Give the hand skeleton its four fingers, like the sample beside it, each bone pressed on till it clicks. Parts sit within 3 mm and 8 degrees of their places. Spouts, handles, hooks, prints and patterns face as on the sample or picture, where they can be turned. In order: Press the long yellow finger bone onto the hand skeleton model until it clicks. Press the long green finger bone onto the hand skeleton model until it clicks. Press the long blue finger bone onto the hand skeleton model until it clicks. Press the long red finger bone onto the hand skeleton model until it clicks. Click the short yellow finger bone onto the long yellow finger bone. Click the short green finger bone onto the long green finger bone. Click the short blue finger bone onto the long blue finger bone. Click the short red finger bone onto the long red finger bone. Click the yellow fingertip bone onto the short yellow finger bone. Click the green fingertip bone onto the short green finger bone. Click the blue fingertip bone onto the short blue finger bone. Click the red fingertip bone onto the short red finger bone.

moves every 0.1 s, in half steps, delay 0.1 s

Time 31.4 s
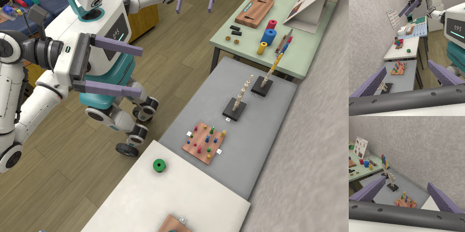C560 R471581332592538507506503400128e372607288 L512602438477540412407516532128e481625530

hold
B500500496
B500500485
B500500471
L499500497 B500500458
R498500499 B500500447
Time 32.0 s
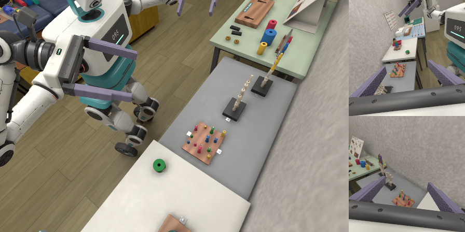C560 R463581326593538499498503400128e361607290 L512602429469540414410516540128e490625522

R498500499 L499500497 B500500438
R498500499 B500500432
R498500499 B500500429
B500500430
B500500434
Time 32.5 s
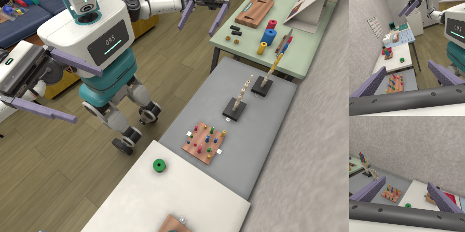C560 R435581312589538475472504404128e328608303 L509602398448540425423516562128e512625494

B500500440
B500500449
B500500461
R502500501 B500500475
L502500501 B500500489
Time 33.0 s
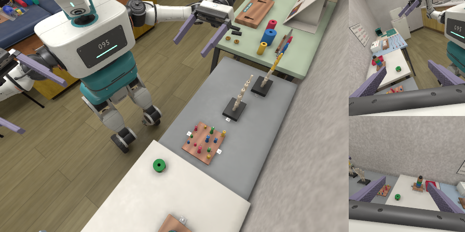C560 R415581307584538460455503411128e307608317 L503602378435540435435516575128e522625472

R504500501 L502500504
hold
R500500500
hold
hold
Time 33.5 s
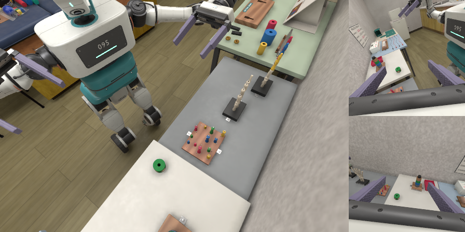C560 R415581307583538460455503411128e307607318 L503602378435540435435516575128e522625473

hold
L504506498502494501500
L506512495504486501500
L510518492507478500500
L513522492509474501500
L516526491511470502500
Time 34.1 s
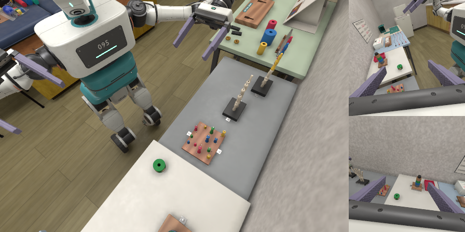C560 R415581307583538460455503411128e307607318 L505605377444543429426513566128e521625479

L518530491511466502500
L520530489511464502500
L518530491511466502500
L518530491512466503500
L518530491512466503500
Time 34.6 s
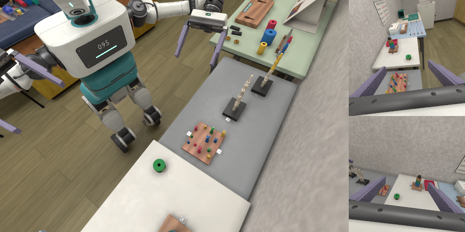C560 R415581307583538460455503411128e307607318 L510614374468550420409505540128e517621490

L518528491512466501500
L519530494512466501500
L519530494511464502500
L519530494511464502500
L518532495512466503500
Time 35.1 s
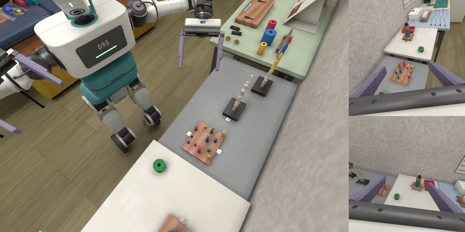C560 R415581307583538460455503411128e307607318 L515622372494559419400501507128e517619492

L518530495512466503500
L518530495512466501500
L517530497512466501500
L516528498511468502500
L514522497508474503500
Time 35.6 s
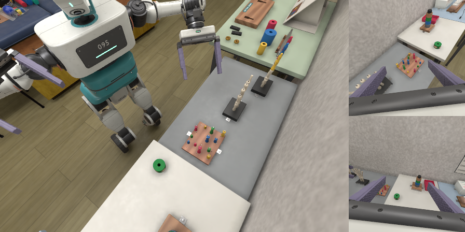C560 R415581307583538460455503411128e307607318 L520630371519567428403500475128e520621483

L508516498506480502500
L506512499504486501500
hold
hold
L500500500502500501500
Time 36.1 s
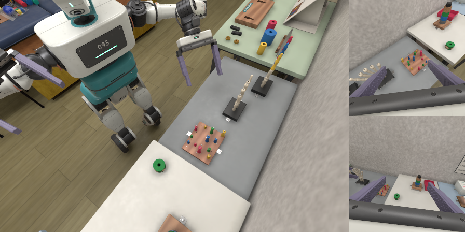C560 R415581307583538460455503411128e307607318 L521634370527570434408500462128e522621478

hold
L500500500500500500500
L500502500500500500460
L506512492500500500460
L513524480500500500460
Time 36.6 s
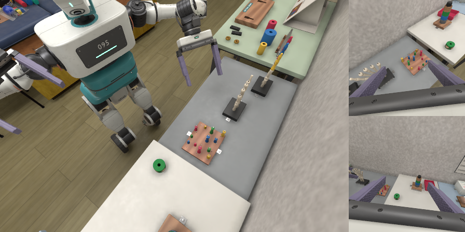C560 R415581307583538460455503411128e307607318 L522634370527571435408500462128e522622478

L523538470
L529552461500500500460
L533558455498500499460
L536562450497500498460
L539564449497500498460
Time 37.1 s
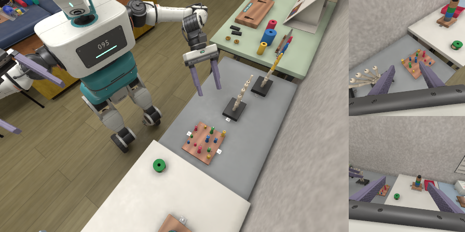C560 R415581307583538460455503411128e307607318 L529647360527570434408500462053e522629472

L538564451
L536564450498500499500
L538562448
L538564451498500499500e496522466
L538562451497500498500
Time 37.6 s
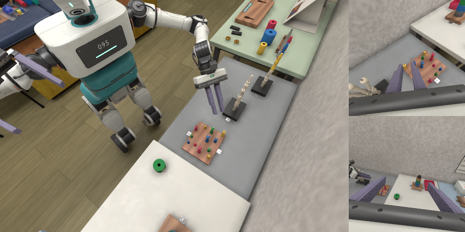C560 R415581307583538460455503411128e307607318 L540665345527570434407500462023e521637462

L535554456
L528546463
L521534473
L513524480
L507512490
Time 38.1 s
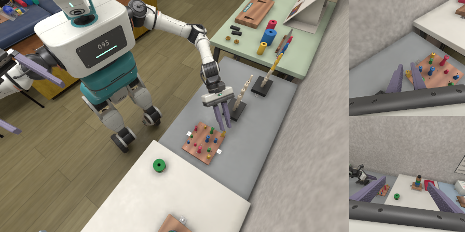C560 R415581307583538460455503411128e307607318 L547679335528569433407500462023e519642454

hold
hold
hold
hold
L502510501
L501522503
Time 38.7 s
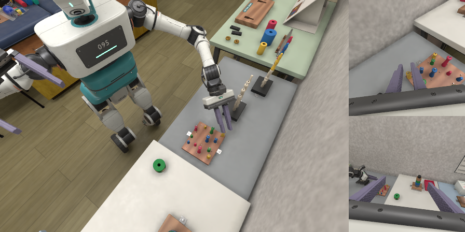C560 R415581307583538460455503411128e307607318 L548680334528568433408500462023e519642454

L498534503
L499542502
L500540500
L500532500
L497526501
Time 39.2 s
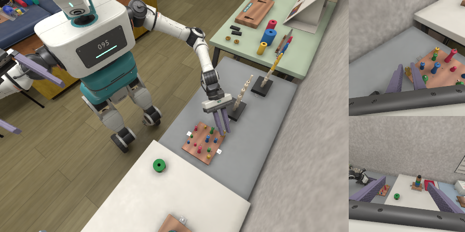C560 R415581307583538460455503411128e307607318 L548689335528569433408500462023e517646454

L498518499
L500510500
hold
hold
L502500501500500500477
hold
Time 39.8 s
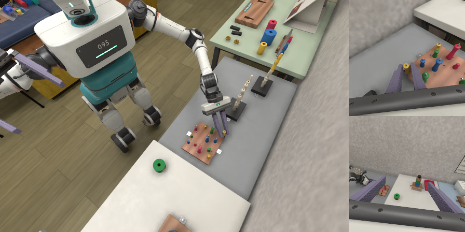C560 R415581307583538460455503411128e307607318 L548693335528568433407500462023e517647454

hold
hold
hold
hold
L500496500
L498482499
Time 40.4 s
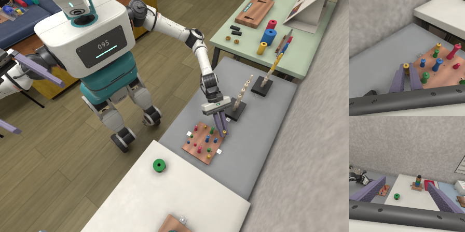C560 R415581307583538460455503411128e307607318 L548693335528569433408500462014e517647454

L500464500
L504442508500498500500
L509426516499496502500
L517420528500492500500
L522416539500490500500
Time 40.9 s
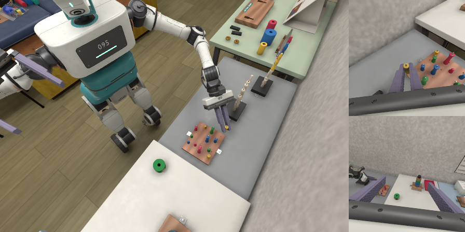C560 R415581307583538460455503411128e307607318 L549678337529568433408500460014e519641457

L525416546500490500500
L525416546500490500500e513458528
L525416546500490500500
L525416546502490501500
L524416543502490501500
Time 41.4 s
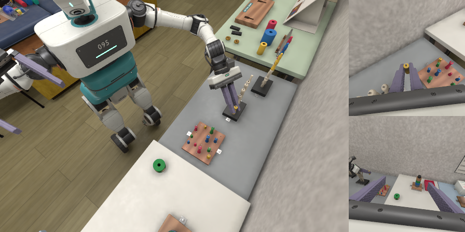C560 R415581307583538460455503411128e307607318 L556654350536568436413500451014e523630465

L524418543500490500500
L522426542500492500500
L520440535500494500500
L517476528500494500500
L513510521
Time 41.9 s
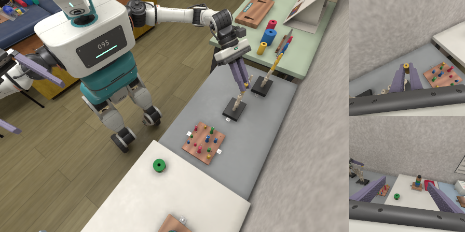C560 R415581307583538460455503411128e307607318 L562635361541568439417500444014e523623468

L505526511
L502524504
L500514500
hold
hold
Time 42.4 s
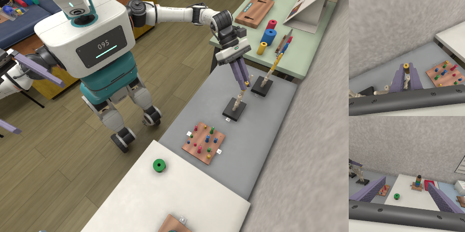C560 R415581307583538460455503411128e307607318 L563640363541568440417500444014e523625471

hold
L501512503
L501524506
L500530507
L501532506
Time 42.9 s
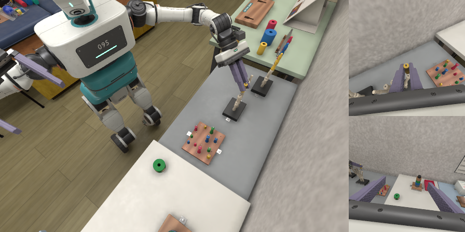C560 R415581307583538460455503411128e307607318 L563644364541568440417500443014e522626473

L501526503
L500520500
L500516500
L500516500
L500516500
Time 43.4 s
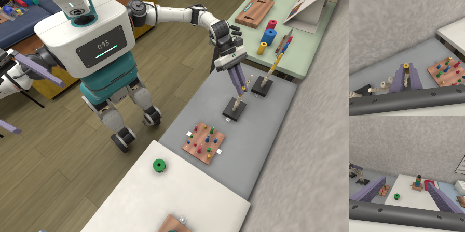C560 R415581307583538460455503411128e307607318 L563650365541568440418500443014e521628475

L500516500
L500510500
L500506500
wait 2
L501524503505498503500
L501540506507498507500
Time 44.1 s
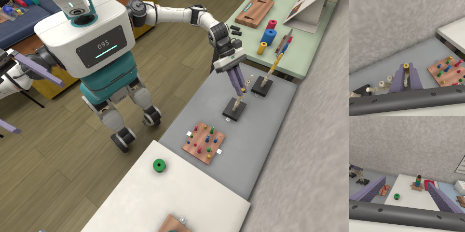C560 R415581307583538460455503411128e307607318 L563651365542568439418500443014e521629475

L503556507510500510500
L503570509514500512500
L503574509
L503576509515498510500
hold
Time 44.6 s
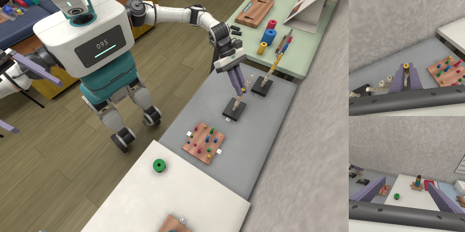C560 R413580307584537460455504411128e307607318 L563652365541568440418499443014e521629475

hold
L503552507510498507500
L501530503507500504500
L500512500504500501500
L500498500501500498500
L500494500
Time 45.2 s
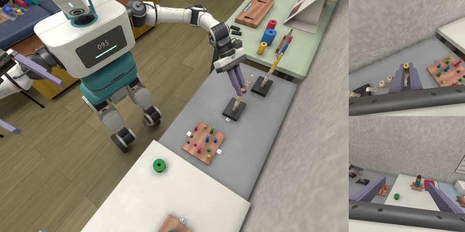C560 R415581307583538460455503411128e307607318 L563652365541568440418500443014e521629475

hold
hold
L500494500498500499510
L500494500498500499508
hold
hold
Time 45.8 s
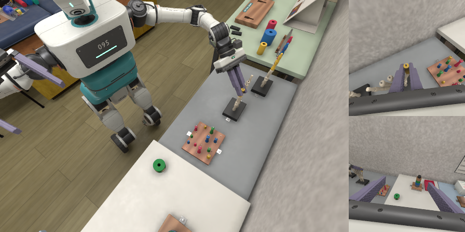C560 R415580307583538460455503411128e307607318 L563651364541568439418500443023e521628475

hold
L500504500
L500494500
L500476500
L500454500
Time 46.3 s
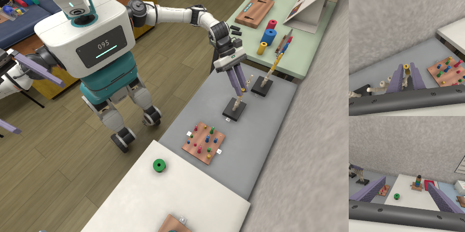C560 R415581307583538460455503411128e307607318 L563649365542568440418500443022e521628475

L498436499e510472482
L488436489502502501500
L472452474
L460490463500502500500
L453536459
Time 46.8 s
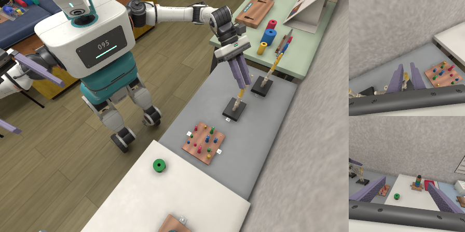C560 R415580307583538460455503411128e306607318 L559635361541568439417500444022e524623467

L453564459500502500500
L456572458500504500500
L454572457
L453572459500502500500
L455572460502502501500
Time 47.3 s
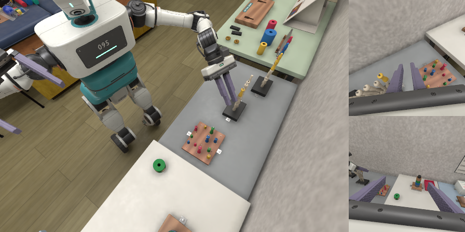C560 R415581307583538460455503411128e306607318 L546653349539569439416500446022e522632461

L455572460502502501500
L459568465500502500500
L469562471500502500500
L479552481500502500500
L490542490
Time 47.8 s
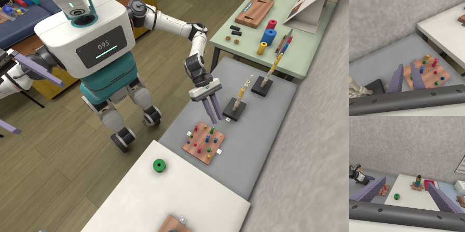C560 R415581307583538460455503411128e306607318 L535671340538569439415500448022e519641454

L495526497
L500510500
L500502500
hold
hold
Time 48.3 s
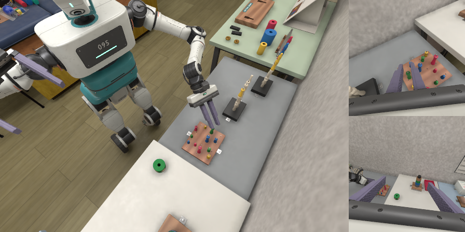C560 R415581307583538460455503411128e306607318 L534676339538569438415500448022e519643454

L502512501500500500503
L502526501
L502542501
L500550500
L498548499
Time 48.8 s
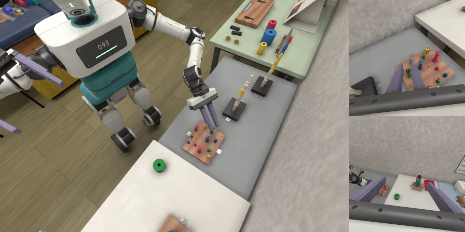C560 R415581307583538460455503411128e306607318 L535685339538569439415500448022e517646455

L500542500
L499532502
L497520501e499500502
L500510500
hold
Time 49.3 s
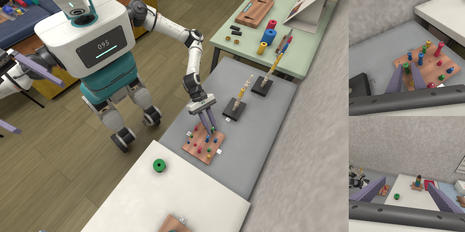C560 R415581307583538460455503411128e307607318 L535692339538569438415500448025e516648455

hold
hold
L500500500500500500475
hold
hold
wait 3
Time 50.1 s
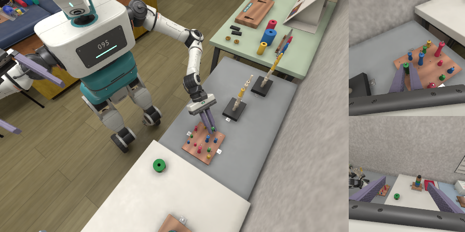C560 R415581307583538460455503411128e307607318 L535692339538569438415500448013e516648455

L500490500
L500474500
L504452505
L507436514500496500500
L514426529500492500500
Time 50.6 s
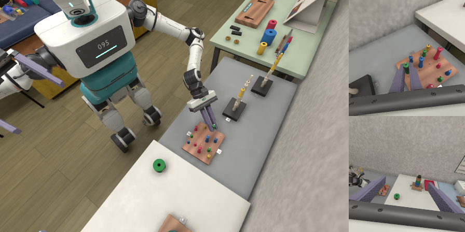C560 R415581307583538460455503411128e307607318 L535682340539569439415500447013e518645456

L522422546500488500500
L527424557502486501500
L528426558502486501500
L531426557500486500500
L535426555500486500500
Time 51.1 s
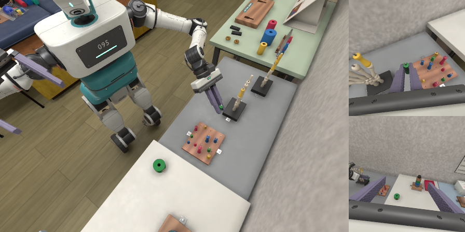C560 R415581307583538460455503411128e307607318 L543661355546569444423500437013e521635465

L541428554500486500500
L543430554500486500500
L550432551500486500500
L557434548500486500500
L563438545500486500500e504466512
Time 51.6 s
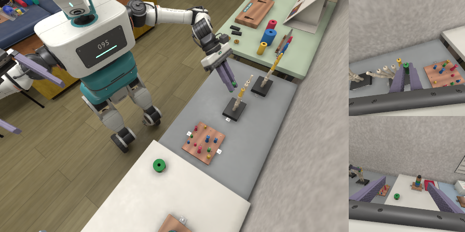C560 R415581307583538460455503411128e307607318 L556642370553569451432500427013e522626471

L570442540500486500500e504470505
L569450537501486498500e503474502
L564458534501488498500e503482499
L551482528500490500500
L534514518500492500500
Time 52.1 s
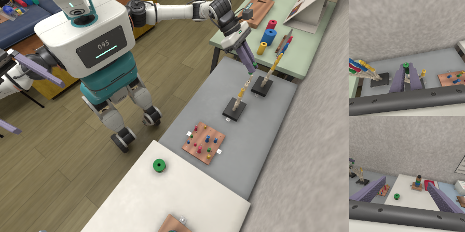C560 R415581307583538460455503411128e306607318 L573630380558570457441500419013e523621472

L519530508
L506530502
L500522500
hold
L500502500
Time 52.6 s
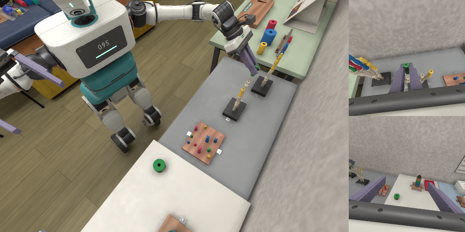C560 R415581307583538460455503411128e306607318 L576636381559569458442500418013e522623475

hold
hold
L499512504
L500524507
L500530507
L498530506
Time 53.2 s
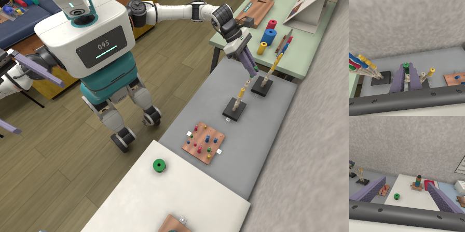C560 R415581307583538460455503411128e306607318 L576640382559569458442500418013e522624477

L499526504
L500522500
L500516500
L500514500
L500512500
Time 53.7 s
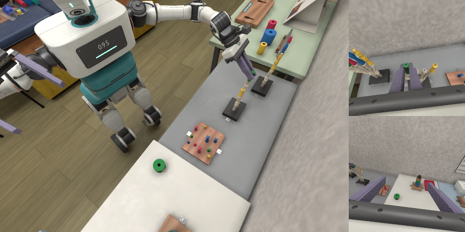C560 R415581307583538460455503411128e306607318 L576646382559569458442500418013e521625479

L500514500
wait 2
L500504500
hold
L500508500
L501522503502500504500
L502538504506500509500
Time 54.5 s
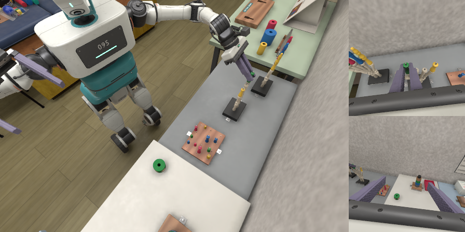C560 R415581307583538460455503411128e307607318 L576647382559569458442500418013e520626480

L501554506509500511500
L503568507511498512500
L502574508513498513500
L502576508
hold
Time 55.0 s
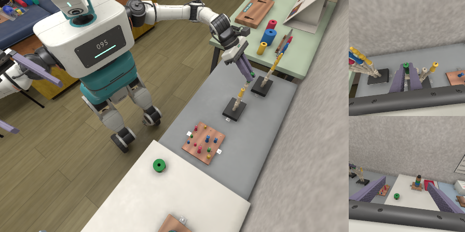C560 R413580307584537460455504411128e307607318 L576647382559569458442500419013e521626480

hold
L501552506508500510500
L501530503505500506500
L501512503503498502500
L502498501500500500500
L502494501
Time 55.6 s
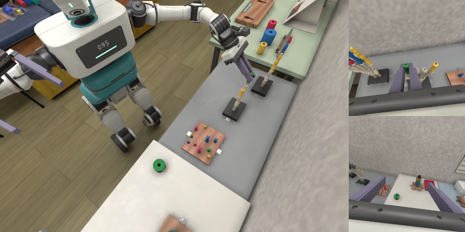C560 R415581307583538460455503411128e306607318 L576647382559569458442500419013e521626480

hold
hold
L502494501500498500511
hold
hold
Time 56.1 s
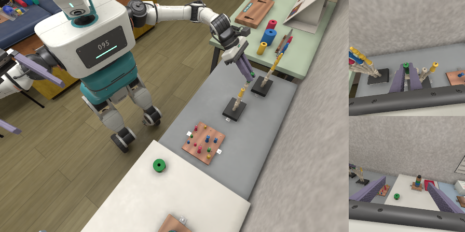C560 R415580307583538460455503411128e306607318 L576647382559569458442500418017e521626479

hold
hold
hold
L497492501
L497474501
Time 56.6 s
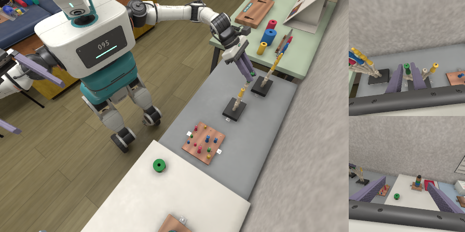C560 R415581307583538460455503411128e306607318 L576646382559569458443500418024e521625479

L498450499500504500500
L498430496500506500500
L487426484500510500500
L468436461500514500500
L452466443500514500500
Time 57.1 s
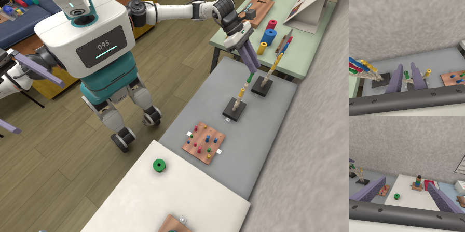C560 R415580307583538460455503411128e306607318 L572629378555569454436500423024e523621473

L442508432501514498500
L440538428501516498500e503512471
L440550428500516500500e501518474
L441552431497514501500
L440556432499516502500
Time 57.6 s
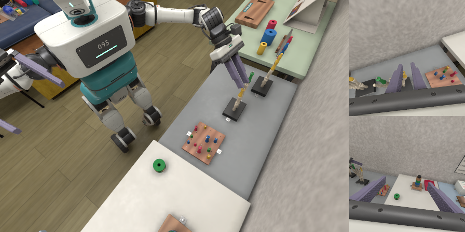C560 R415581307583538460455503411128e307607318 L555637359549569447426500433024e524625462

L443558435500516500500
L445562436500516500500
L445562439500516500500
L447566440500516500500
L448568441498516499500
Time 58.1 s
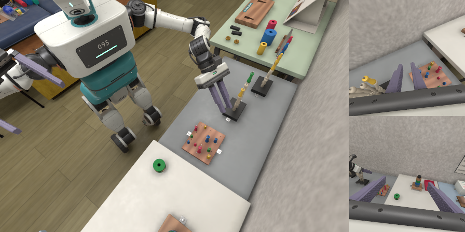C560 R415581307583538460455503411128e307607318 L540655341540569440417501445024e522634452

L449568444498514499500
L453566449499514502500
L462560457499512502500
L476550472500508500500
L486542485
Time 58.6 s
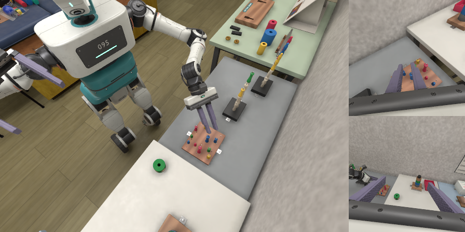C560 R415581307583538460455503411128e307607318 L528672329533569436411500455024e518642444

L493528496
hold
L502502501
hold
hold
L500512500
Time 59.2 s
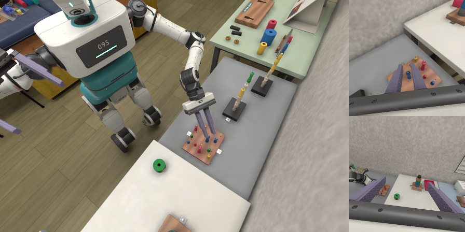C560 R415581307583538460455503411128e307607318 L528676328533569435411500455024e517644444

L500524500
L500534500
L500536500
L500528500
L500520500
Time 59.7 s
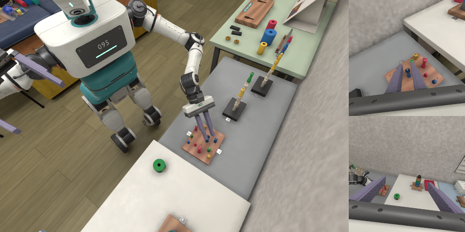C560 R415581307583538460455503411128e307607318 L528683328533569436411500455024e516647445

L500510500
hold
hold
L500500500500500500476
hold
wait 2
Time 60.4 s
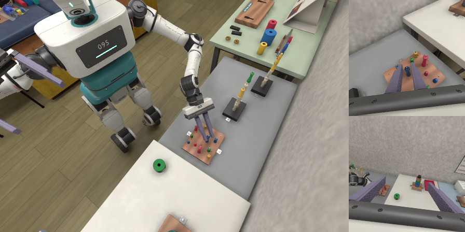C560 R415581307583538460455503411128e307607318 L528685328533569435411500455017e515648446

hold
hold
L500498500
L500484500
L502464501
L507444507500496500500
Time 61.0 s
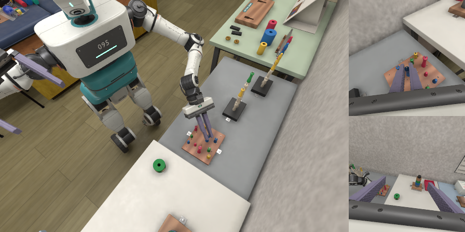C560 R415581307583538460455503411128e307607318 L528681328533569435411500455013e516646445

L514430515500494500500e518464502
L527424528500490500500
L536424539500488500500
L541424543500488500500
L543426544500486500500
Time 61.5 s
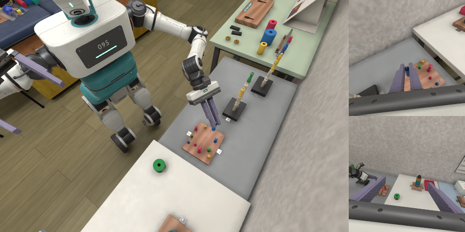C560 R415581307583538460455503411128e307607318 L536661336539569438415500447013e521637449

L543426544500486500500
L545428545500486500500
L545430548502486501500
L547432549502486501500
L548432550501486498500
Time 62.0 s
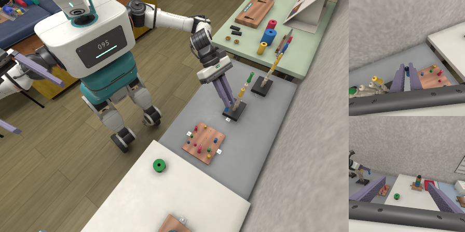C560 R415581307583538460455503411128e307607318 L548640349546569444423500436013e524627454

L550436551501488498500
L552438555500486500500
L552442555500486500500
L547452551500488500500
L542468545500490500500
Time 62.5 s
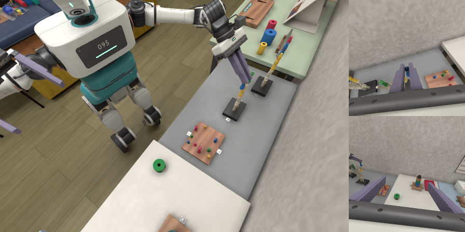C560 R415581307583538460455503411128e307607318 L562624364553569451432500427013e525620460

L531498533500492500500
L519526518499494497500
L509532508
L503524502500500500500
L500514500
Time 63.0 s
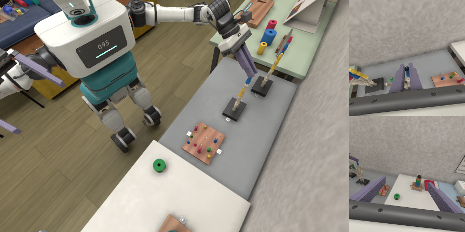C560 R415581307583538460455503411128e307607318 L567628369555569453435500424013e524621465

hold
hold
hold
L501512506
L502524508
L502530508
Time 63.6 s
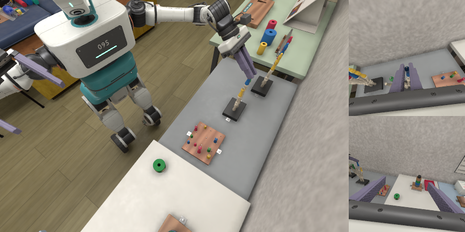C560 R415581307583538460455503411128e307607318 L567631370555569453435500424013e524623467

L503530507
L501526503
L499522502
L500516500
L500514500
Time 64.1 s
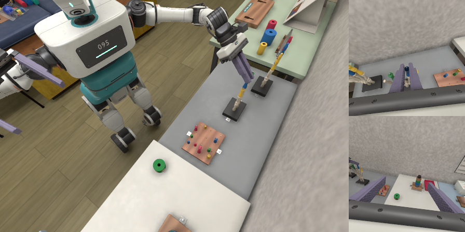C560 R415581307583538460455503411128e307607318 L568638371555569453435500424013e523625470

L500514500
L500514500
L500508500
hold
hold
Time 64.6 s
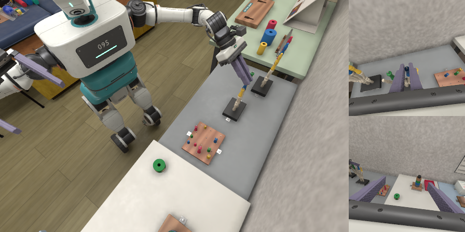C560 R415581307583538460455503411128e307607318 L568640371556568452435500424013e523626471

L502516501502500504500
L502528504505500506500
L502540504507500507500
L502552504510500510500
L502556504
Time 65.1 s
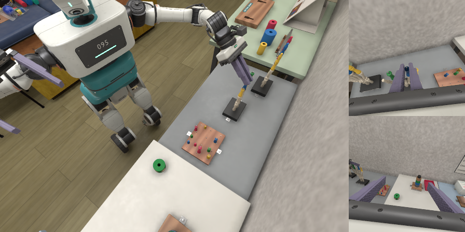C560 R414580307583537460455503411128e307607318 L568640371555569452435500424013e523626471

L502560504510498510500
hold
hold
L502540504507500507500
L501522503505500503500
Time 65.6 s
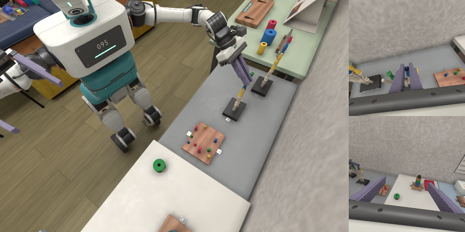C560 R414581307583538460455504411128e307607318 L568641371555569452434500425013e523626471

L502508501503498502500
L500496500502498501500
L500494500
hold
hold
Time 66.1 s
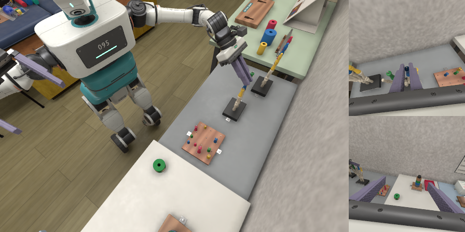C560 R415580307583538460455503411128e307607318 L568641371554569453435500424013e523626470

L500492500499500497511
hold
hold
L499500502
L499494502
L499476502
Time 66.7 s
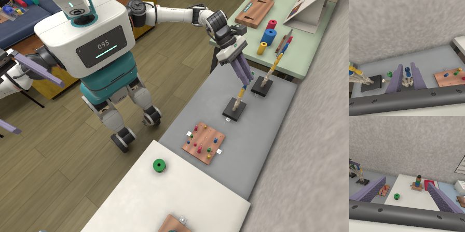C560 R415581307583538460455503411128e307607318 L568639371555569453435500424024e523625470

L491456492500502500500
L480448477500506500500
L463466455500512500500
L445504436500516500500
L435534425500516500500e501510460
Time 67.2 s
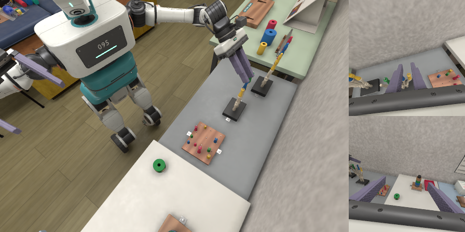C560 R415581307583538460455503411128e307607318 L559631362551569448429500430024e524623461

L434544423500516500500e499514456
L434544426500518500500
L434550426500518500500
L437554428499518502500
L439556430499518502500
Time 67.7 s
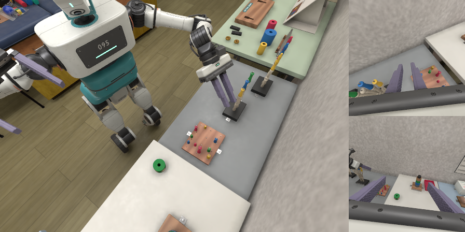C560 R415581307583538460455503411128e306607318 L541644341542569441418500443024e523629448

L440558432500518500500
L440562432500518500500
L440566435498518499500
L443566437498518499500
L449562444500516500500
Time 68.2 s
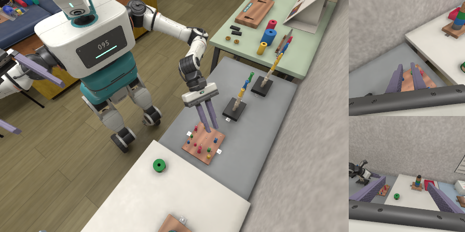C560 R415581307583538460455503411128e306607318 L524661322531569434409500457024e518638437

L457558454500514500500
L469552467497510501500
L485542483
L495528494500502500500
L500512500
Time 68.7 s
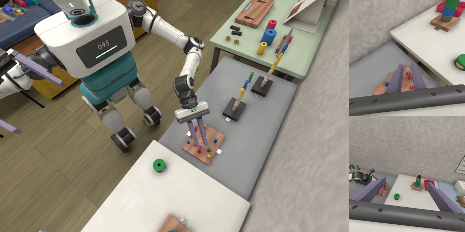C560 R415581307583538460455503411128e306607318 L517674314526568432407500464024e514644433

hold
hold
hold
L500510500
L500522500
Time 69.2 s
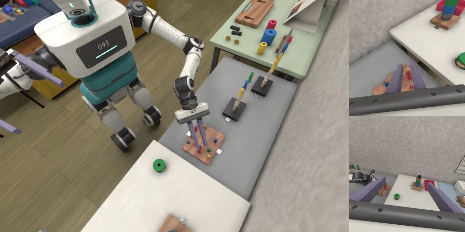C560 R415581307583538460455503411128e306607318 L517675315526568432406500465024e514644433

L499532502
L500532500
L500528500
L500520500
L500510500
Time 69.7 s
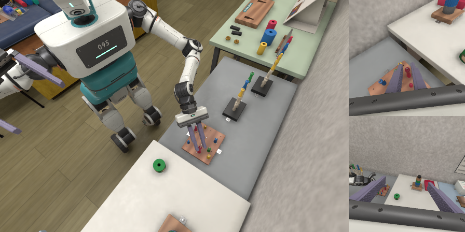C560 R415581307583538460455503411128e306607318 L517683315526568432406500465024e513648434

hold
hold
hold
L500500500500500500476
hold
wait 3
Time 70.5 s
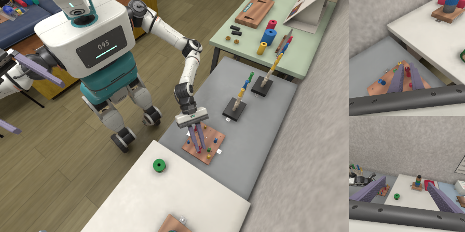C560 R415581307583538460455503411128e306607318 L517683315526568432406500465014e512648434

hold
L500490500
L500472500
L502448504500498500500
L509428508500496500500
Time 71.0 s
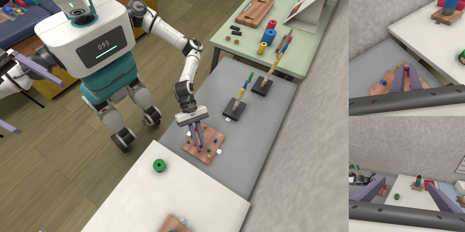C560 R415581307583538460455503411128e306607318 L517677315526568432407500464013e514645433

L520418521500494500500
L533420537500490500500e524458519
L546424550500490500500
L551428556502490501500
L553430560502490501500
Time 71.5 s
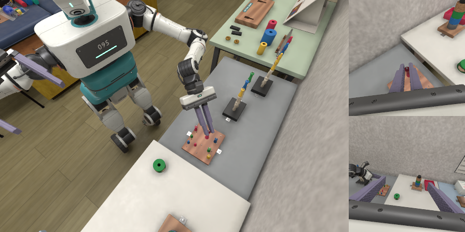C560 R415581307583538460455503411128e307607318 L527655326532568434410500456013e520635440

L555434561500490500500
L555434561500490500500
L557436563500490500500
L558438564500490500500
L559442567500490500500
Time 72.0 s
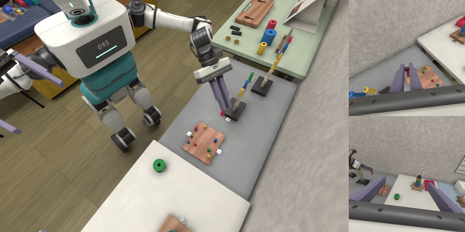C560 R415581307583538460455503411128e307607318 L543637343538568437415500448013e524626452

L560446568500490500500
L560448568501490498500
L562450569501490498500
L563452572500490500500
L559458569500490500500
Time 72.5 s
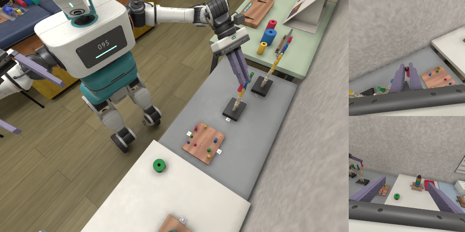C560 R415581307583538460455503411128e307607318 L560623363544568441420500440013e525620464

L555468561500490500500
L543488546500492500500
L529518532
L516534518
L505532506500498500500
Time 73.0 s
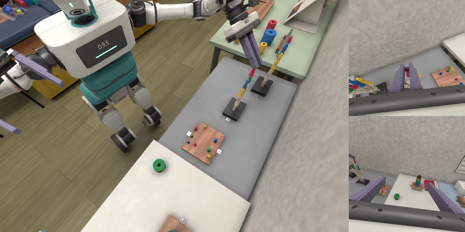C560 R415581307583538460455503411128e307607318 L571622374547568444423500436013e523619472

L500522500
hold
L500502500
hold
hold
L502512504
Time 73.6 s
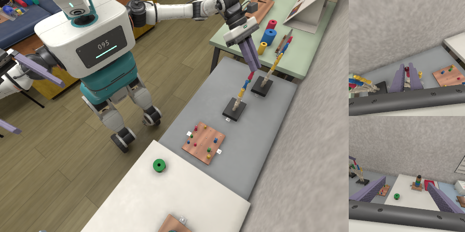C560 R415581307583538460455503411128e307607318 L571625374547568444424500435013e523620473

L503524509
L505530511
L503530507
L501526503
L499520502
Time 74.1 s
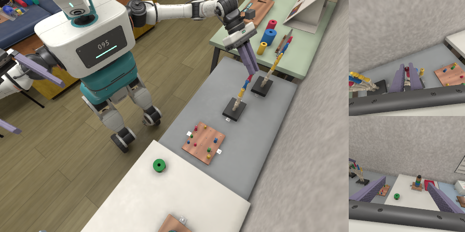C560 R415581307583538460455503411128e307607318 L571633376547568444424500435013e522622478

L500516500
L500514500
L500514500
L500514500
L500510500
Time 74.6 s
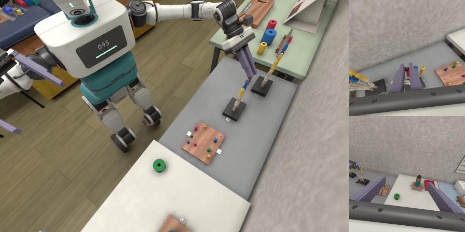C560 R415581307583538460455503411128e307607318 L571637376547568444424500436013e521623479

hold
hold
L502516501505500503500
L502528504505500506500
L504540505507500507500
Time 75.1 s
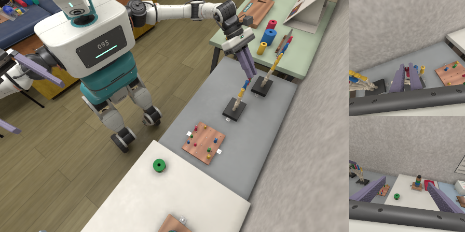C560 R414580307583538460455503411128e307607318 L571637376547568444423500436013e521624479

L504552505510500510500
L504558505
L502560504
L505560506
L505560506512498511500
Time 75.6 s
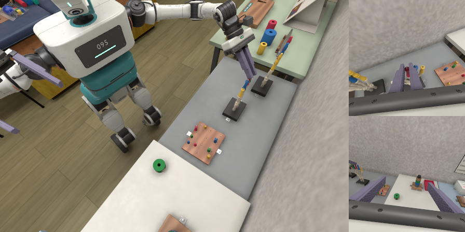C560 R414581307583537460455504411128e307607318 L571637376546568443423499436013e521624479

hold
hold
L504540505509500504500
L502522504506500502500
L502508501504498501500
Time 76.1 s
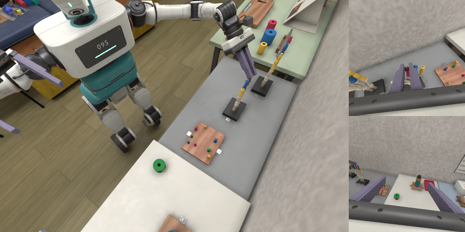C560 R414581307583538460455504411128e307607318 L571637376546568443423499436013e521624479

L502496501503498499500
L502494501
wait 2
L501492503499500497510
L501492503499500497508
hold
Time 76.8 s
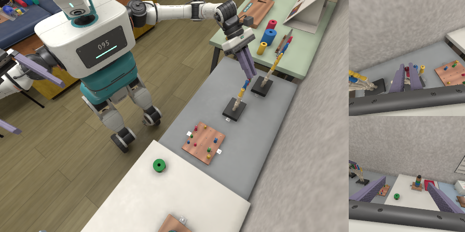C560 R415581307583538460455503411128e306607318 L571637376546569444423500436013e521624479

hold
hold
L498504499500500500500
L501494498
L500474500
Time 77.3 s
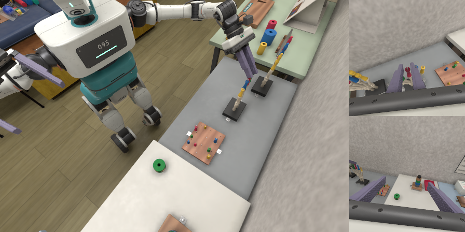C560 R415581307583538460455503411128e307607318 L572635376547568444423500436021e521623479

L492460490500504500500
L482456473500508500500
L471480454500514500500
L460522434500520500500
L454552425500522500500
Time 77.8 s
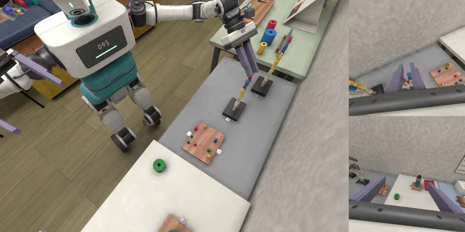C560 R415581307583538460455503411128e307607318 L565630367541568439417500444021e523623470

L452560424500522500500e501520470
L451560423500522500500
L452560424498522499500
L451562426497522501500
L451558426499522502500
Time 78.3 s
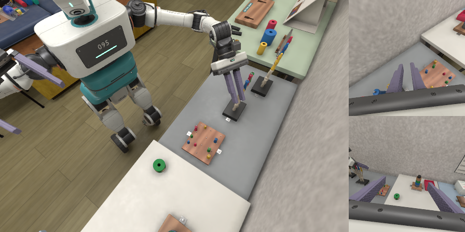C560 R415581307583538460455503411128e307607318 L552647345527568432407500463021e523630460

L451558426500522500500
L451558426498522499500
L451560426498522499500
L453560427500522500500
L451558426500522500500
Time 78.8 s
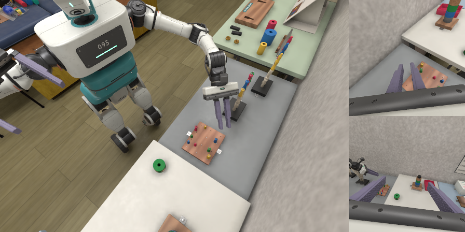C560 R415581307583538460455503411128e307607318 L538664325512568428401500484021e520638445

L451558426498522499500
L456558434498520499500
L464554446500518500500
L476546464500512500500
L488538482
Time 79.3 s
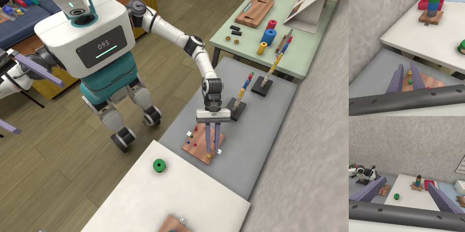C560 R415581307583538460455503411128e307607318 L527679308499568427400500502021e514643431

L495528494
hold
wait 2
L502500501
hold
L502500501
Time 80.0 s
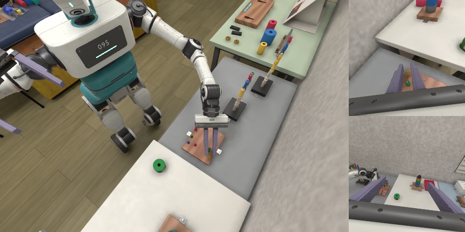C560 R415581307583538460455503411128e307607318 L526682308499568427400500502021e513644431

hold
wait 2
L500512500
L500522500
L500530500
L502532501
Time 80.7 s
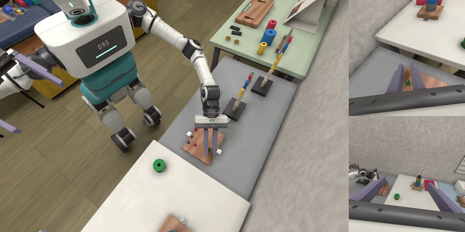C560 R415581307583538460455503411128e307607318 L526685308499568427400500502021e512646431

L500530500
L500520500
L500510500
hold
hold
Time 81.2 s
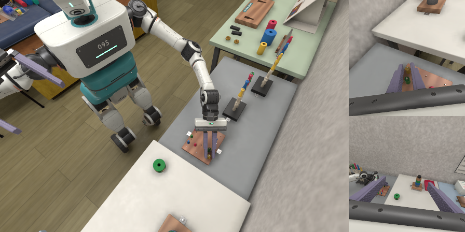C560 R415581307583538460455503411128e307607318 L527691308499568427400500502021e511648431

hold
hold
hold
L498498499
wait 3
L500500500500500500479
hold
hold
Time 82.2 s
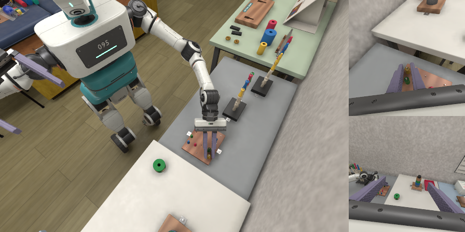C560 R415581307583538460455503411128e307607318 L526691308499568427400500502015e511648431

hold
hold
hold
L500490500
L500472500
L504450508
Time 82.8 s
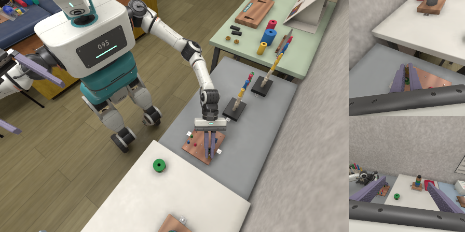C560 R415581307583538460455503411128e307607318 L526688308499568427400500501012e512647431

L513430521500498500500
L523424537
L532424553500496500500
L538424562
L540424566502496501500
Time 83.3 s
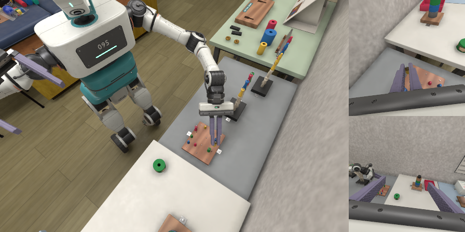C560 R415581307583538460455503411128e307607318 L533668319502568426400501498012e518639441

L540426566501494503500
L540426566
L540426566500496500500
L539426563500494500500
L539426563
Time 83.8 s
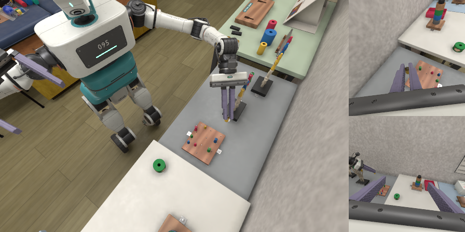C560 R415581307583538460455503411128e307607318 L545647337505568426400500493012e523630454

L540426566500496500500
L542426567500494500500
L540426566
L539430560503496499500
L533440554503494499500
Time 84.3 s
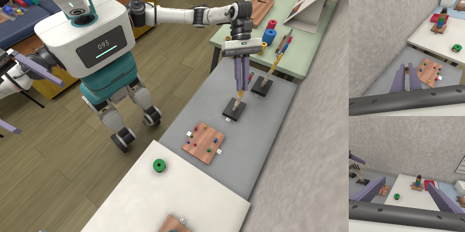C560 R415581307583538460455503411128e307607318 L556626356508568427401500489012e524621463

L527464545500496500500
L521500533
L515524520500498500500
L507530507
L500522500
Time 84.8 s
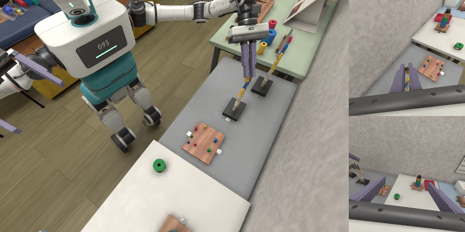C560 R415581307583538460455503411128e307607318 L561626364510568427401500487012e524620468

L498510499
hold
hold
hold
L505512503
L508524506
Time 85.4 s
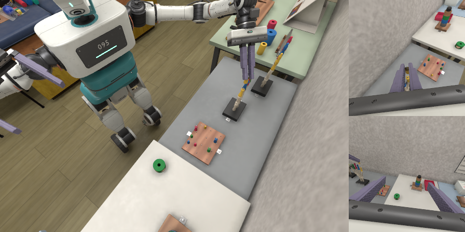C560 R415581307583538460455503411128e307607318 L561627363510568427401500487012e524621469

L507530504
L505530503
L502526501
L500522500
L499516502
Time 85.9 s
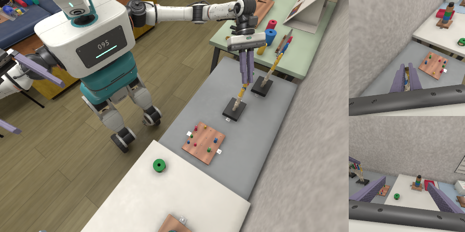C560 R415581307583538460455503411128e307607318 L562635364510568427401500487012e523624472

L500514500
L500514500
L500514500
L500508500
hold
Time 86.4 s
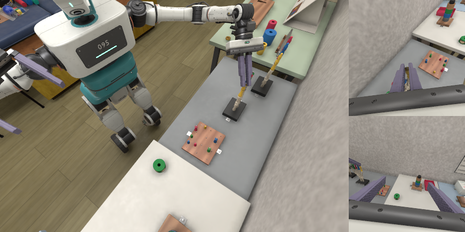C560 R415581307583538460455503411128e307607318 L562638365510568427401500487012e522625473

hold
L503518502503500502500
L505528503507500504500
L505542506509500504500
L507552507512500503500
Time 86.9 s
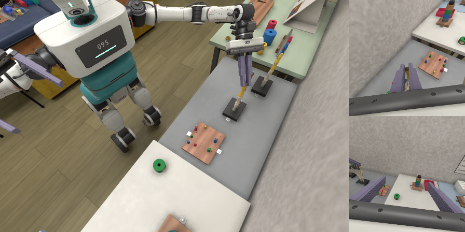C560 R414580307583538460455503411128e307607318 L562638365509567427401499487012e522625473

L507558507
L507562507514500505500
L505562506
hold
hold
L502542504511500502500
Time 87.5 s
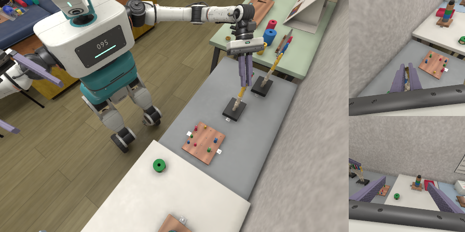C560 R414580307583537460455503411128e307607318 L563639365509567426401499487012e522625473

L499522502506500502500
L497508501504500501500
L497498498
L497496498502500501500
hold
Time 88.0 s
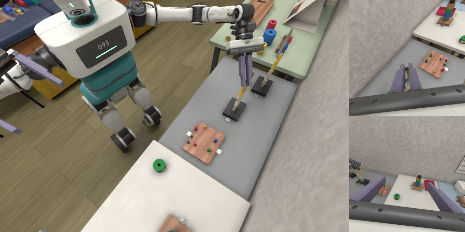C560 R415581307583538460455503411128e307607318 L563638365510568428401500487011e523625472

hold
hold
L497484501
L496470499
L495456497500500500500
L496450495
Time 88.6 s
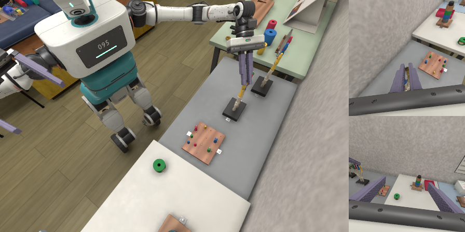C560 R415580307583538460455503411128e307607318 L562634364509568427401500487011e523623471

L493456496
L493468496
L497490498
L500510500
hold
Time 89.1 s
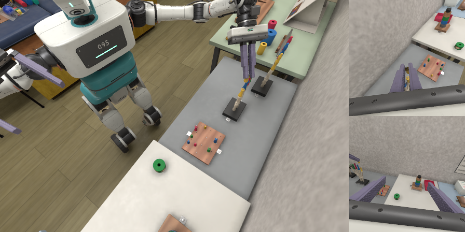C560 R415581307583538460455503411128e307607318 L561626364510568427401500487011e524621469

L500504500
hold
hold
L505512503501500491500
L508524506502500482500
L508530506502500487500
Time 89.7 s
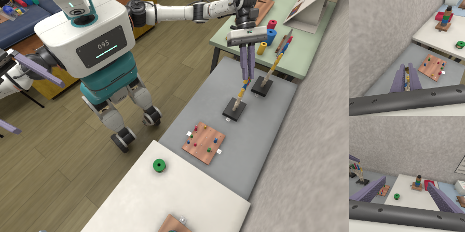C560 R415581307583538460455503411128e307607318 L562629364513568428401505487011e523622471

L505532503
L502528501
L500522500
L499516502
L500512500
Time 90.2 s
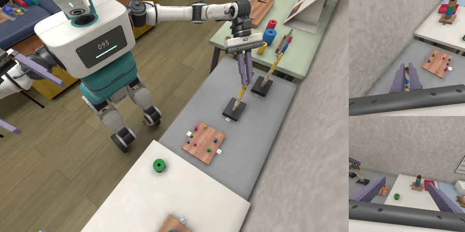C560 R415581307583538460455503411128e307607318 L562636365516568428401509487011e522624474

L500514500
L500516500
L500510500
hold
hold
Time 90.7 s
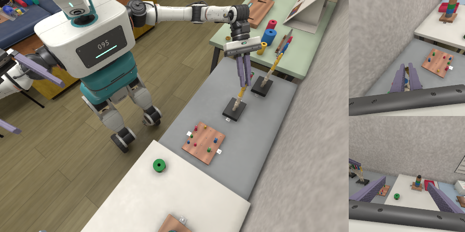C560 R415581307583538460455503411128e307607318 L562638365516567428401509487011e522625475

L503520502505500503500
L504538505508500506500
L505552506510500507500
L507566507514500507500
L509572508
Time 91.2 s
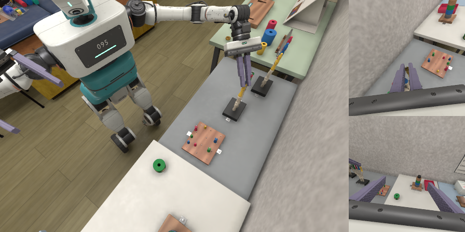C560 R414580307583537460455503411128e307607318 L563639365514567427401507487012e522625474

L508576510517500507500
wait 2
L510572510
hold
L509568508
L505550506513498502500
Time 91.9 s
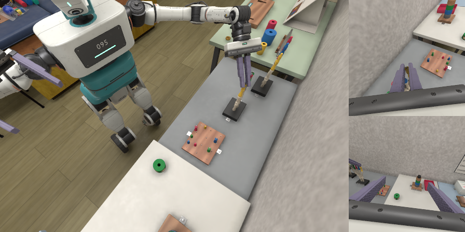C560 R413580307584537460455504411128e307607318 L562639365513567427401506488012e522626474

L502528504508498498500
L502512501504498498500
L502498501501500498500
L502496501
hold
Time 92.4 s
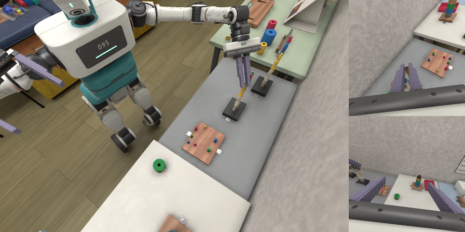C560 R415581307583538460455503411128e307607318 L562639365515567428401508487012e522625475

hold
L502494501498498499510
L502494501498498499505
hold
hold
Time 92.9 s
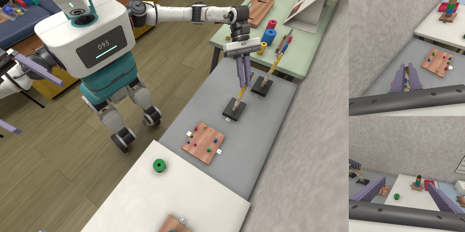C560 R415580307583538460455503411128e307607318 L563639365516567427401508486022e522625475

L497494501
L498478499
L492468487
L480474469502498501500
L468494451501494503500
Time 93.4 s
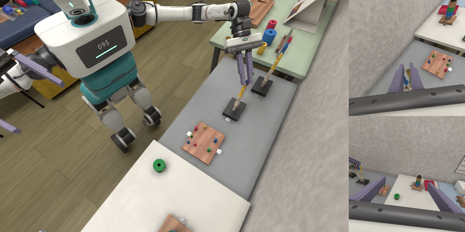C560 R415580307583538460455503411128e307607318 L561633363516567428401509486017e523623471

L458522438501490503500
L452542431499488502500
L452548431498488503500
L454550432498490503500
L456552434501490503500
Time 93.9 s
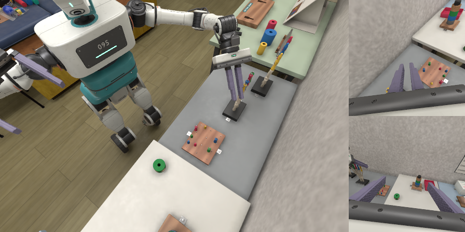C560 R415581307583538460455503411128e307607318 L549641345521567429403506477017e523628459

L456556436501490503500
L458560440498490503500
L460564441498490503500
L462566443499488502500
L461566444499488502500
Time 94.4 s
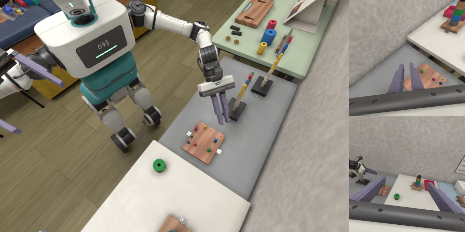C560 R415581307583538460455503411128e307607318 L537658328526568431406503467017e520637444

L461568447499490504500
L470566455499492502500
L480566469499492502500
L488558485499494502500
L495544494
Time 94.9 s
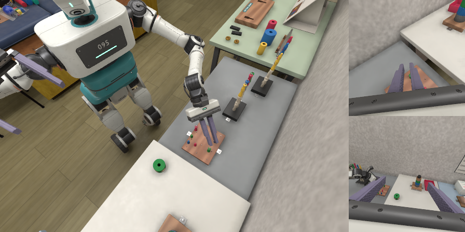C560 R415581307583538460455503411128e307607318 L529677316530568434409500459017e514646434

L498528499
hold
L500502500
hold
hold
L500514500500500500505
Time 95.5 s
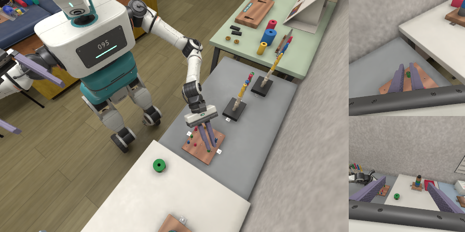C560 R415581307583538460455503411128e307607318 L528681316531568433409500458017e513647435

L499530502
L499542502
L500542500
L500536500
L502524501
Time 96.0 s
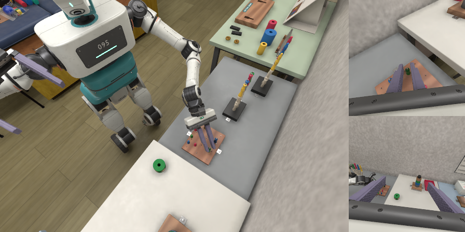C560 R415581307583538460455503411128e307607318 L528691316531568433409500458022e511651435

L502514501
L500504500
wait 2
L500500500500500500478
L500500500
hold
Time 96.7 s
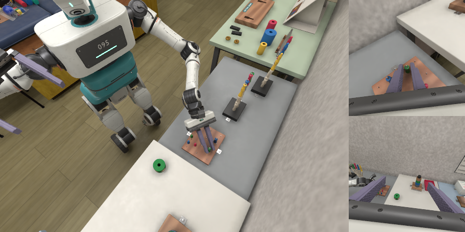C560 R415581307583538460455503411128e307607318 L528693316531568433409500458022e510652436

hold
hold
hold
L500490500
L500472500
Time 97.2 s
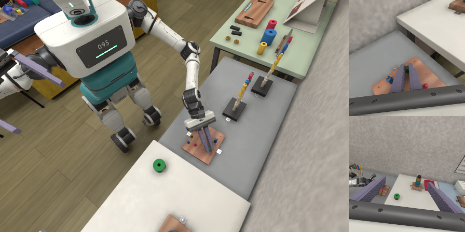C560 R415581307583538460455503411128e307607318 L528692316531568433409500458012e511652436

L503452507
L508436517
L514428533500498500500e526464525
L522428553
L525428563502498501500
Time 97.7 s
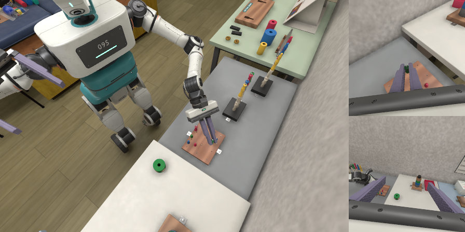C560 R415581307583538460455503411128e307607318 L531675323532568434410500457012e516644442

L526428566502496501500
L527430567
L528432565500498500500
L528430565500498500500
L531430565500496500500
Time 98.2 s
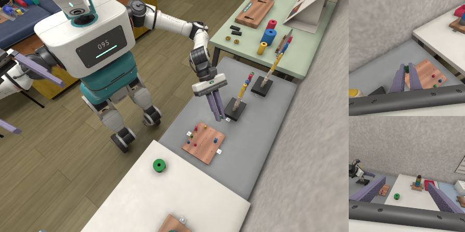C560 R415581307583538460455503411128e307607318 L539655342533568435411500455012e522635456

L535430562
L539434563502498501500
L545436562502498501500
L549436560500496500500
L553438558
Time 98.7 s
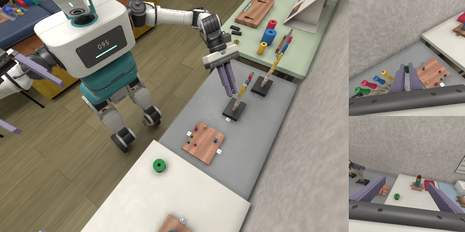C560 R415581307583538460455503411128e307607318 L551636359535568436412500452012e523626469

L556440557500496500500
L559440555
L562442554500496500500
L560448550
L553456546
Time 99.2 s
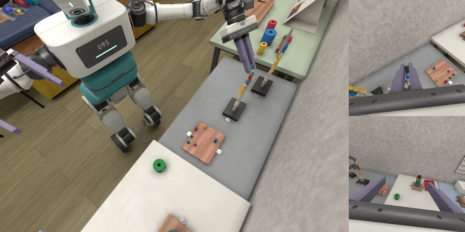C560 R415581307583538460455503411128e307607318 L567620374536568436413499450012e523619474

L543480536501498498500
L529512525
L517532514
L508530506500498500500
L500520500
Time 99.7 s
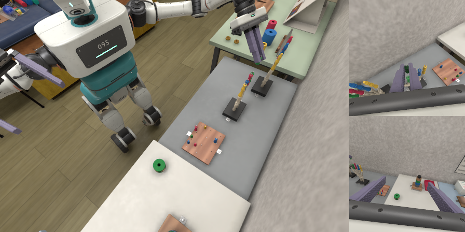C560 R415581307583538460455503411128e307607318 L575622381537568437414500449012e522619478

L498510499
hold
hold
L503510502
L504522505
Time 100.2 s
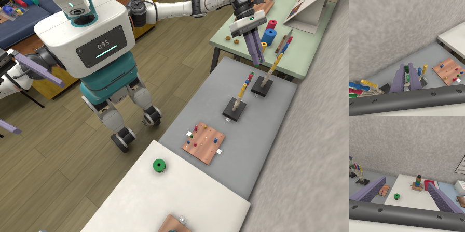C560 R415581307583538460455503411128e307607318 L575624381537568437414500449012e522620479

L503532507
L501532506
L501528503
L500520500
L500516500
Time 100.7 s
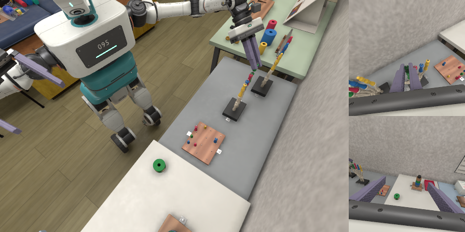C560 R415581307583538460455503411128e307607318 L575632382537568437414500449012e520622483

L500514500
L500514500
L500516500
hold
hold
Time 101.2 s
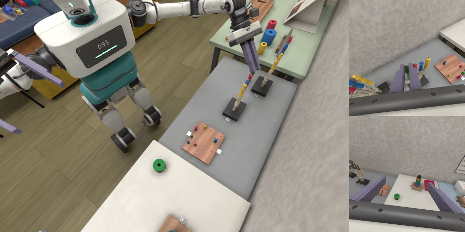C560 R415581307583538460455503411128e307607318 L575635382538568437414500449012e519622484

hold
L503522502505500503500
L505540503507500507500
L507556504510500510500
L507570507513500509500
L509574508515500510500
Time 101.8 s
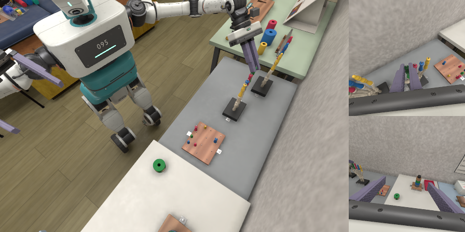C560 R414580307583537460455504411128e307607318 L575635382536568436414499449012e519622484

L509578508
hold
hold
L507552504513498506500
L503530502508498503500
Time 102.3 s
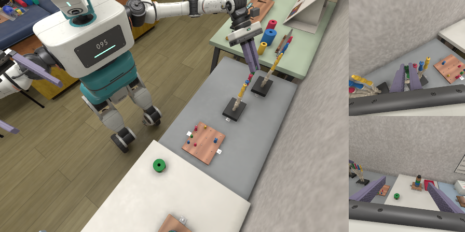C560 R414581307583537460455504411128e307607318 L575635382536568436414499449012e519623484

L503512499504498501500
L501498498503498499500
L501494498501500498500
hold
L502494501
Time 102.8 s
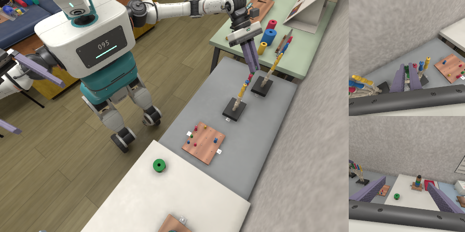C560 R415580307583538460455503411128e307607318 L575635382537568437414500449012e520622484

hold
L502494501498498499510
L502494501498498499508
hold
hold
L497498501
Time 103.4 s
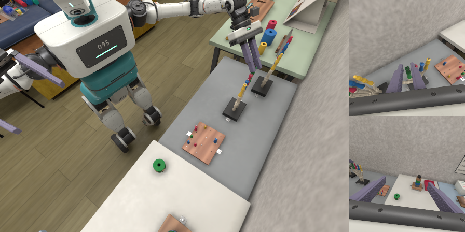C560 R415580307583538460455503411128e307607318 L575634382538568437414500449020e520622484

L498484499
L498464496
L490448486
L480442469
L463466444
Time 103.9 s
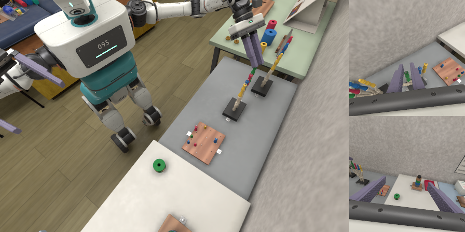C560 R415580307583538460455503411128e307607318 L573623378537568437414500449020e522620477

L449496422
L442516415501502498500
L444528416
L446540420
L448550424
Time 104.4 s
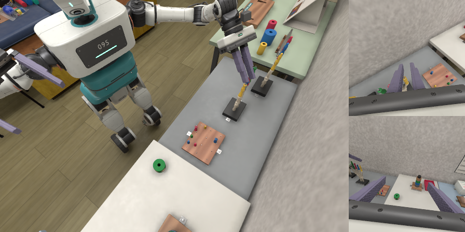C560 R415581307583538460455503411128e307607318 L558627356538568437414501449020e524622461

L450558427
L454566432499502502500e495524461
L458572438
L460576441
L462582445
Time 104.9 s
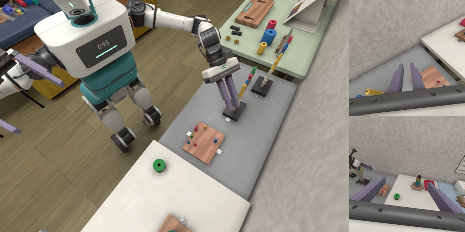C560 R415581307583538460455503411128e307607318 L545646338536568437413500450020e523630449

L466586450
L472590459
L480594469
L488588482500502500500
L494576491
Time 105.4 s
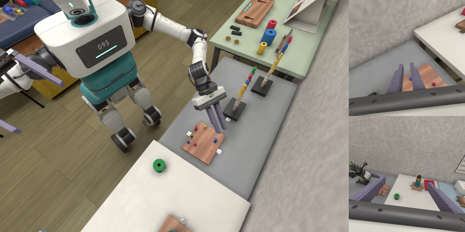C560 R415581307583538460455503411128e307607318 L538671327536569437413500450020e518642443

L498558496
L498542499
L499520502
hold
hold
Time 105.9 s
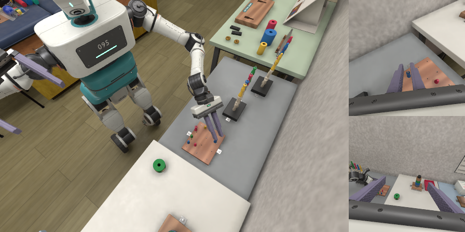C560 R415581307583538460455503411128e307607318 L538681327536568436413500451020e516646444

hold
L500508500500500500503
L500520500
L498532499
L498540499
L500538500
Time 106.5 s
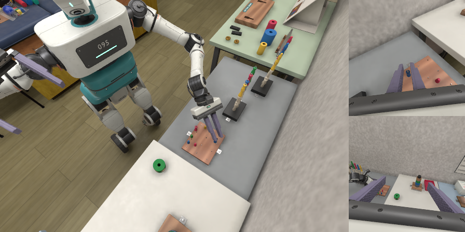C560 R415581307583538460455503411128e307607318 L537686327536568437413500451023e515648445

L500532500
L500524500
L500516500
L499508502
hold
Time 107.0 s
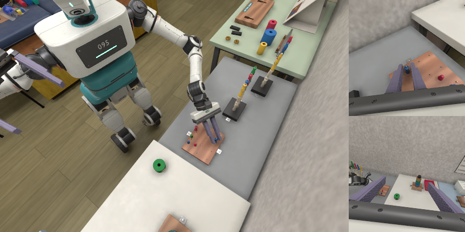C560 R415581307583538460455503411128e307607318 L537693327536568437413500451023e514651445

hold
hold
L500500500500500500477
hold
hold
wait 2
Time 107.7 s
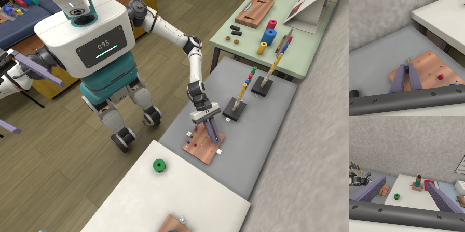C560 R415581307583538460455503411128e307607318 L537693327536568436413500451012e514651445

hold
L500490500
L500472500
L504452505
L511434512500498500500e520466506
L518420524
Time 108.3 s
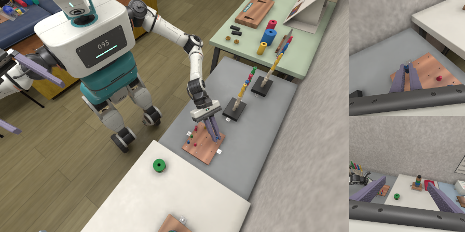C560 R415581307583538460455503411128e307607318 L538685328536568436413500450012e516646446

L526418540502498501500
L532418549502498501500
L534418550500498500500
L535418548500496500500
L535418548
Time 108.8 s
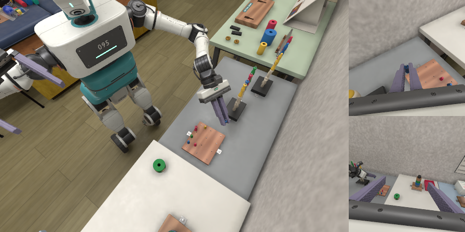C560 R415581307583538460455503411128e307607318 L546662340538568437414500448012e521635455

L534418550500498500500
L532418549500498500500
L532418549500496500500
L535418548
L535418548500498500500
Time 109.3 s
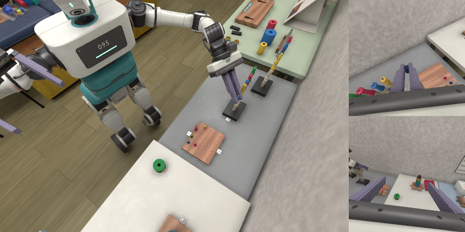C560 R415581307583538460455503411128e307607318 L555639353539568438416500446012e524625463

L534418550500496500500
L532424546
L530432542501498498500
L525458534
L518496527500498500500
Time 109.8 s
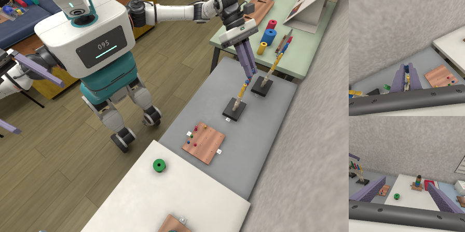C560 R415581307583538460455503411128e307607318 L564618366541568439417500444012e524617466

L512520518
L505528506
L500522500
hold
L500502500
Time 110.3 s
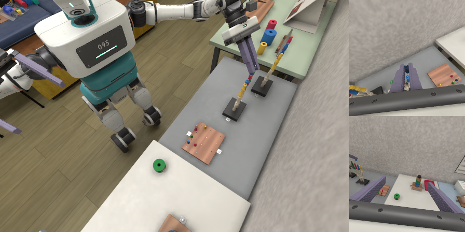C560 R415581307583538460455503411128e307607318 L566622369541568439417500444012e524619470

hold
hold
L502512504
L503524507
L504530508
L503532507
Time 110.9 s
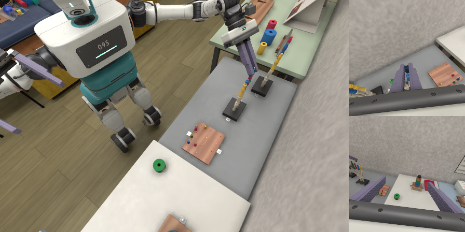C560 R415581307583538460455503411128e307607318 L567627370541568440417500444012e523621473

L501528503
L500520500
L500516500
L500514500
L500514500
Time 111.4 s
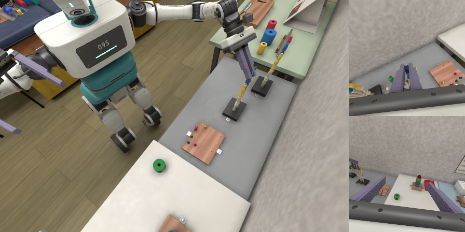C560 R415581307583538460455503411128e307607318 L567632370541568439417500444012e522623475

L500516500
L500510500
hold
hold
L502522501505500503500
L505540503509500508500
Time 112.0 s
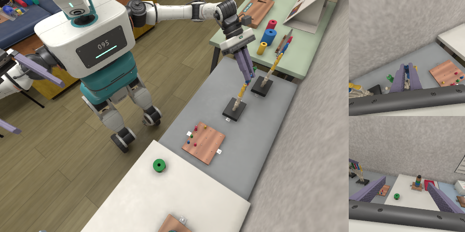C560 R415580307583538460455503411128e307607318 L567634370541568439417500444012e522623476

L505556506512500511500
L507570507515498510500
L507576507515498510500
L507578507
hold
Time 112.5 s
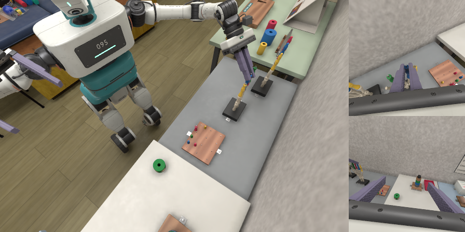C560 R413580307584537460455504411128e307607318 L567634371540568439417499444012e522624476

L508578506517498511500
hold
hold
L505554503513498506500
L503530502508498503500
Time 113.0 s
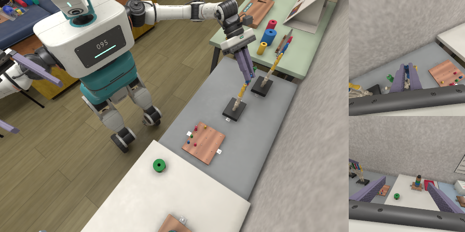C560 R414581307583537460455504411128e307607318 L567634371541568439417499444012e522624475

L502512501504500501500
L500498500503500499500
L500494500
L500494500500498500500
hold
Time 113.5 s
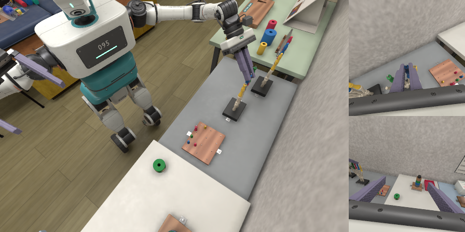C560 R415581307583538460455503411128e306607318 L567634370541569440417500444012e522623475

hold
L500494500498500499510
hold
hold
hold
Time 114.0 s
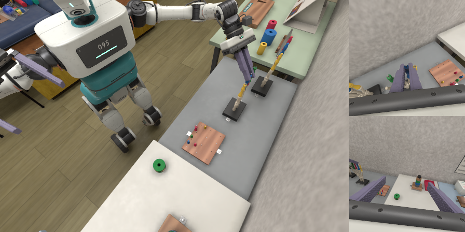C560 R415580307583538460455503411128e306607318 L567634370540569439417500444012e522623475

hold
hold
L500504500
L500486500
L497462501
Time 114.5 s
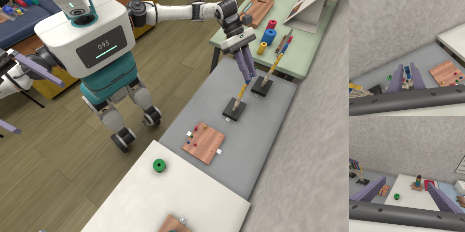C560 R415581307583538460455503411128e307607318 L567632370541568439417500444022e522623475

L492440497
L481434489503502499500
L454476476503504499500
L431526463502506501500e501504491
L426558459502506501500
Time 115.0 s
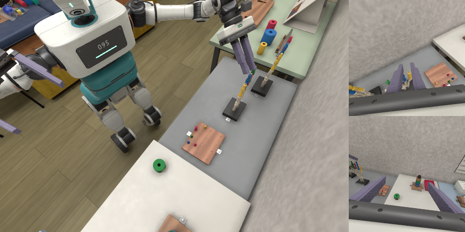C560 R415581307583538460455503411128e306607318 L557624365539569439416500446022e524619468

L428568461502506501500
L429574462
L431576463501506503500
L433578464502506501500
L434580465502506501500
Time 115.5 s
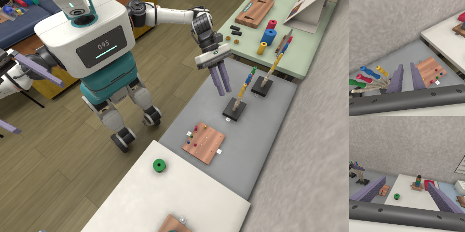C560 R415581307583538460455503411128e306607318 L538644355536570438413501450022e523628464

L438582467502506501500
L439582468502506501500
L441584470500506500500
L444584472500506500500
L452576475501504503500
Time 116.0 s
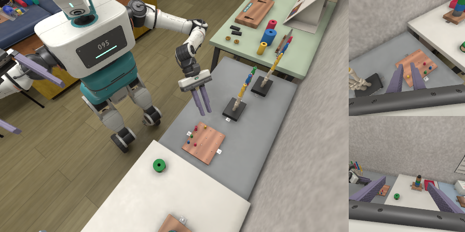C560 R415581307583538460455503411128e306607318 L521667346532571437411501455022e520640458

L463566480501504503500
L479552488
L492538497
L496522499
hold
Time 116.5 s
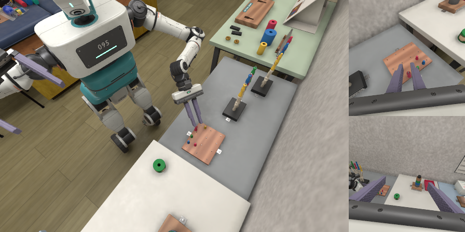C560 R415581307583538460455503411128e307607318 L515680343530571437410500457022e517646456

hold
hold
L502508501
L500520500
L500534500
L500540500
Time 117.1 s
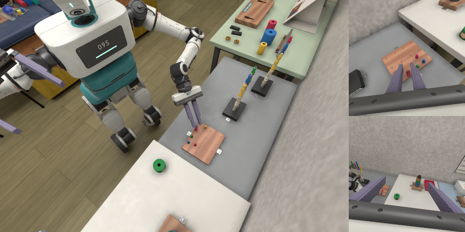C560 R415581307583538460455503411128e307607318 L515684343530571437410500457022e516648457

L500540500
L500532500e496506502
L500524500
L502516501
L499510502
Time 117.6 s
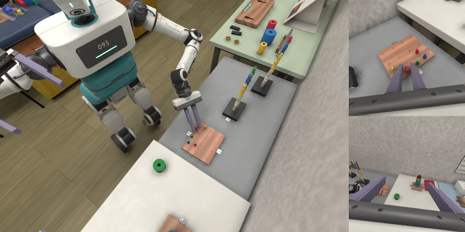C560 R415581307583538460455503411128e307607318 L515693343530571437410500457022e515650458

hold
hold
hold
L500500500500500500478
hold
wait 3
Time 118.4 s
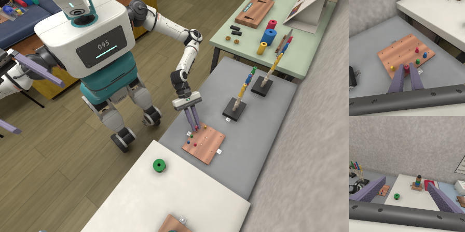C560 R415581307583538460455503411128e307607318 L515693343530571437410500457012e515650458

hold
L500490500
L500472500
L506452502501498498500
L516436508501494498500
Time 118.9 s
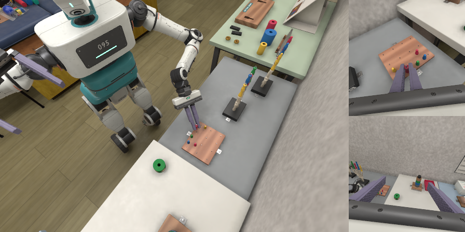C560 R415581307583538460455503411128e307607318 L516687344531571437410500456012e516648458

L530424516500490500500
L548424525500486500500
L556424531500486500500
L560424533500486500500e516456518
L560424533500484500500e515452513
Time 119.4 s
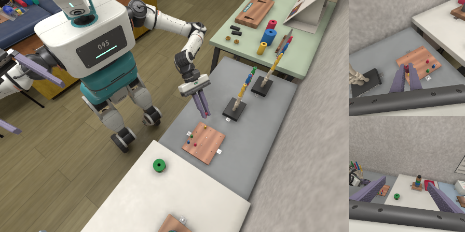C560 R415581307583538460455503411128e307607318 L528666351538571441416500446012e520638461

L560424533500484500500e512460511
L560424533500484500500
L560424533500484500500
L558424532500484500500
L558424532500484500500
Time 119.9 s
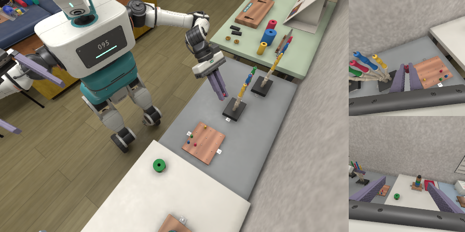C560 R415581307583538460455503411128e307607318 L545644360547571447425500434012e523628463

L558424532500486500500
L558424535501486498500
L558424535501484498500
L558424532500484500500
L555430530500484500500
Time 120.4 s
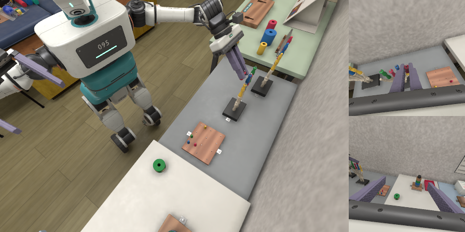C560 R415581307583538460455503411128e307607318 L561623369553572455436500424012e525618461

L550438529499486497500
L540464523499490497500
L529500517500494500500
L519524511500496500500
L509528504
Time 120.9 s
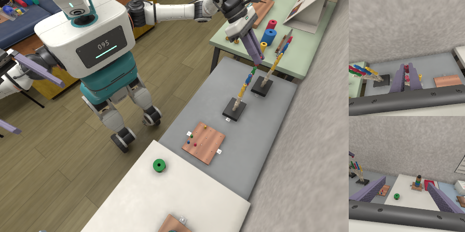C560 R415581307583538460455503411128e307607318 L571617375557571460442500418012e525615461

L502520501
hold
L498502499
hold
hold
L499512504
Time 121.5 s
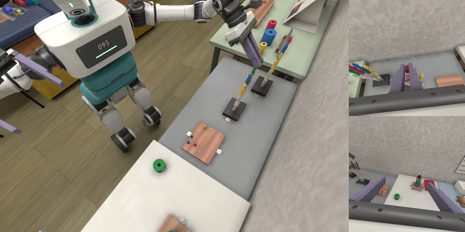C560 R415581307583538460455503411128e307607318 L572620375557571460442500418012e525616462

L500524507
L500530507
L501532506
L501528503
L499522502
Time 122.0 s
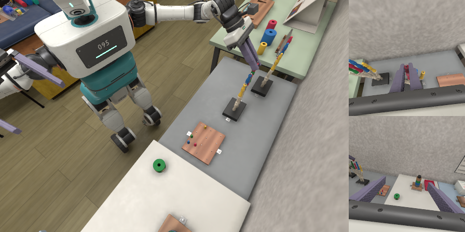C560 R415581307583538460455503411128e307607318 L572627376557571460442500418012e524620466

L500516500
L500514500
L500514500
L500514500
L500508500
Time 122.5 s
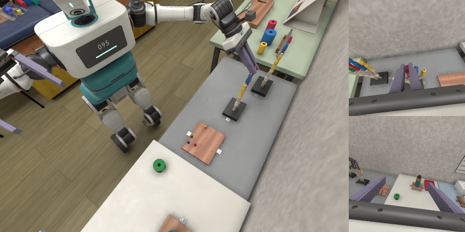C560 R415581307583538460455503411128e307607318 L572631376557571460442500418012e524621468

L500506500
hold
hold
L502522501504500505500
L503538502507500507500
L505552503510500510500
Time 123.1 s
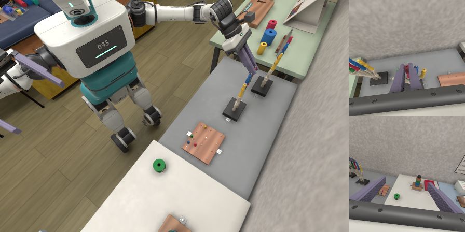C560 R414580307583538460455503411128e307607318 L572631377557571459442500418012e524621468

L505566503511500512500
L507574504513500513500
L507576504
L507576504513498513500
hold
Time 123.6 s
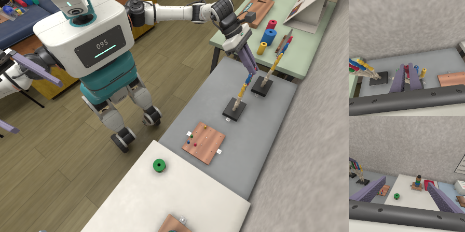C560 R413580307584537460455504411128e307607318 L572631377557571459442499418012e524622468

hold
L503552502509500508500
L502528501507500504500
L500512500503498502500
L500498500502498501500
L500494500500500500500
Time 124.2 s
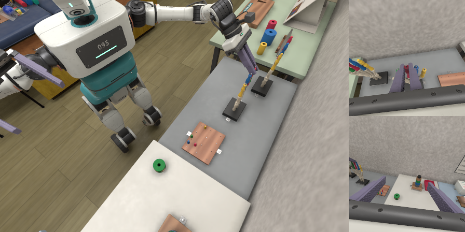C560 R415581307583538460455503411128e306607318 L572631377558571460443500418012e524622468

hold
L500494500
hold
L500494500500500500510
L500494500500500500505
hold
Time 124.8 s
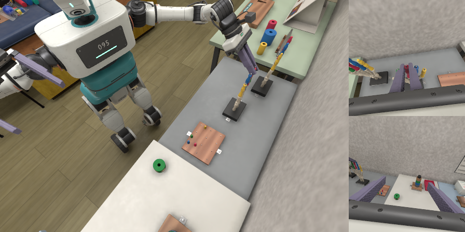C560 R415580307583538460455503411128e306607318 L572631377557572460442500418014e524621468

hold
hold
hold
L500500500
L500484500
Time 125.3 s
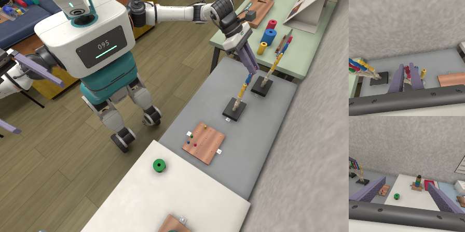C560 R415581307583538460455503411128e307607318 L572630377557571460442500418017e524621467

L498464499
L498440499500502500500
L493430496500506500500
L474454482500510500500
L455492467501512498500
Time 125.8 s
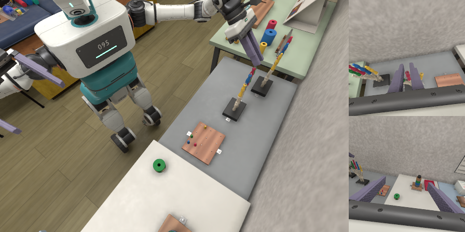C560 R415580307583538460455503411128e307607318 L569616375555571457439500421017e525615462

L448538462500514500500
L450572464498514499500
L451584465498514499500
L450584464500514500500
L450584464500514500500
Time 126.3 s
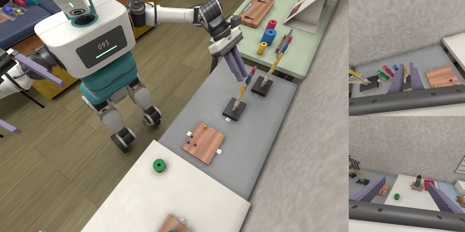C560 R415581307583538460455503411128e307607318 L555634365550571450429501430017e524624463

L449586465499514502500
L449586465499512502500e492534504
L450584464500514500500e492530497
L450582464500514500500
L450584466500514500500
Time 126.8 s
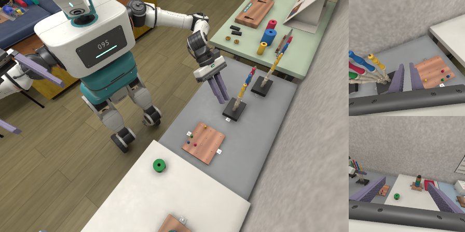C560 R415581307583538460455503411128e307607318 L540658355543571444421500439017e522634463

L450584466500514500500
L450582466500512500500
L459576472500510500500
L470566480500510500500
L482552488
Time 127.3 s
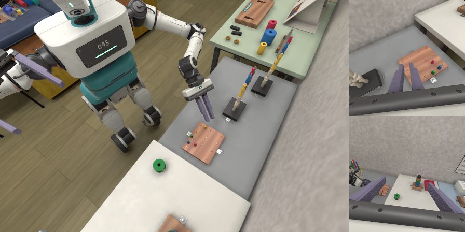C560 R415581307583538460455503411128e307607318 L528679346537571439414500449017e518644460

L492538494
L498520499
hold
hold
hold
L500508500500500500503
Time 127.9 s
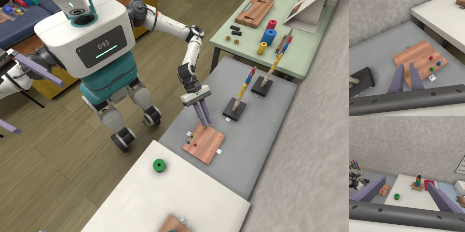C560 R415581307583538460455503411128e307607318 L527684346536571439414500449017e517647460

L498520499
L498528499
L500530500
L500526500
L500518500
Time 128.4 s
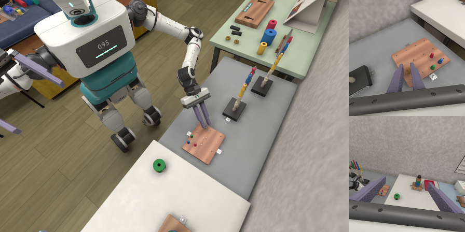C560 R415581307583538460455503411128e307607318 L527691346536571439414500449020e515649461

hold
L500502500
L500500500
hold
L500500500500500500480
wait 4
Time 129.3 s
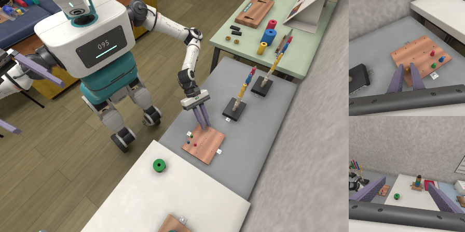C560 R415581307583538460455503411128e307607318 L527692346536571439414500449014e515650461

hold
L500498500
L500482500
L502464501e511480498
L507444504500498500500
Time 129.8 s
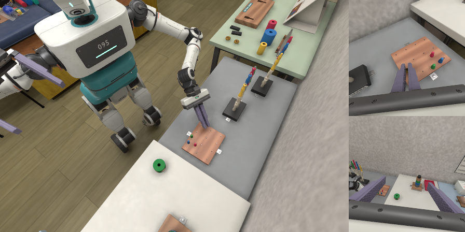C560 R415581307583538460455503411128e307607318 L527688346536571439414500449008e516648460

L514428507500496500500
L525420512500492500500
L538416516500490500500
L543416519500492500500
L541416521500492500500
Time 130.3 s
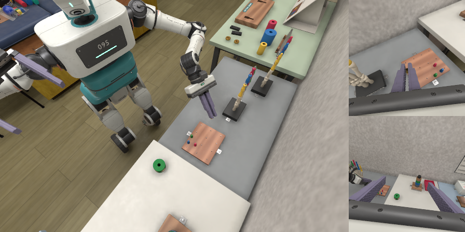C560 R415581307583538460455503411128e307607318 L535666349540570441417500444008e520639460

L541416521500490500500
L543416519500490500500
L543416519500490500500
L541416521500490500500
L541416521500490500500
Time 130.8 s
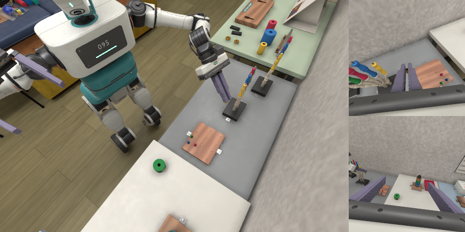C560 R415581307583538460455503411128e307607318 L547643355545570445423500436008e523628459

L543416519500490500500e508454491
L543418519501490498500e507454486
L541418521501490498500
L536426518500490500500
L533440515500492500500
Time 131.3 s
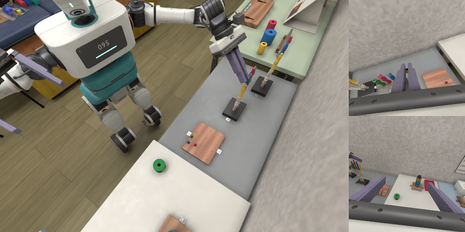C560 R415581307583538460455503411128e306607318 L558620361550571450429500429008e525617455

L525476512
L520510509498496499500
L513524506
L503524502
L500514500
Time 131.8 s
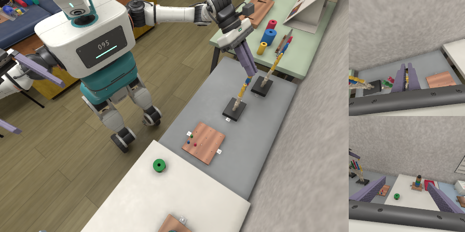C560 R415581307583538460455503411128e306607318 L563620363552570451431500427008e525617456

hold
hold
hold
L501510506
L502522511
L504530512
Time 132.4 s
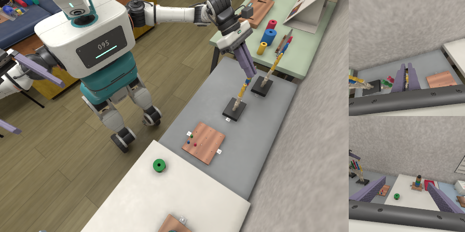C560 R415581307583538460455503411128e306607318 L563623364552570451431500427008e525618459

L504532508
L501528503
L500522500
L500516500
L500512500
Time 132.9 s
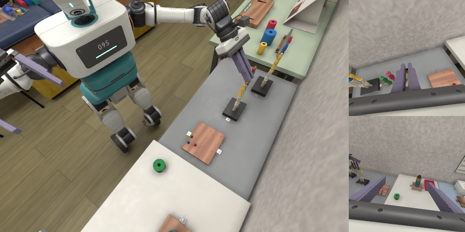C560 R415581307583538460455503411128e306607318 L563630365552570451431500427008e524622462

L500512500
L500514500
L500510500
hold
hold
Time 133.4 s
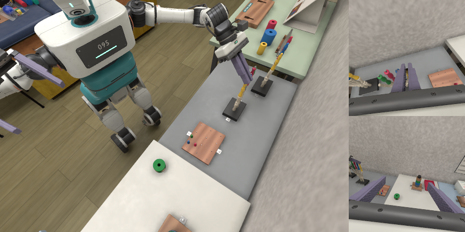C560 R415581307583538460455503411128e306607318 L563632365552570451431500427008e524623463

L502518501505500503500
L503530502505500506500
L502542504509500508500
L504554505510500510500
L505560503512500511500
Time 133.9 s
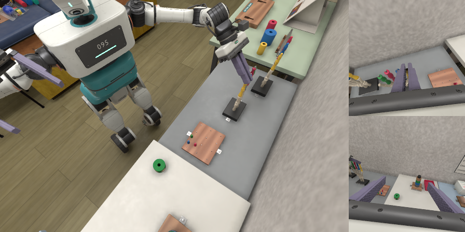C560 R414580307583537460455503411128e307607318 L564632365551571451431499428008e524623463

L505564503
hold
hold
L503542502508500506500
L502522501505500503500
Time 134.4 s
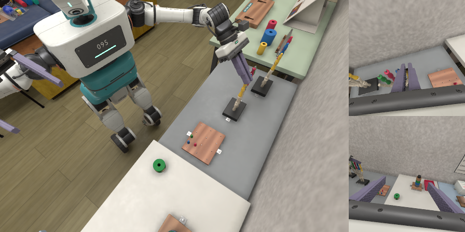C560 R414581307583537460455504411128e307607318 L564633365551570451431500428008e524623463

L500508500503500502500
L500496500503500499500
L500494500501500498500
hold
hold
L500492500498500499510
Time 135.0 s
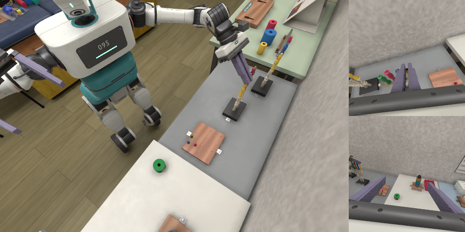C560 R415581307583538460455503411128e306607318 L564633365551571451431500428008e524623463

L500492500498500499506
hold
hold
hold
L497506501
L499496502
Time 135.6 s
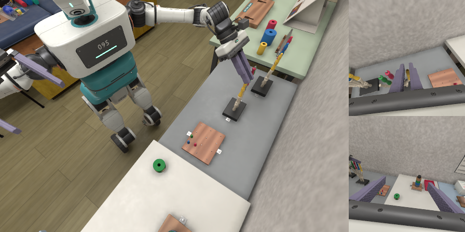C560 R415581307583538460455503411128e306607318 L564631365551570451431500428014e524622463

L500476500
L487470491
L466482479500504500500
L446508468500510500500
L435538461500514500500
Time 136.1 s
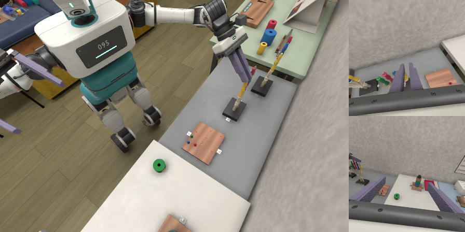C560 R415581307583538460455503411128e306607318 L556627361550570449428500430014e525621458

L430558457500516500500
L429564459502516501500
L430566460502516501500
L433566459500516500500
L433570459500516500500
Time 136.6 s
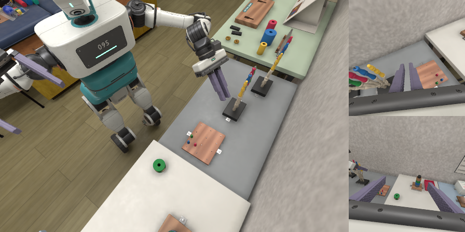C560 R415581307583538460455503411128e306607318 L537645350541571443419501442014e523630455

L435572463499516502500
L437574465499516502500
L440576464500516500500
L442576465500516500500
L442576468500516500500
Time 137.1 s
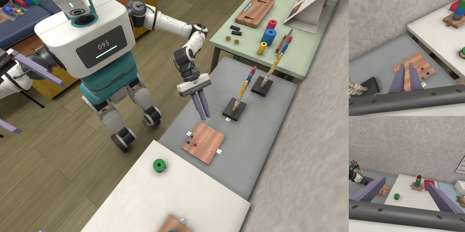C560 R415581307583538460455503411128e306607318 L520666339532571437411500455014e519640450

L447574471500514500500e485532490
L458566476500512500500e487526491
L472556484500508500500e488524497
L486544493
L495528497
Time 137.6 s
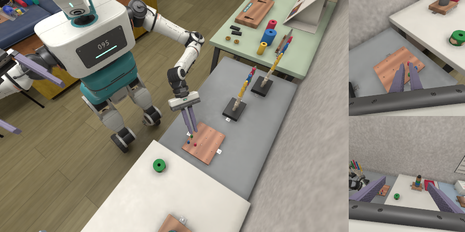C560 R415581307583538460455503411128e307607318 L510683334526571434407501463014e516648448

hold
hold
hold
hold
L500510500500500500505
L500522500
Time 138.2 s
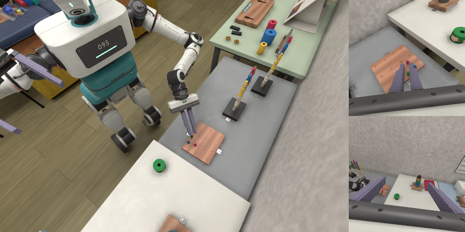C560 R415581307583538460455503411128e307607318 L509684334526571434407500463014e515649449

L500528500
L500530500
L500526500
L498518499
hold
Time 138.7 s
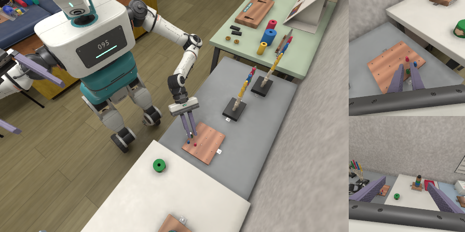C560 R415581307583538460455503411128e307607318 L509692334526571434407500463019e514652449

L500502500
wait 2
L502500501500500500481
hold
L500500500
hold
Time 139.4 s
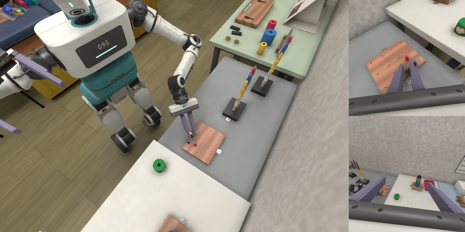C560 R415581307583538460455503411128e307607318 L509692334526571434407500463019e514652450

hold
hold
hold
hold
L500490500
L500472500
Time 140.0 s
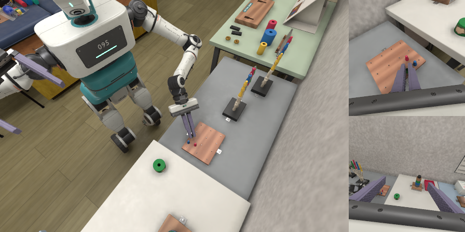C560 R415581307583538460455503411128e307607318 L509691334526571434407500463008e514652450

L507452504500498500500
L517434511500494500500
L533426522500490500500
L550426534500486500500e523458520
L560428540500486500500
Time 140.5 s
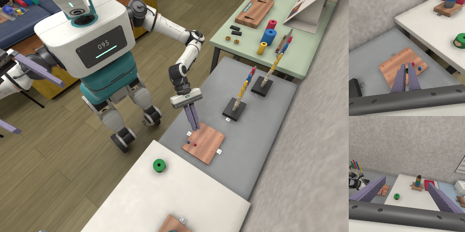C560 R415581307583538460455503411128e307607318 L516674338531570436410500456008e518644451

L563426543500484500500
L560428543500484500500
L560428543500484500500
L563428543500484500500
L563428543500484500500
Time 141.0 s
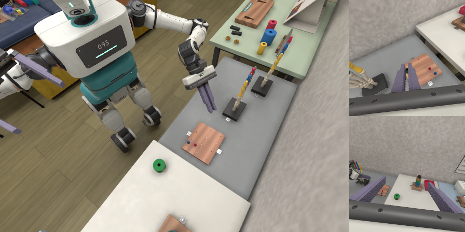C560 R415581307583538460455503411128e307607318 L534653350540570441417500444008e522633459

L561428542500484500500
L560428543501484498500
L562428544501484498500
L563426543500484500500
L561428542500486500500
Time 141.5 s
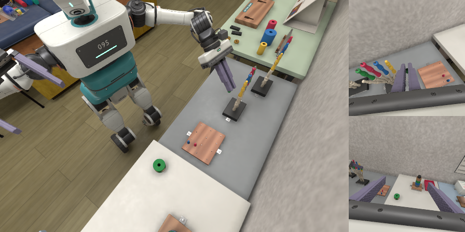C560 R415581307583538460455503411128e307607318 L551633363548570448427500432008e524624462

L560428543500486500500
L560428543500484500500
L562426544501484498500
L557432541501484498500
L552442538500486500500
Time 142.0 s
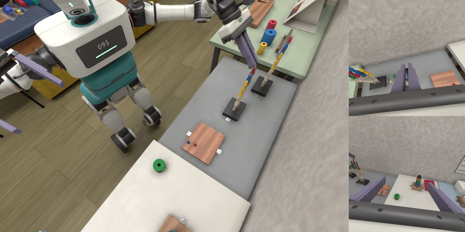C560 R415581307583538460455503411128e307607318 L568613374555571456437500422008e525614461

L543466529498490499500
L531502521499492497500
L520524513
L507530504500498500500
L502522501
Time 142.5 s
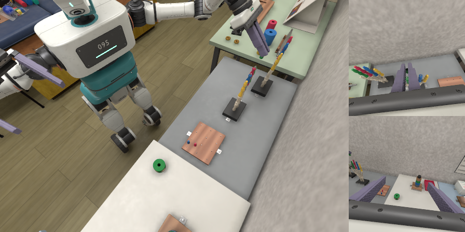C560 R415581307583538460455503411128e307607318 L575613380558570459442500418008e525614464

hold
hold
hold
L498512506
L499524512
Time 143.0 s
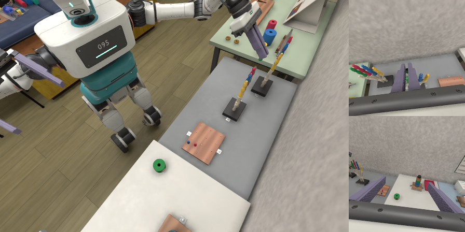C560 R415581307583538460455503411128e307607318 L575615380558570459442500418008e525615465

L501530513
L502532508
L501528503
L499520502
L499516502
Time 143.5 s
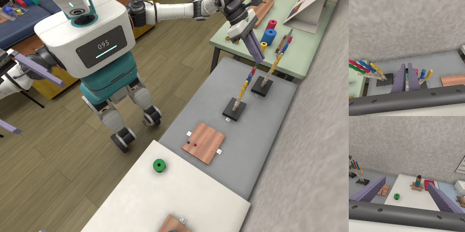C560 R415581307583538460455503411128e307607318 L575623382558570459442500418008e524618470

L500514500
L501514498
L500514500
L502516501
hold
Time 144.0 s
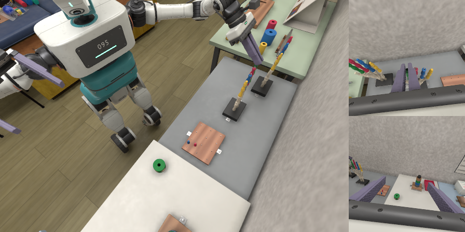C560 R414581307583538460455503411128e307607318 L575624382559569458442500418008e523619472

hold
L500502500
L501486498
L502462494
L498444492
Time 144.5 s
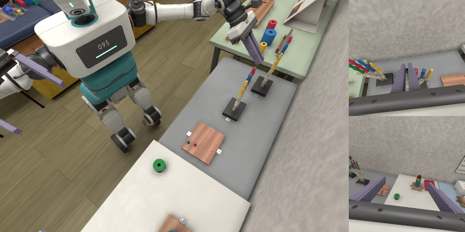C560 R415581307583538460455503411128e307607318 L576620382558570459442500418008e524617469

L497450491
L500464490
L502488494
L499508497
L500512500
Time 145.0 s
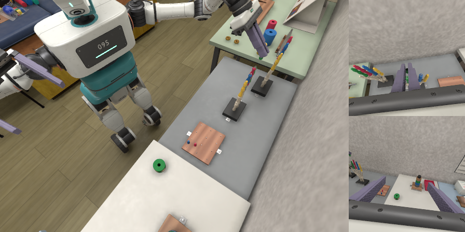C560 R415581307583538460455503411128e307607318 L575613380558570459442500418008e525614464

hold
hold
hold
L500512507
L501524513
L504530512
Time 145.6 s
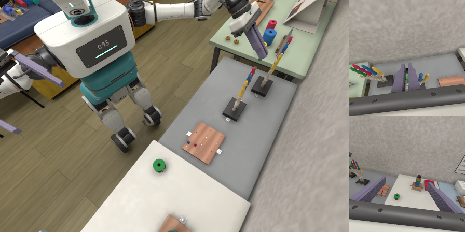C560 R415581307583538460455503411128e307607318 L575616381558570459442500418008e524616467

L502532508
L501528503
L502520501
L500516500
L500514500
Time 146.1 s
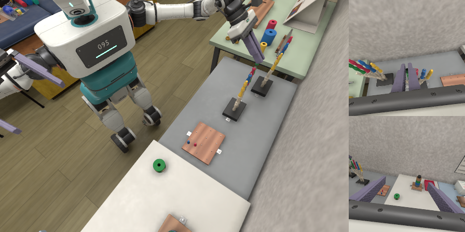C560 R415581307583538460455503411128e307607318 L576623382558570459442500418008e524619471

L500514500
L500514500
L500510500
hold
hold
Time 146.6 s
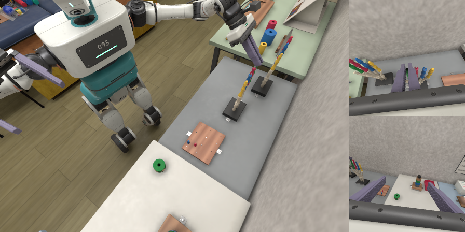C560 R415581307583538460455503411128e307607318 L576626382558570459442500418008e523620472

L502516501503500502500
L503530502505500506500
L505544503508500510500
L506554502509500511500
L505562503
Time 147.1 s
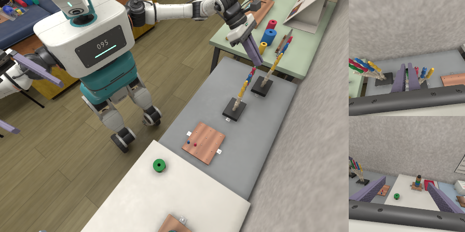C560 R414580307583537460455504411128e307607318 L576626382557571459442499419008e523620471

L507566504512500511500
hold
hold
hold
L503544502507498507500
L502524501505498503500
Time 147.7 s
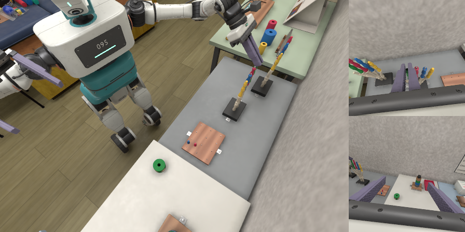C560 R414581307583537460455504411128e307607318 L576626382558570459442500419008e523620472

L500508500503500502500
L500496500502500501500
L500494500
hold
hold
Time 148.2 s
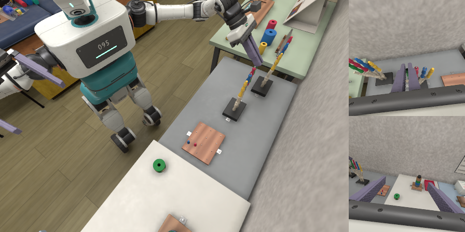C560 R415581307583538460455503411128e307607318 L576626382557571459442500418008e524620471

L499494502498500499510
L499494502498500499505
hold
hold
L498492499
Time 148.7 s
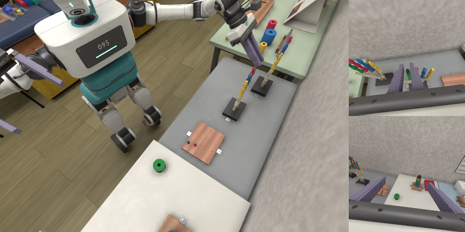C560 R415580307583538460455503411128e307607318 L576625382558570459442500418014e524619471

L500476500
L486470493500502500500
L461478479500508500500
L439502468500512500500
L425530461500514500500
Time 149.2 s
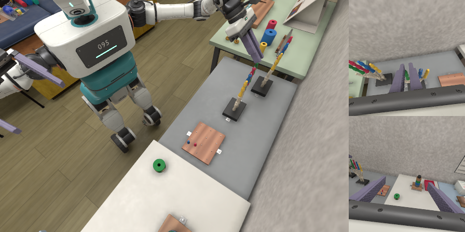C560 R415581307583538460455503411128e307607318 L570619379556570457439500421013e524618468

L417548458500516500500e498516503
L417552455500518500500
L418552454500518500500
L421554453500518500500
L424556451500518500500
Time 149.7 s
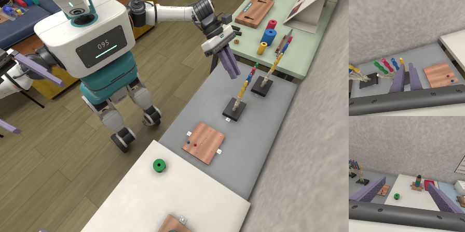C560 R415581307583538460455503411128e307607318 L547632367550570448427500431013e524624466

L427560448499518502500
L431562446499518502500
L434562443502518501500
L440564442500518500500
L444568440500518500500
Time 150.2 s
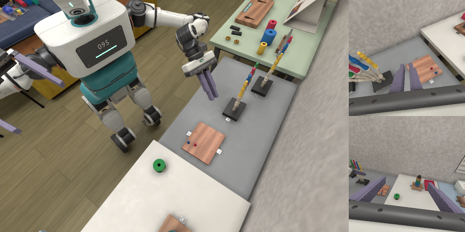C560 R415581307583538460455503411128e307607318 L527649352540570441417500444013e522633457

L447570440500518500500
L449568439500518500500
L449568436499518502500
L449568436497518501500
L455566445498518499500e484528470
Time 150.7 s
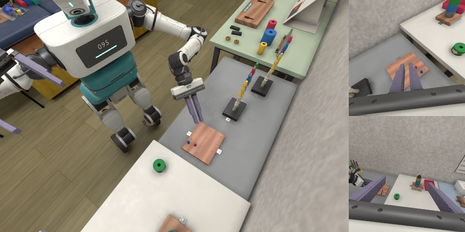C560 R415581307583538460455503411128e307607318 L513669335529570435409500459013e517644446

L463560455500514500500e485522475
L474552470500510500500e487520484
L486544485
L496528495
hold
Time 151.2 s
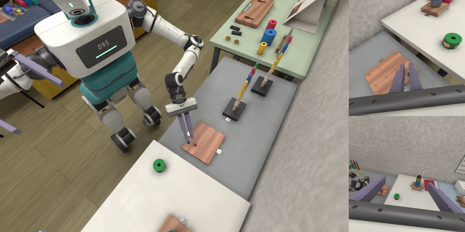C560 R415581307583538460455503411128e307607318 L505684326523570432405500468013e514649442

L500502500
hold
hold
L500510500500500500505
L500520500
L500528500
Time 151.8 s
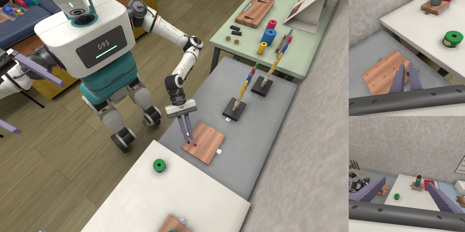C560 R415581307583538460455503411128e307607318 L505686326523570432405500468013e514650442

L500530500
L500524500
L500518500
hold
hold
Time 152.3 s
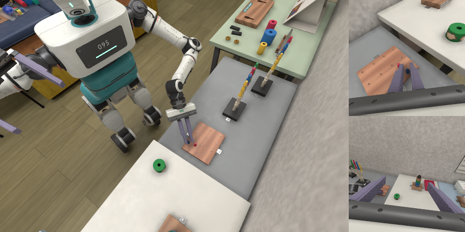C560 R415581307583538460455503411128e307607318 L505692326523570432405500468018e512652443

hold
L500500500500500500482
hold
hold
hold
hold
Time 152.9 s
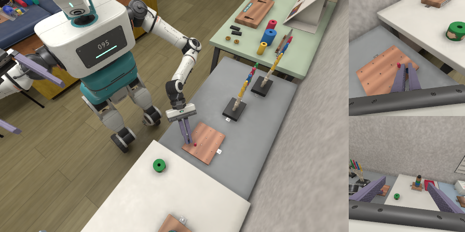C560 R415581307583538460455503411128e307607318 L505692326523570432405500468008e512652443

hold
L500490500
L500474500
L507452504500498500500
L517434511500494500500
L530426520500490500500
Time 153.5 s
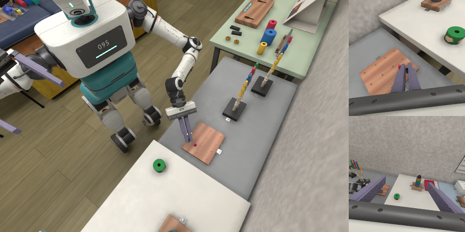C560 R415581307583538460455503411128e307607318 L506684327524570432406500467008e514649443

L546426529500488500500
L557426537500486500500e525456524
L558426539500486500500
L558426539500486500500
L556426538500486500500
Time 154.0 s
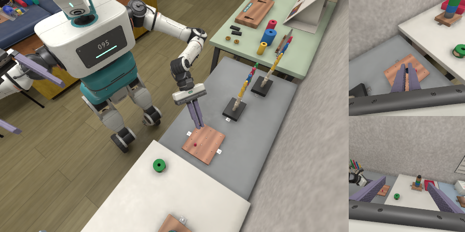C560 R415581307583538460455503411128e307607318 L520664336532570435410500456008e520638449

L558426539500486500500
L558426539500484500500
L558426539502484501500
L558428539502486501500
L558428539501486498500
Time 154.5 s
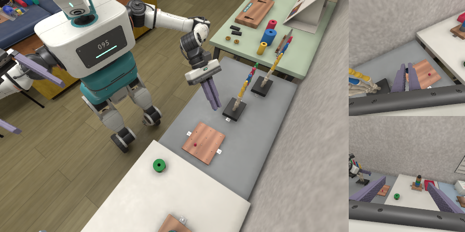C560 R415581307583538460455503411128e307607318 L536643347540570441417500444008e524627453

L558426539499486497500
L558426539500486500500
L557428541500484500500
L557426541500484500500
L558426539500486500500
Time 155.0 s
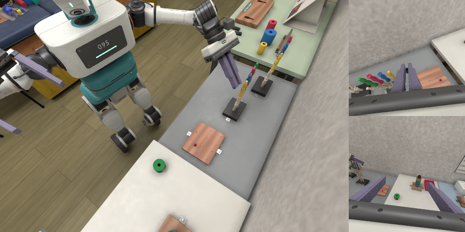C560 R415581307583538460455503411128e307607318 L552622358548570447426500433008e525617455

L555432537501486498500
L550440534501488498500
L540466527498490499500
L529502522498492499500
L518524512
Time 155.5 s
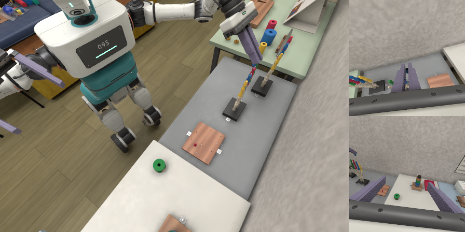C560 R415581307583538460455503411128e307607318 L565608367554570452434500425008e525611456

L507528504
L502520501
L500510500
hold
hold
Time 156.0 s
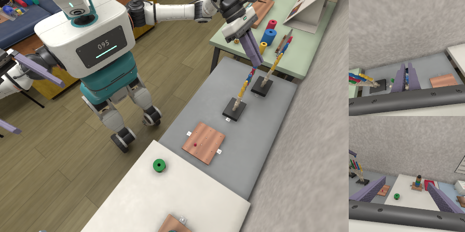C560 R415581307583538460455503411128e307607318 L567613369554570453435500424008e525614458

hold
L501512506
L502524511
L504530512
L503532507
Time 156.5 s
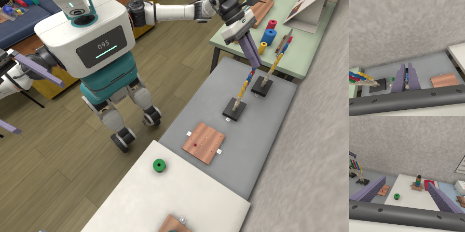C560 R415581307583538460455503411128e307607318 L567617370554570453435500424008e525616462

L501526503
L499520502
L500516500
L500514500
L500514500
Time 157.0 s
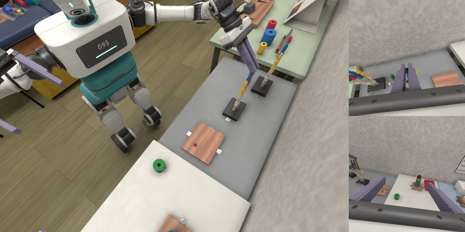C560 R415581307583538460455503411128e307607318 L567623371554570453435500424008e525619464

L500514500
L500510500
hold
hold
L503518499505500503500
L504530501505500506500
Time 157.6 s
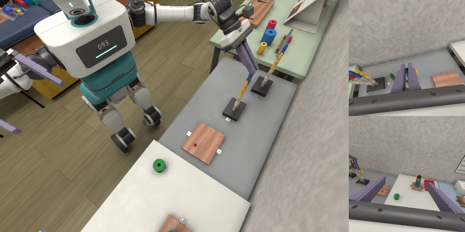C560 R415581307583538460455503411128e307607318 L567624371555569453435500424008e524619465

L506544502509500508500
L508554503510500510500
L508562503
L508566503512498511500
hold
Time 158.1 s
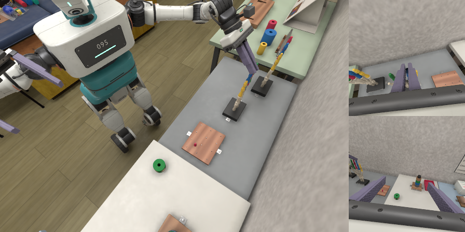C560 R414580307583537460455504411128e307607318 L568625371554569453434499424008e524620465

hold
L503542502508500506500
L502522501505500503500
L501508498503500502500
L500496500500500500500
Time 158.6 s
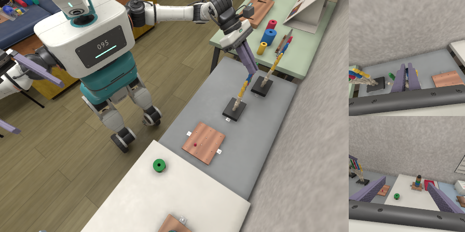C560 R415581307583538460455503411128e307607318 L568625371554570453435500424008e525619464

L500494500
hold
hold
L500494500499500497511
hold
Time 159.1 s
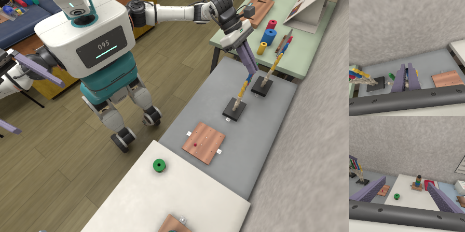C560 R415580307583538460455503411128e306607318 L568625371554570453435500424008e525619464

hold
hold
hold
hold
L499502502
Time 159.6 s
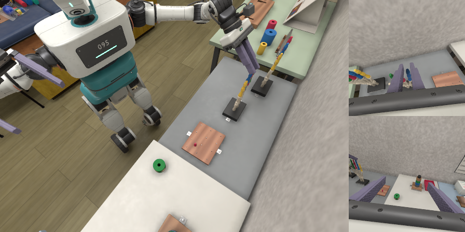C560 R415581307583538460455503411128e307607318 L568624371555569453435500424019e524619465

L490488508
L479476513
L463482501502504501500
L449500482502508501500
L443526459500512500500
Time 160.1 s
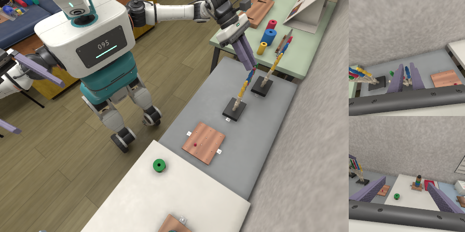C560 R415580307583538460455503411128e307607318 L561620372554570452433500426019e525618464

L442550443500514500500
L441560438499514502500
L441562438499516502500
L442562439500516500500
L446564441500516500500
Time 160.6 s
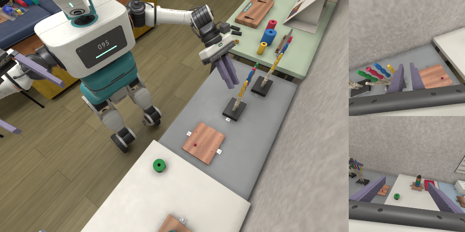C560 R415581307583538460455503411128e307607318 L545634356546570445424500435019e524625456

L447566442500516500500
L446568444498516499500
L448570445498516499500
L449572446500516500500e490530476
L451574447499516502500
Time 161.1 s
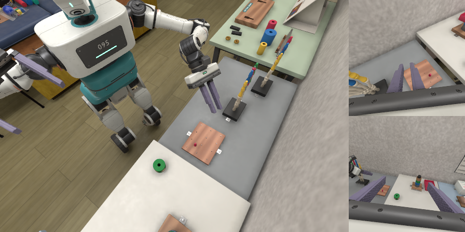C560 R415581307583538460455503411128e307607318 L530653340538569439415501448019e521635449

L452574450499516502500
L452576450500516500500
L453574451498516499500
L460568459498512499500
L470558470500510500500
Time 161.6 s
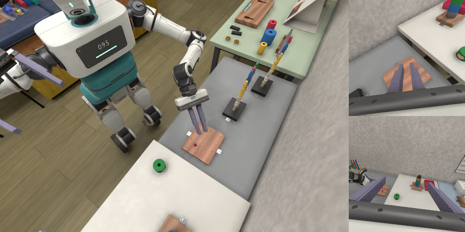C560 R415581307583538460455503411128e307607318 L517674326528569433408500461019e516645441

L482548483
L493536493
L498520499
hold
hold
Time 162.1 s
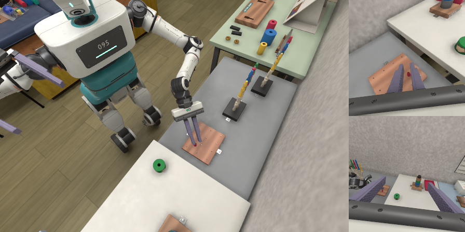C560 R415581307583538460455503411128e307607318 L513684323526569433407500464019e514648440

hold
L500510500
L500520500
L498528499
L498530499
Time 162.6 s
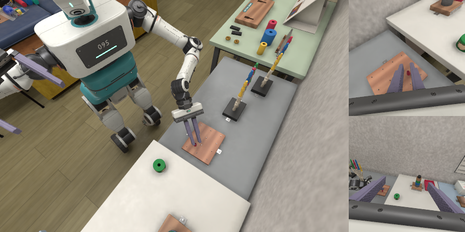C560 R415581307583538460455503411128e307607318 L513688323526569433407500464019e513650441

L500526500
L500518500
hold
hold
L500500500
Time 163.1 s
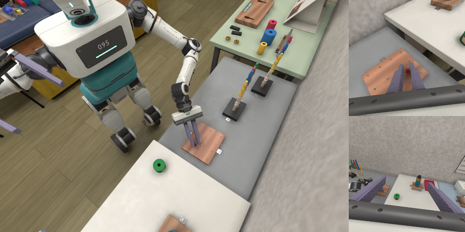C560 R415581307583538460455503411128e307607318 L513692323526569433407500464019e512652441

hold
L500500500500500500481
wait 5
L500498500
L500482500
L503462502
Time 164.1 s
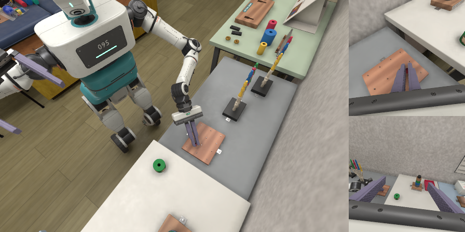C560 R415581307583538460455503411128e307607318 L513692323526569433407500464008e512651441

L510440510500496500500e518470502
L521426519500492500500
L536422532500490500500
L548424543500488500500
L555424547500486500500
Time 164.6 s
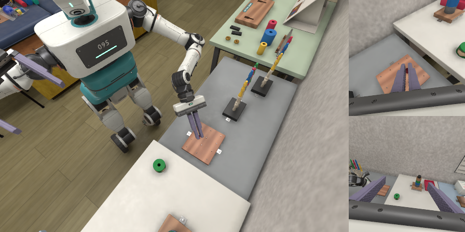C560 R415581307583538460455503411128e307607318 L519673328530569434409500458008e518642445

L555424547500484500500
L555422547500484500500
L555422547502486501500
L555424547502486501500
L553424546501486498500
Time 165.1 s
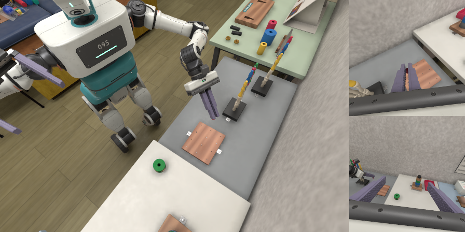C560 R415581307583538460455503411128e307607318 L535651342539569439416500446008e522632452

L552424548501484498500
L554424549500484500500
L555424547500486500500
L555424547500486500500
L552422548500486500500
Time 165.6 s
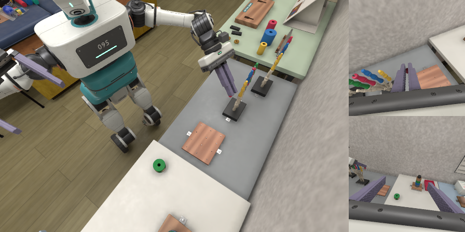C560 R415581307583538460455503411128e307607318 L550630355547569445424500435008e525622456

L552422548500484500500
L554424549501484498500
L552426548501486498500
L548432543498488499500
L542446538498488499500
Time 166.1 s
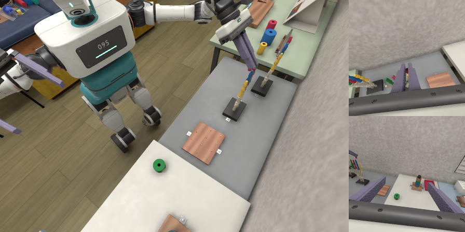C560 R415581307583538460455503411128e307607318 L564609368554569452434500425008e525611457

L533482530501490498500
L524514519501494498500
L513528509
L502526504
L499514502
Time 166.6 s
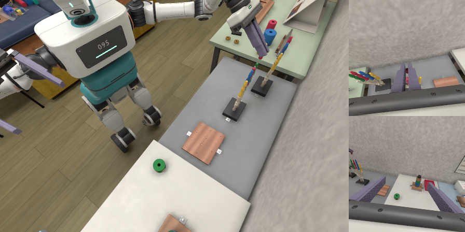C560 R415581307583538460455503411128e307607318 L571608374557569456438500421008e525612460

L500504500
hold
hold
L501512503
L502524508
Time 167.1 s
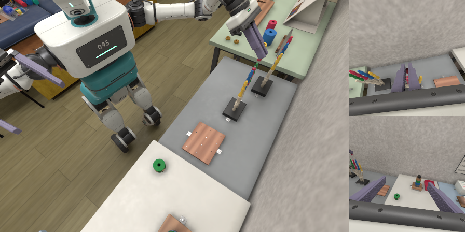C560 R415581307583538460455503411128e307607318 L571610374557569456438500421008e525613461

L502532511
L502532508
L502528504
L501522503
L500516500
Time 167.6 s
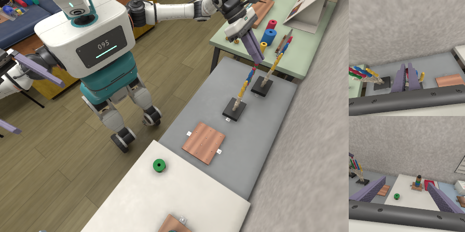C560 R415581307583538460455503411128e307607318 L572618376557569455438500421008e525617466

L500512500
L500514500
L500514500
L500508500
hold
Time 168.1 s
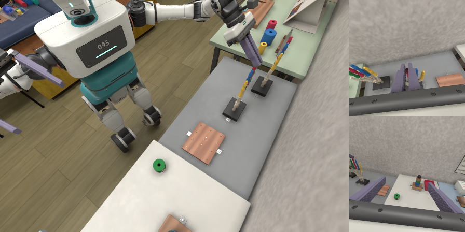C560 R415581307583538460455503411128e307607318 L572621376557569455438500421008e524618467

hold
L503518499502500504500
L504532501505500506500
L504544501509500508500
L506556502510500510500
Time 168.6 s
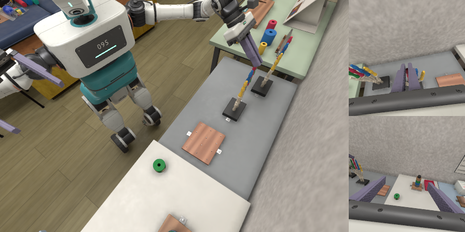C560 R414580307583538460455503411128e307607318 L572621376557569455438500421008e524618467

L506562502509500511500
L508564503511500512500
hold
hold
hold
L504544501508498506500
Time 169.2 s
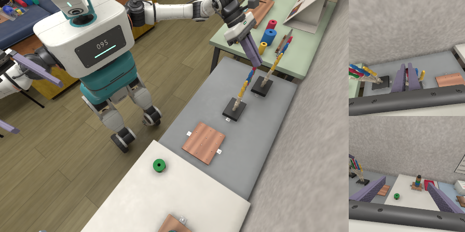C560 R414581307584537460455504411128e307607318 L572621377556569455438499422008e524618467

L501524498505498503500
L501508498503500502500
L501498498502500501500
L500494500500500500500
hold
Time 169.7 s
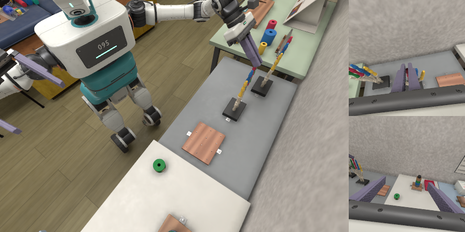C560 R415581307583538460455503411128e306607318 L572621376557570456438500421008e524618467

hold
L498494499498500499540
L498494499499500497540
L500494500499500497540
L500494500498500499540
L497502501500500500540
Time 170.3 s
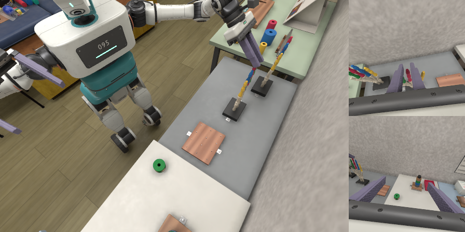C560 R415580307583538460455503411128e307607318 L572620376557569455438500421042e524618467

L500504500502500501529
hold
L500502500500500500500
L499492502
L499474502
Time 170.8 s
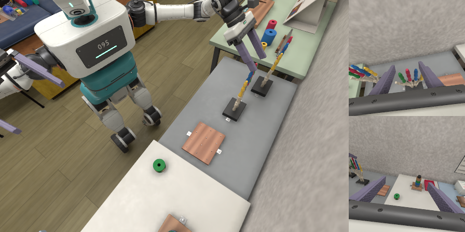C560 R415581307583538460455503411128e307607318 L572620376557569455438500421071e524617467

L488458507
L475448519
L458448534
L439460548e495478533
L432474553
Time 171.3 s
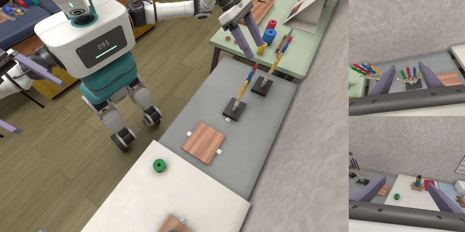C560 R415581307583538460455503411128e307607318 L562607384557569455438500421071e524612469

L439480548
L451484537
L465490527e493484524
L479494517e494482520
Le498494511
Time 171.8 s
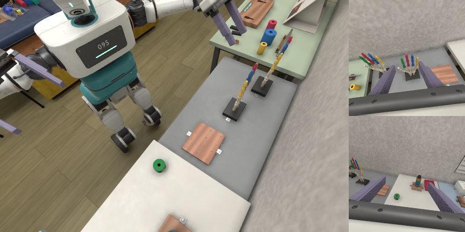C560 R415580307583538460455503411128e307607318 L550603393557569455438500421071e523608477

L497500501
hold
hold
hold
hold
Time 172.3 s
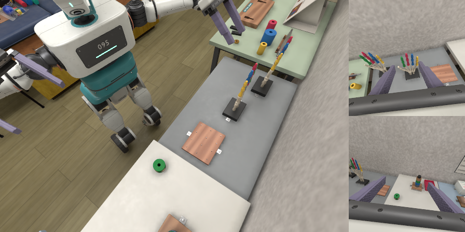C560 R415581307583538460455503411128e307607318 L550603393557569455438500421071e523608477

hold
hold
hold
hold
hold
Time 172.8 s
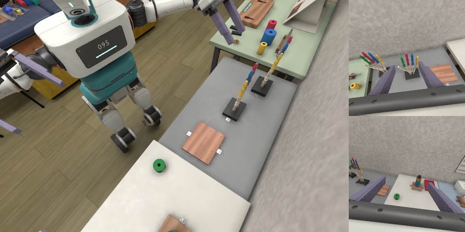C560 R415581307583538460455503411128e307607318 L550603393557569455438500421071e523608477

done
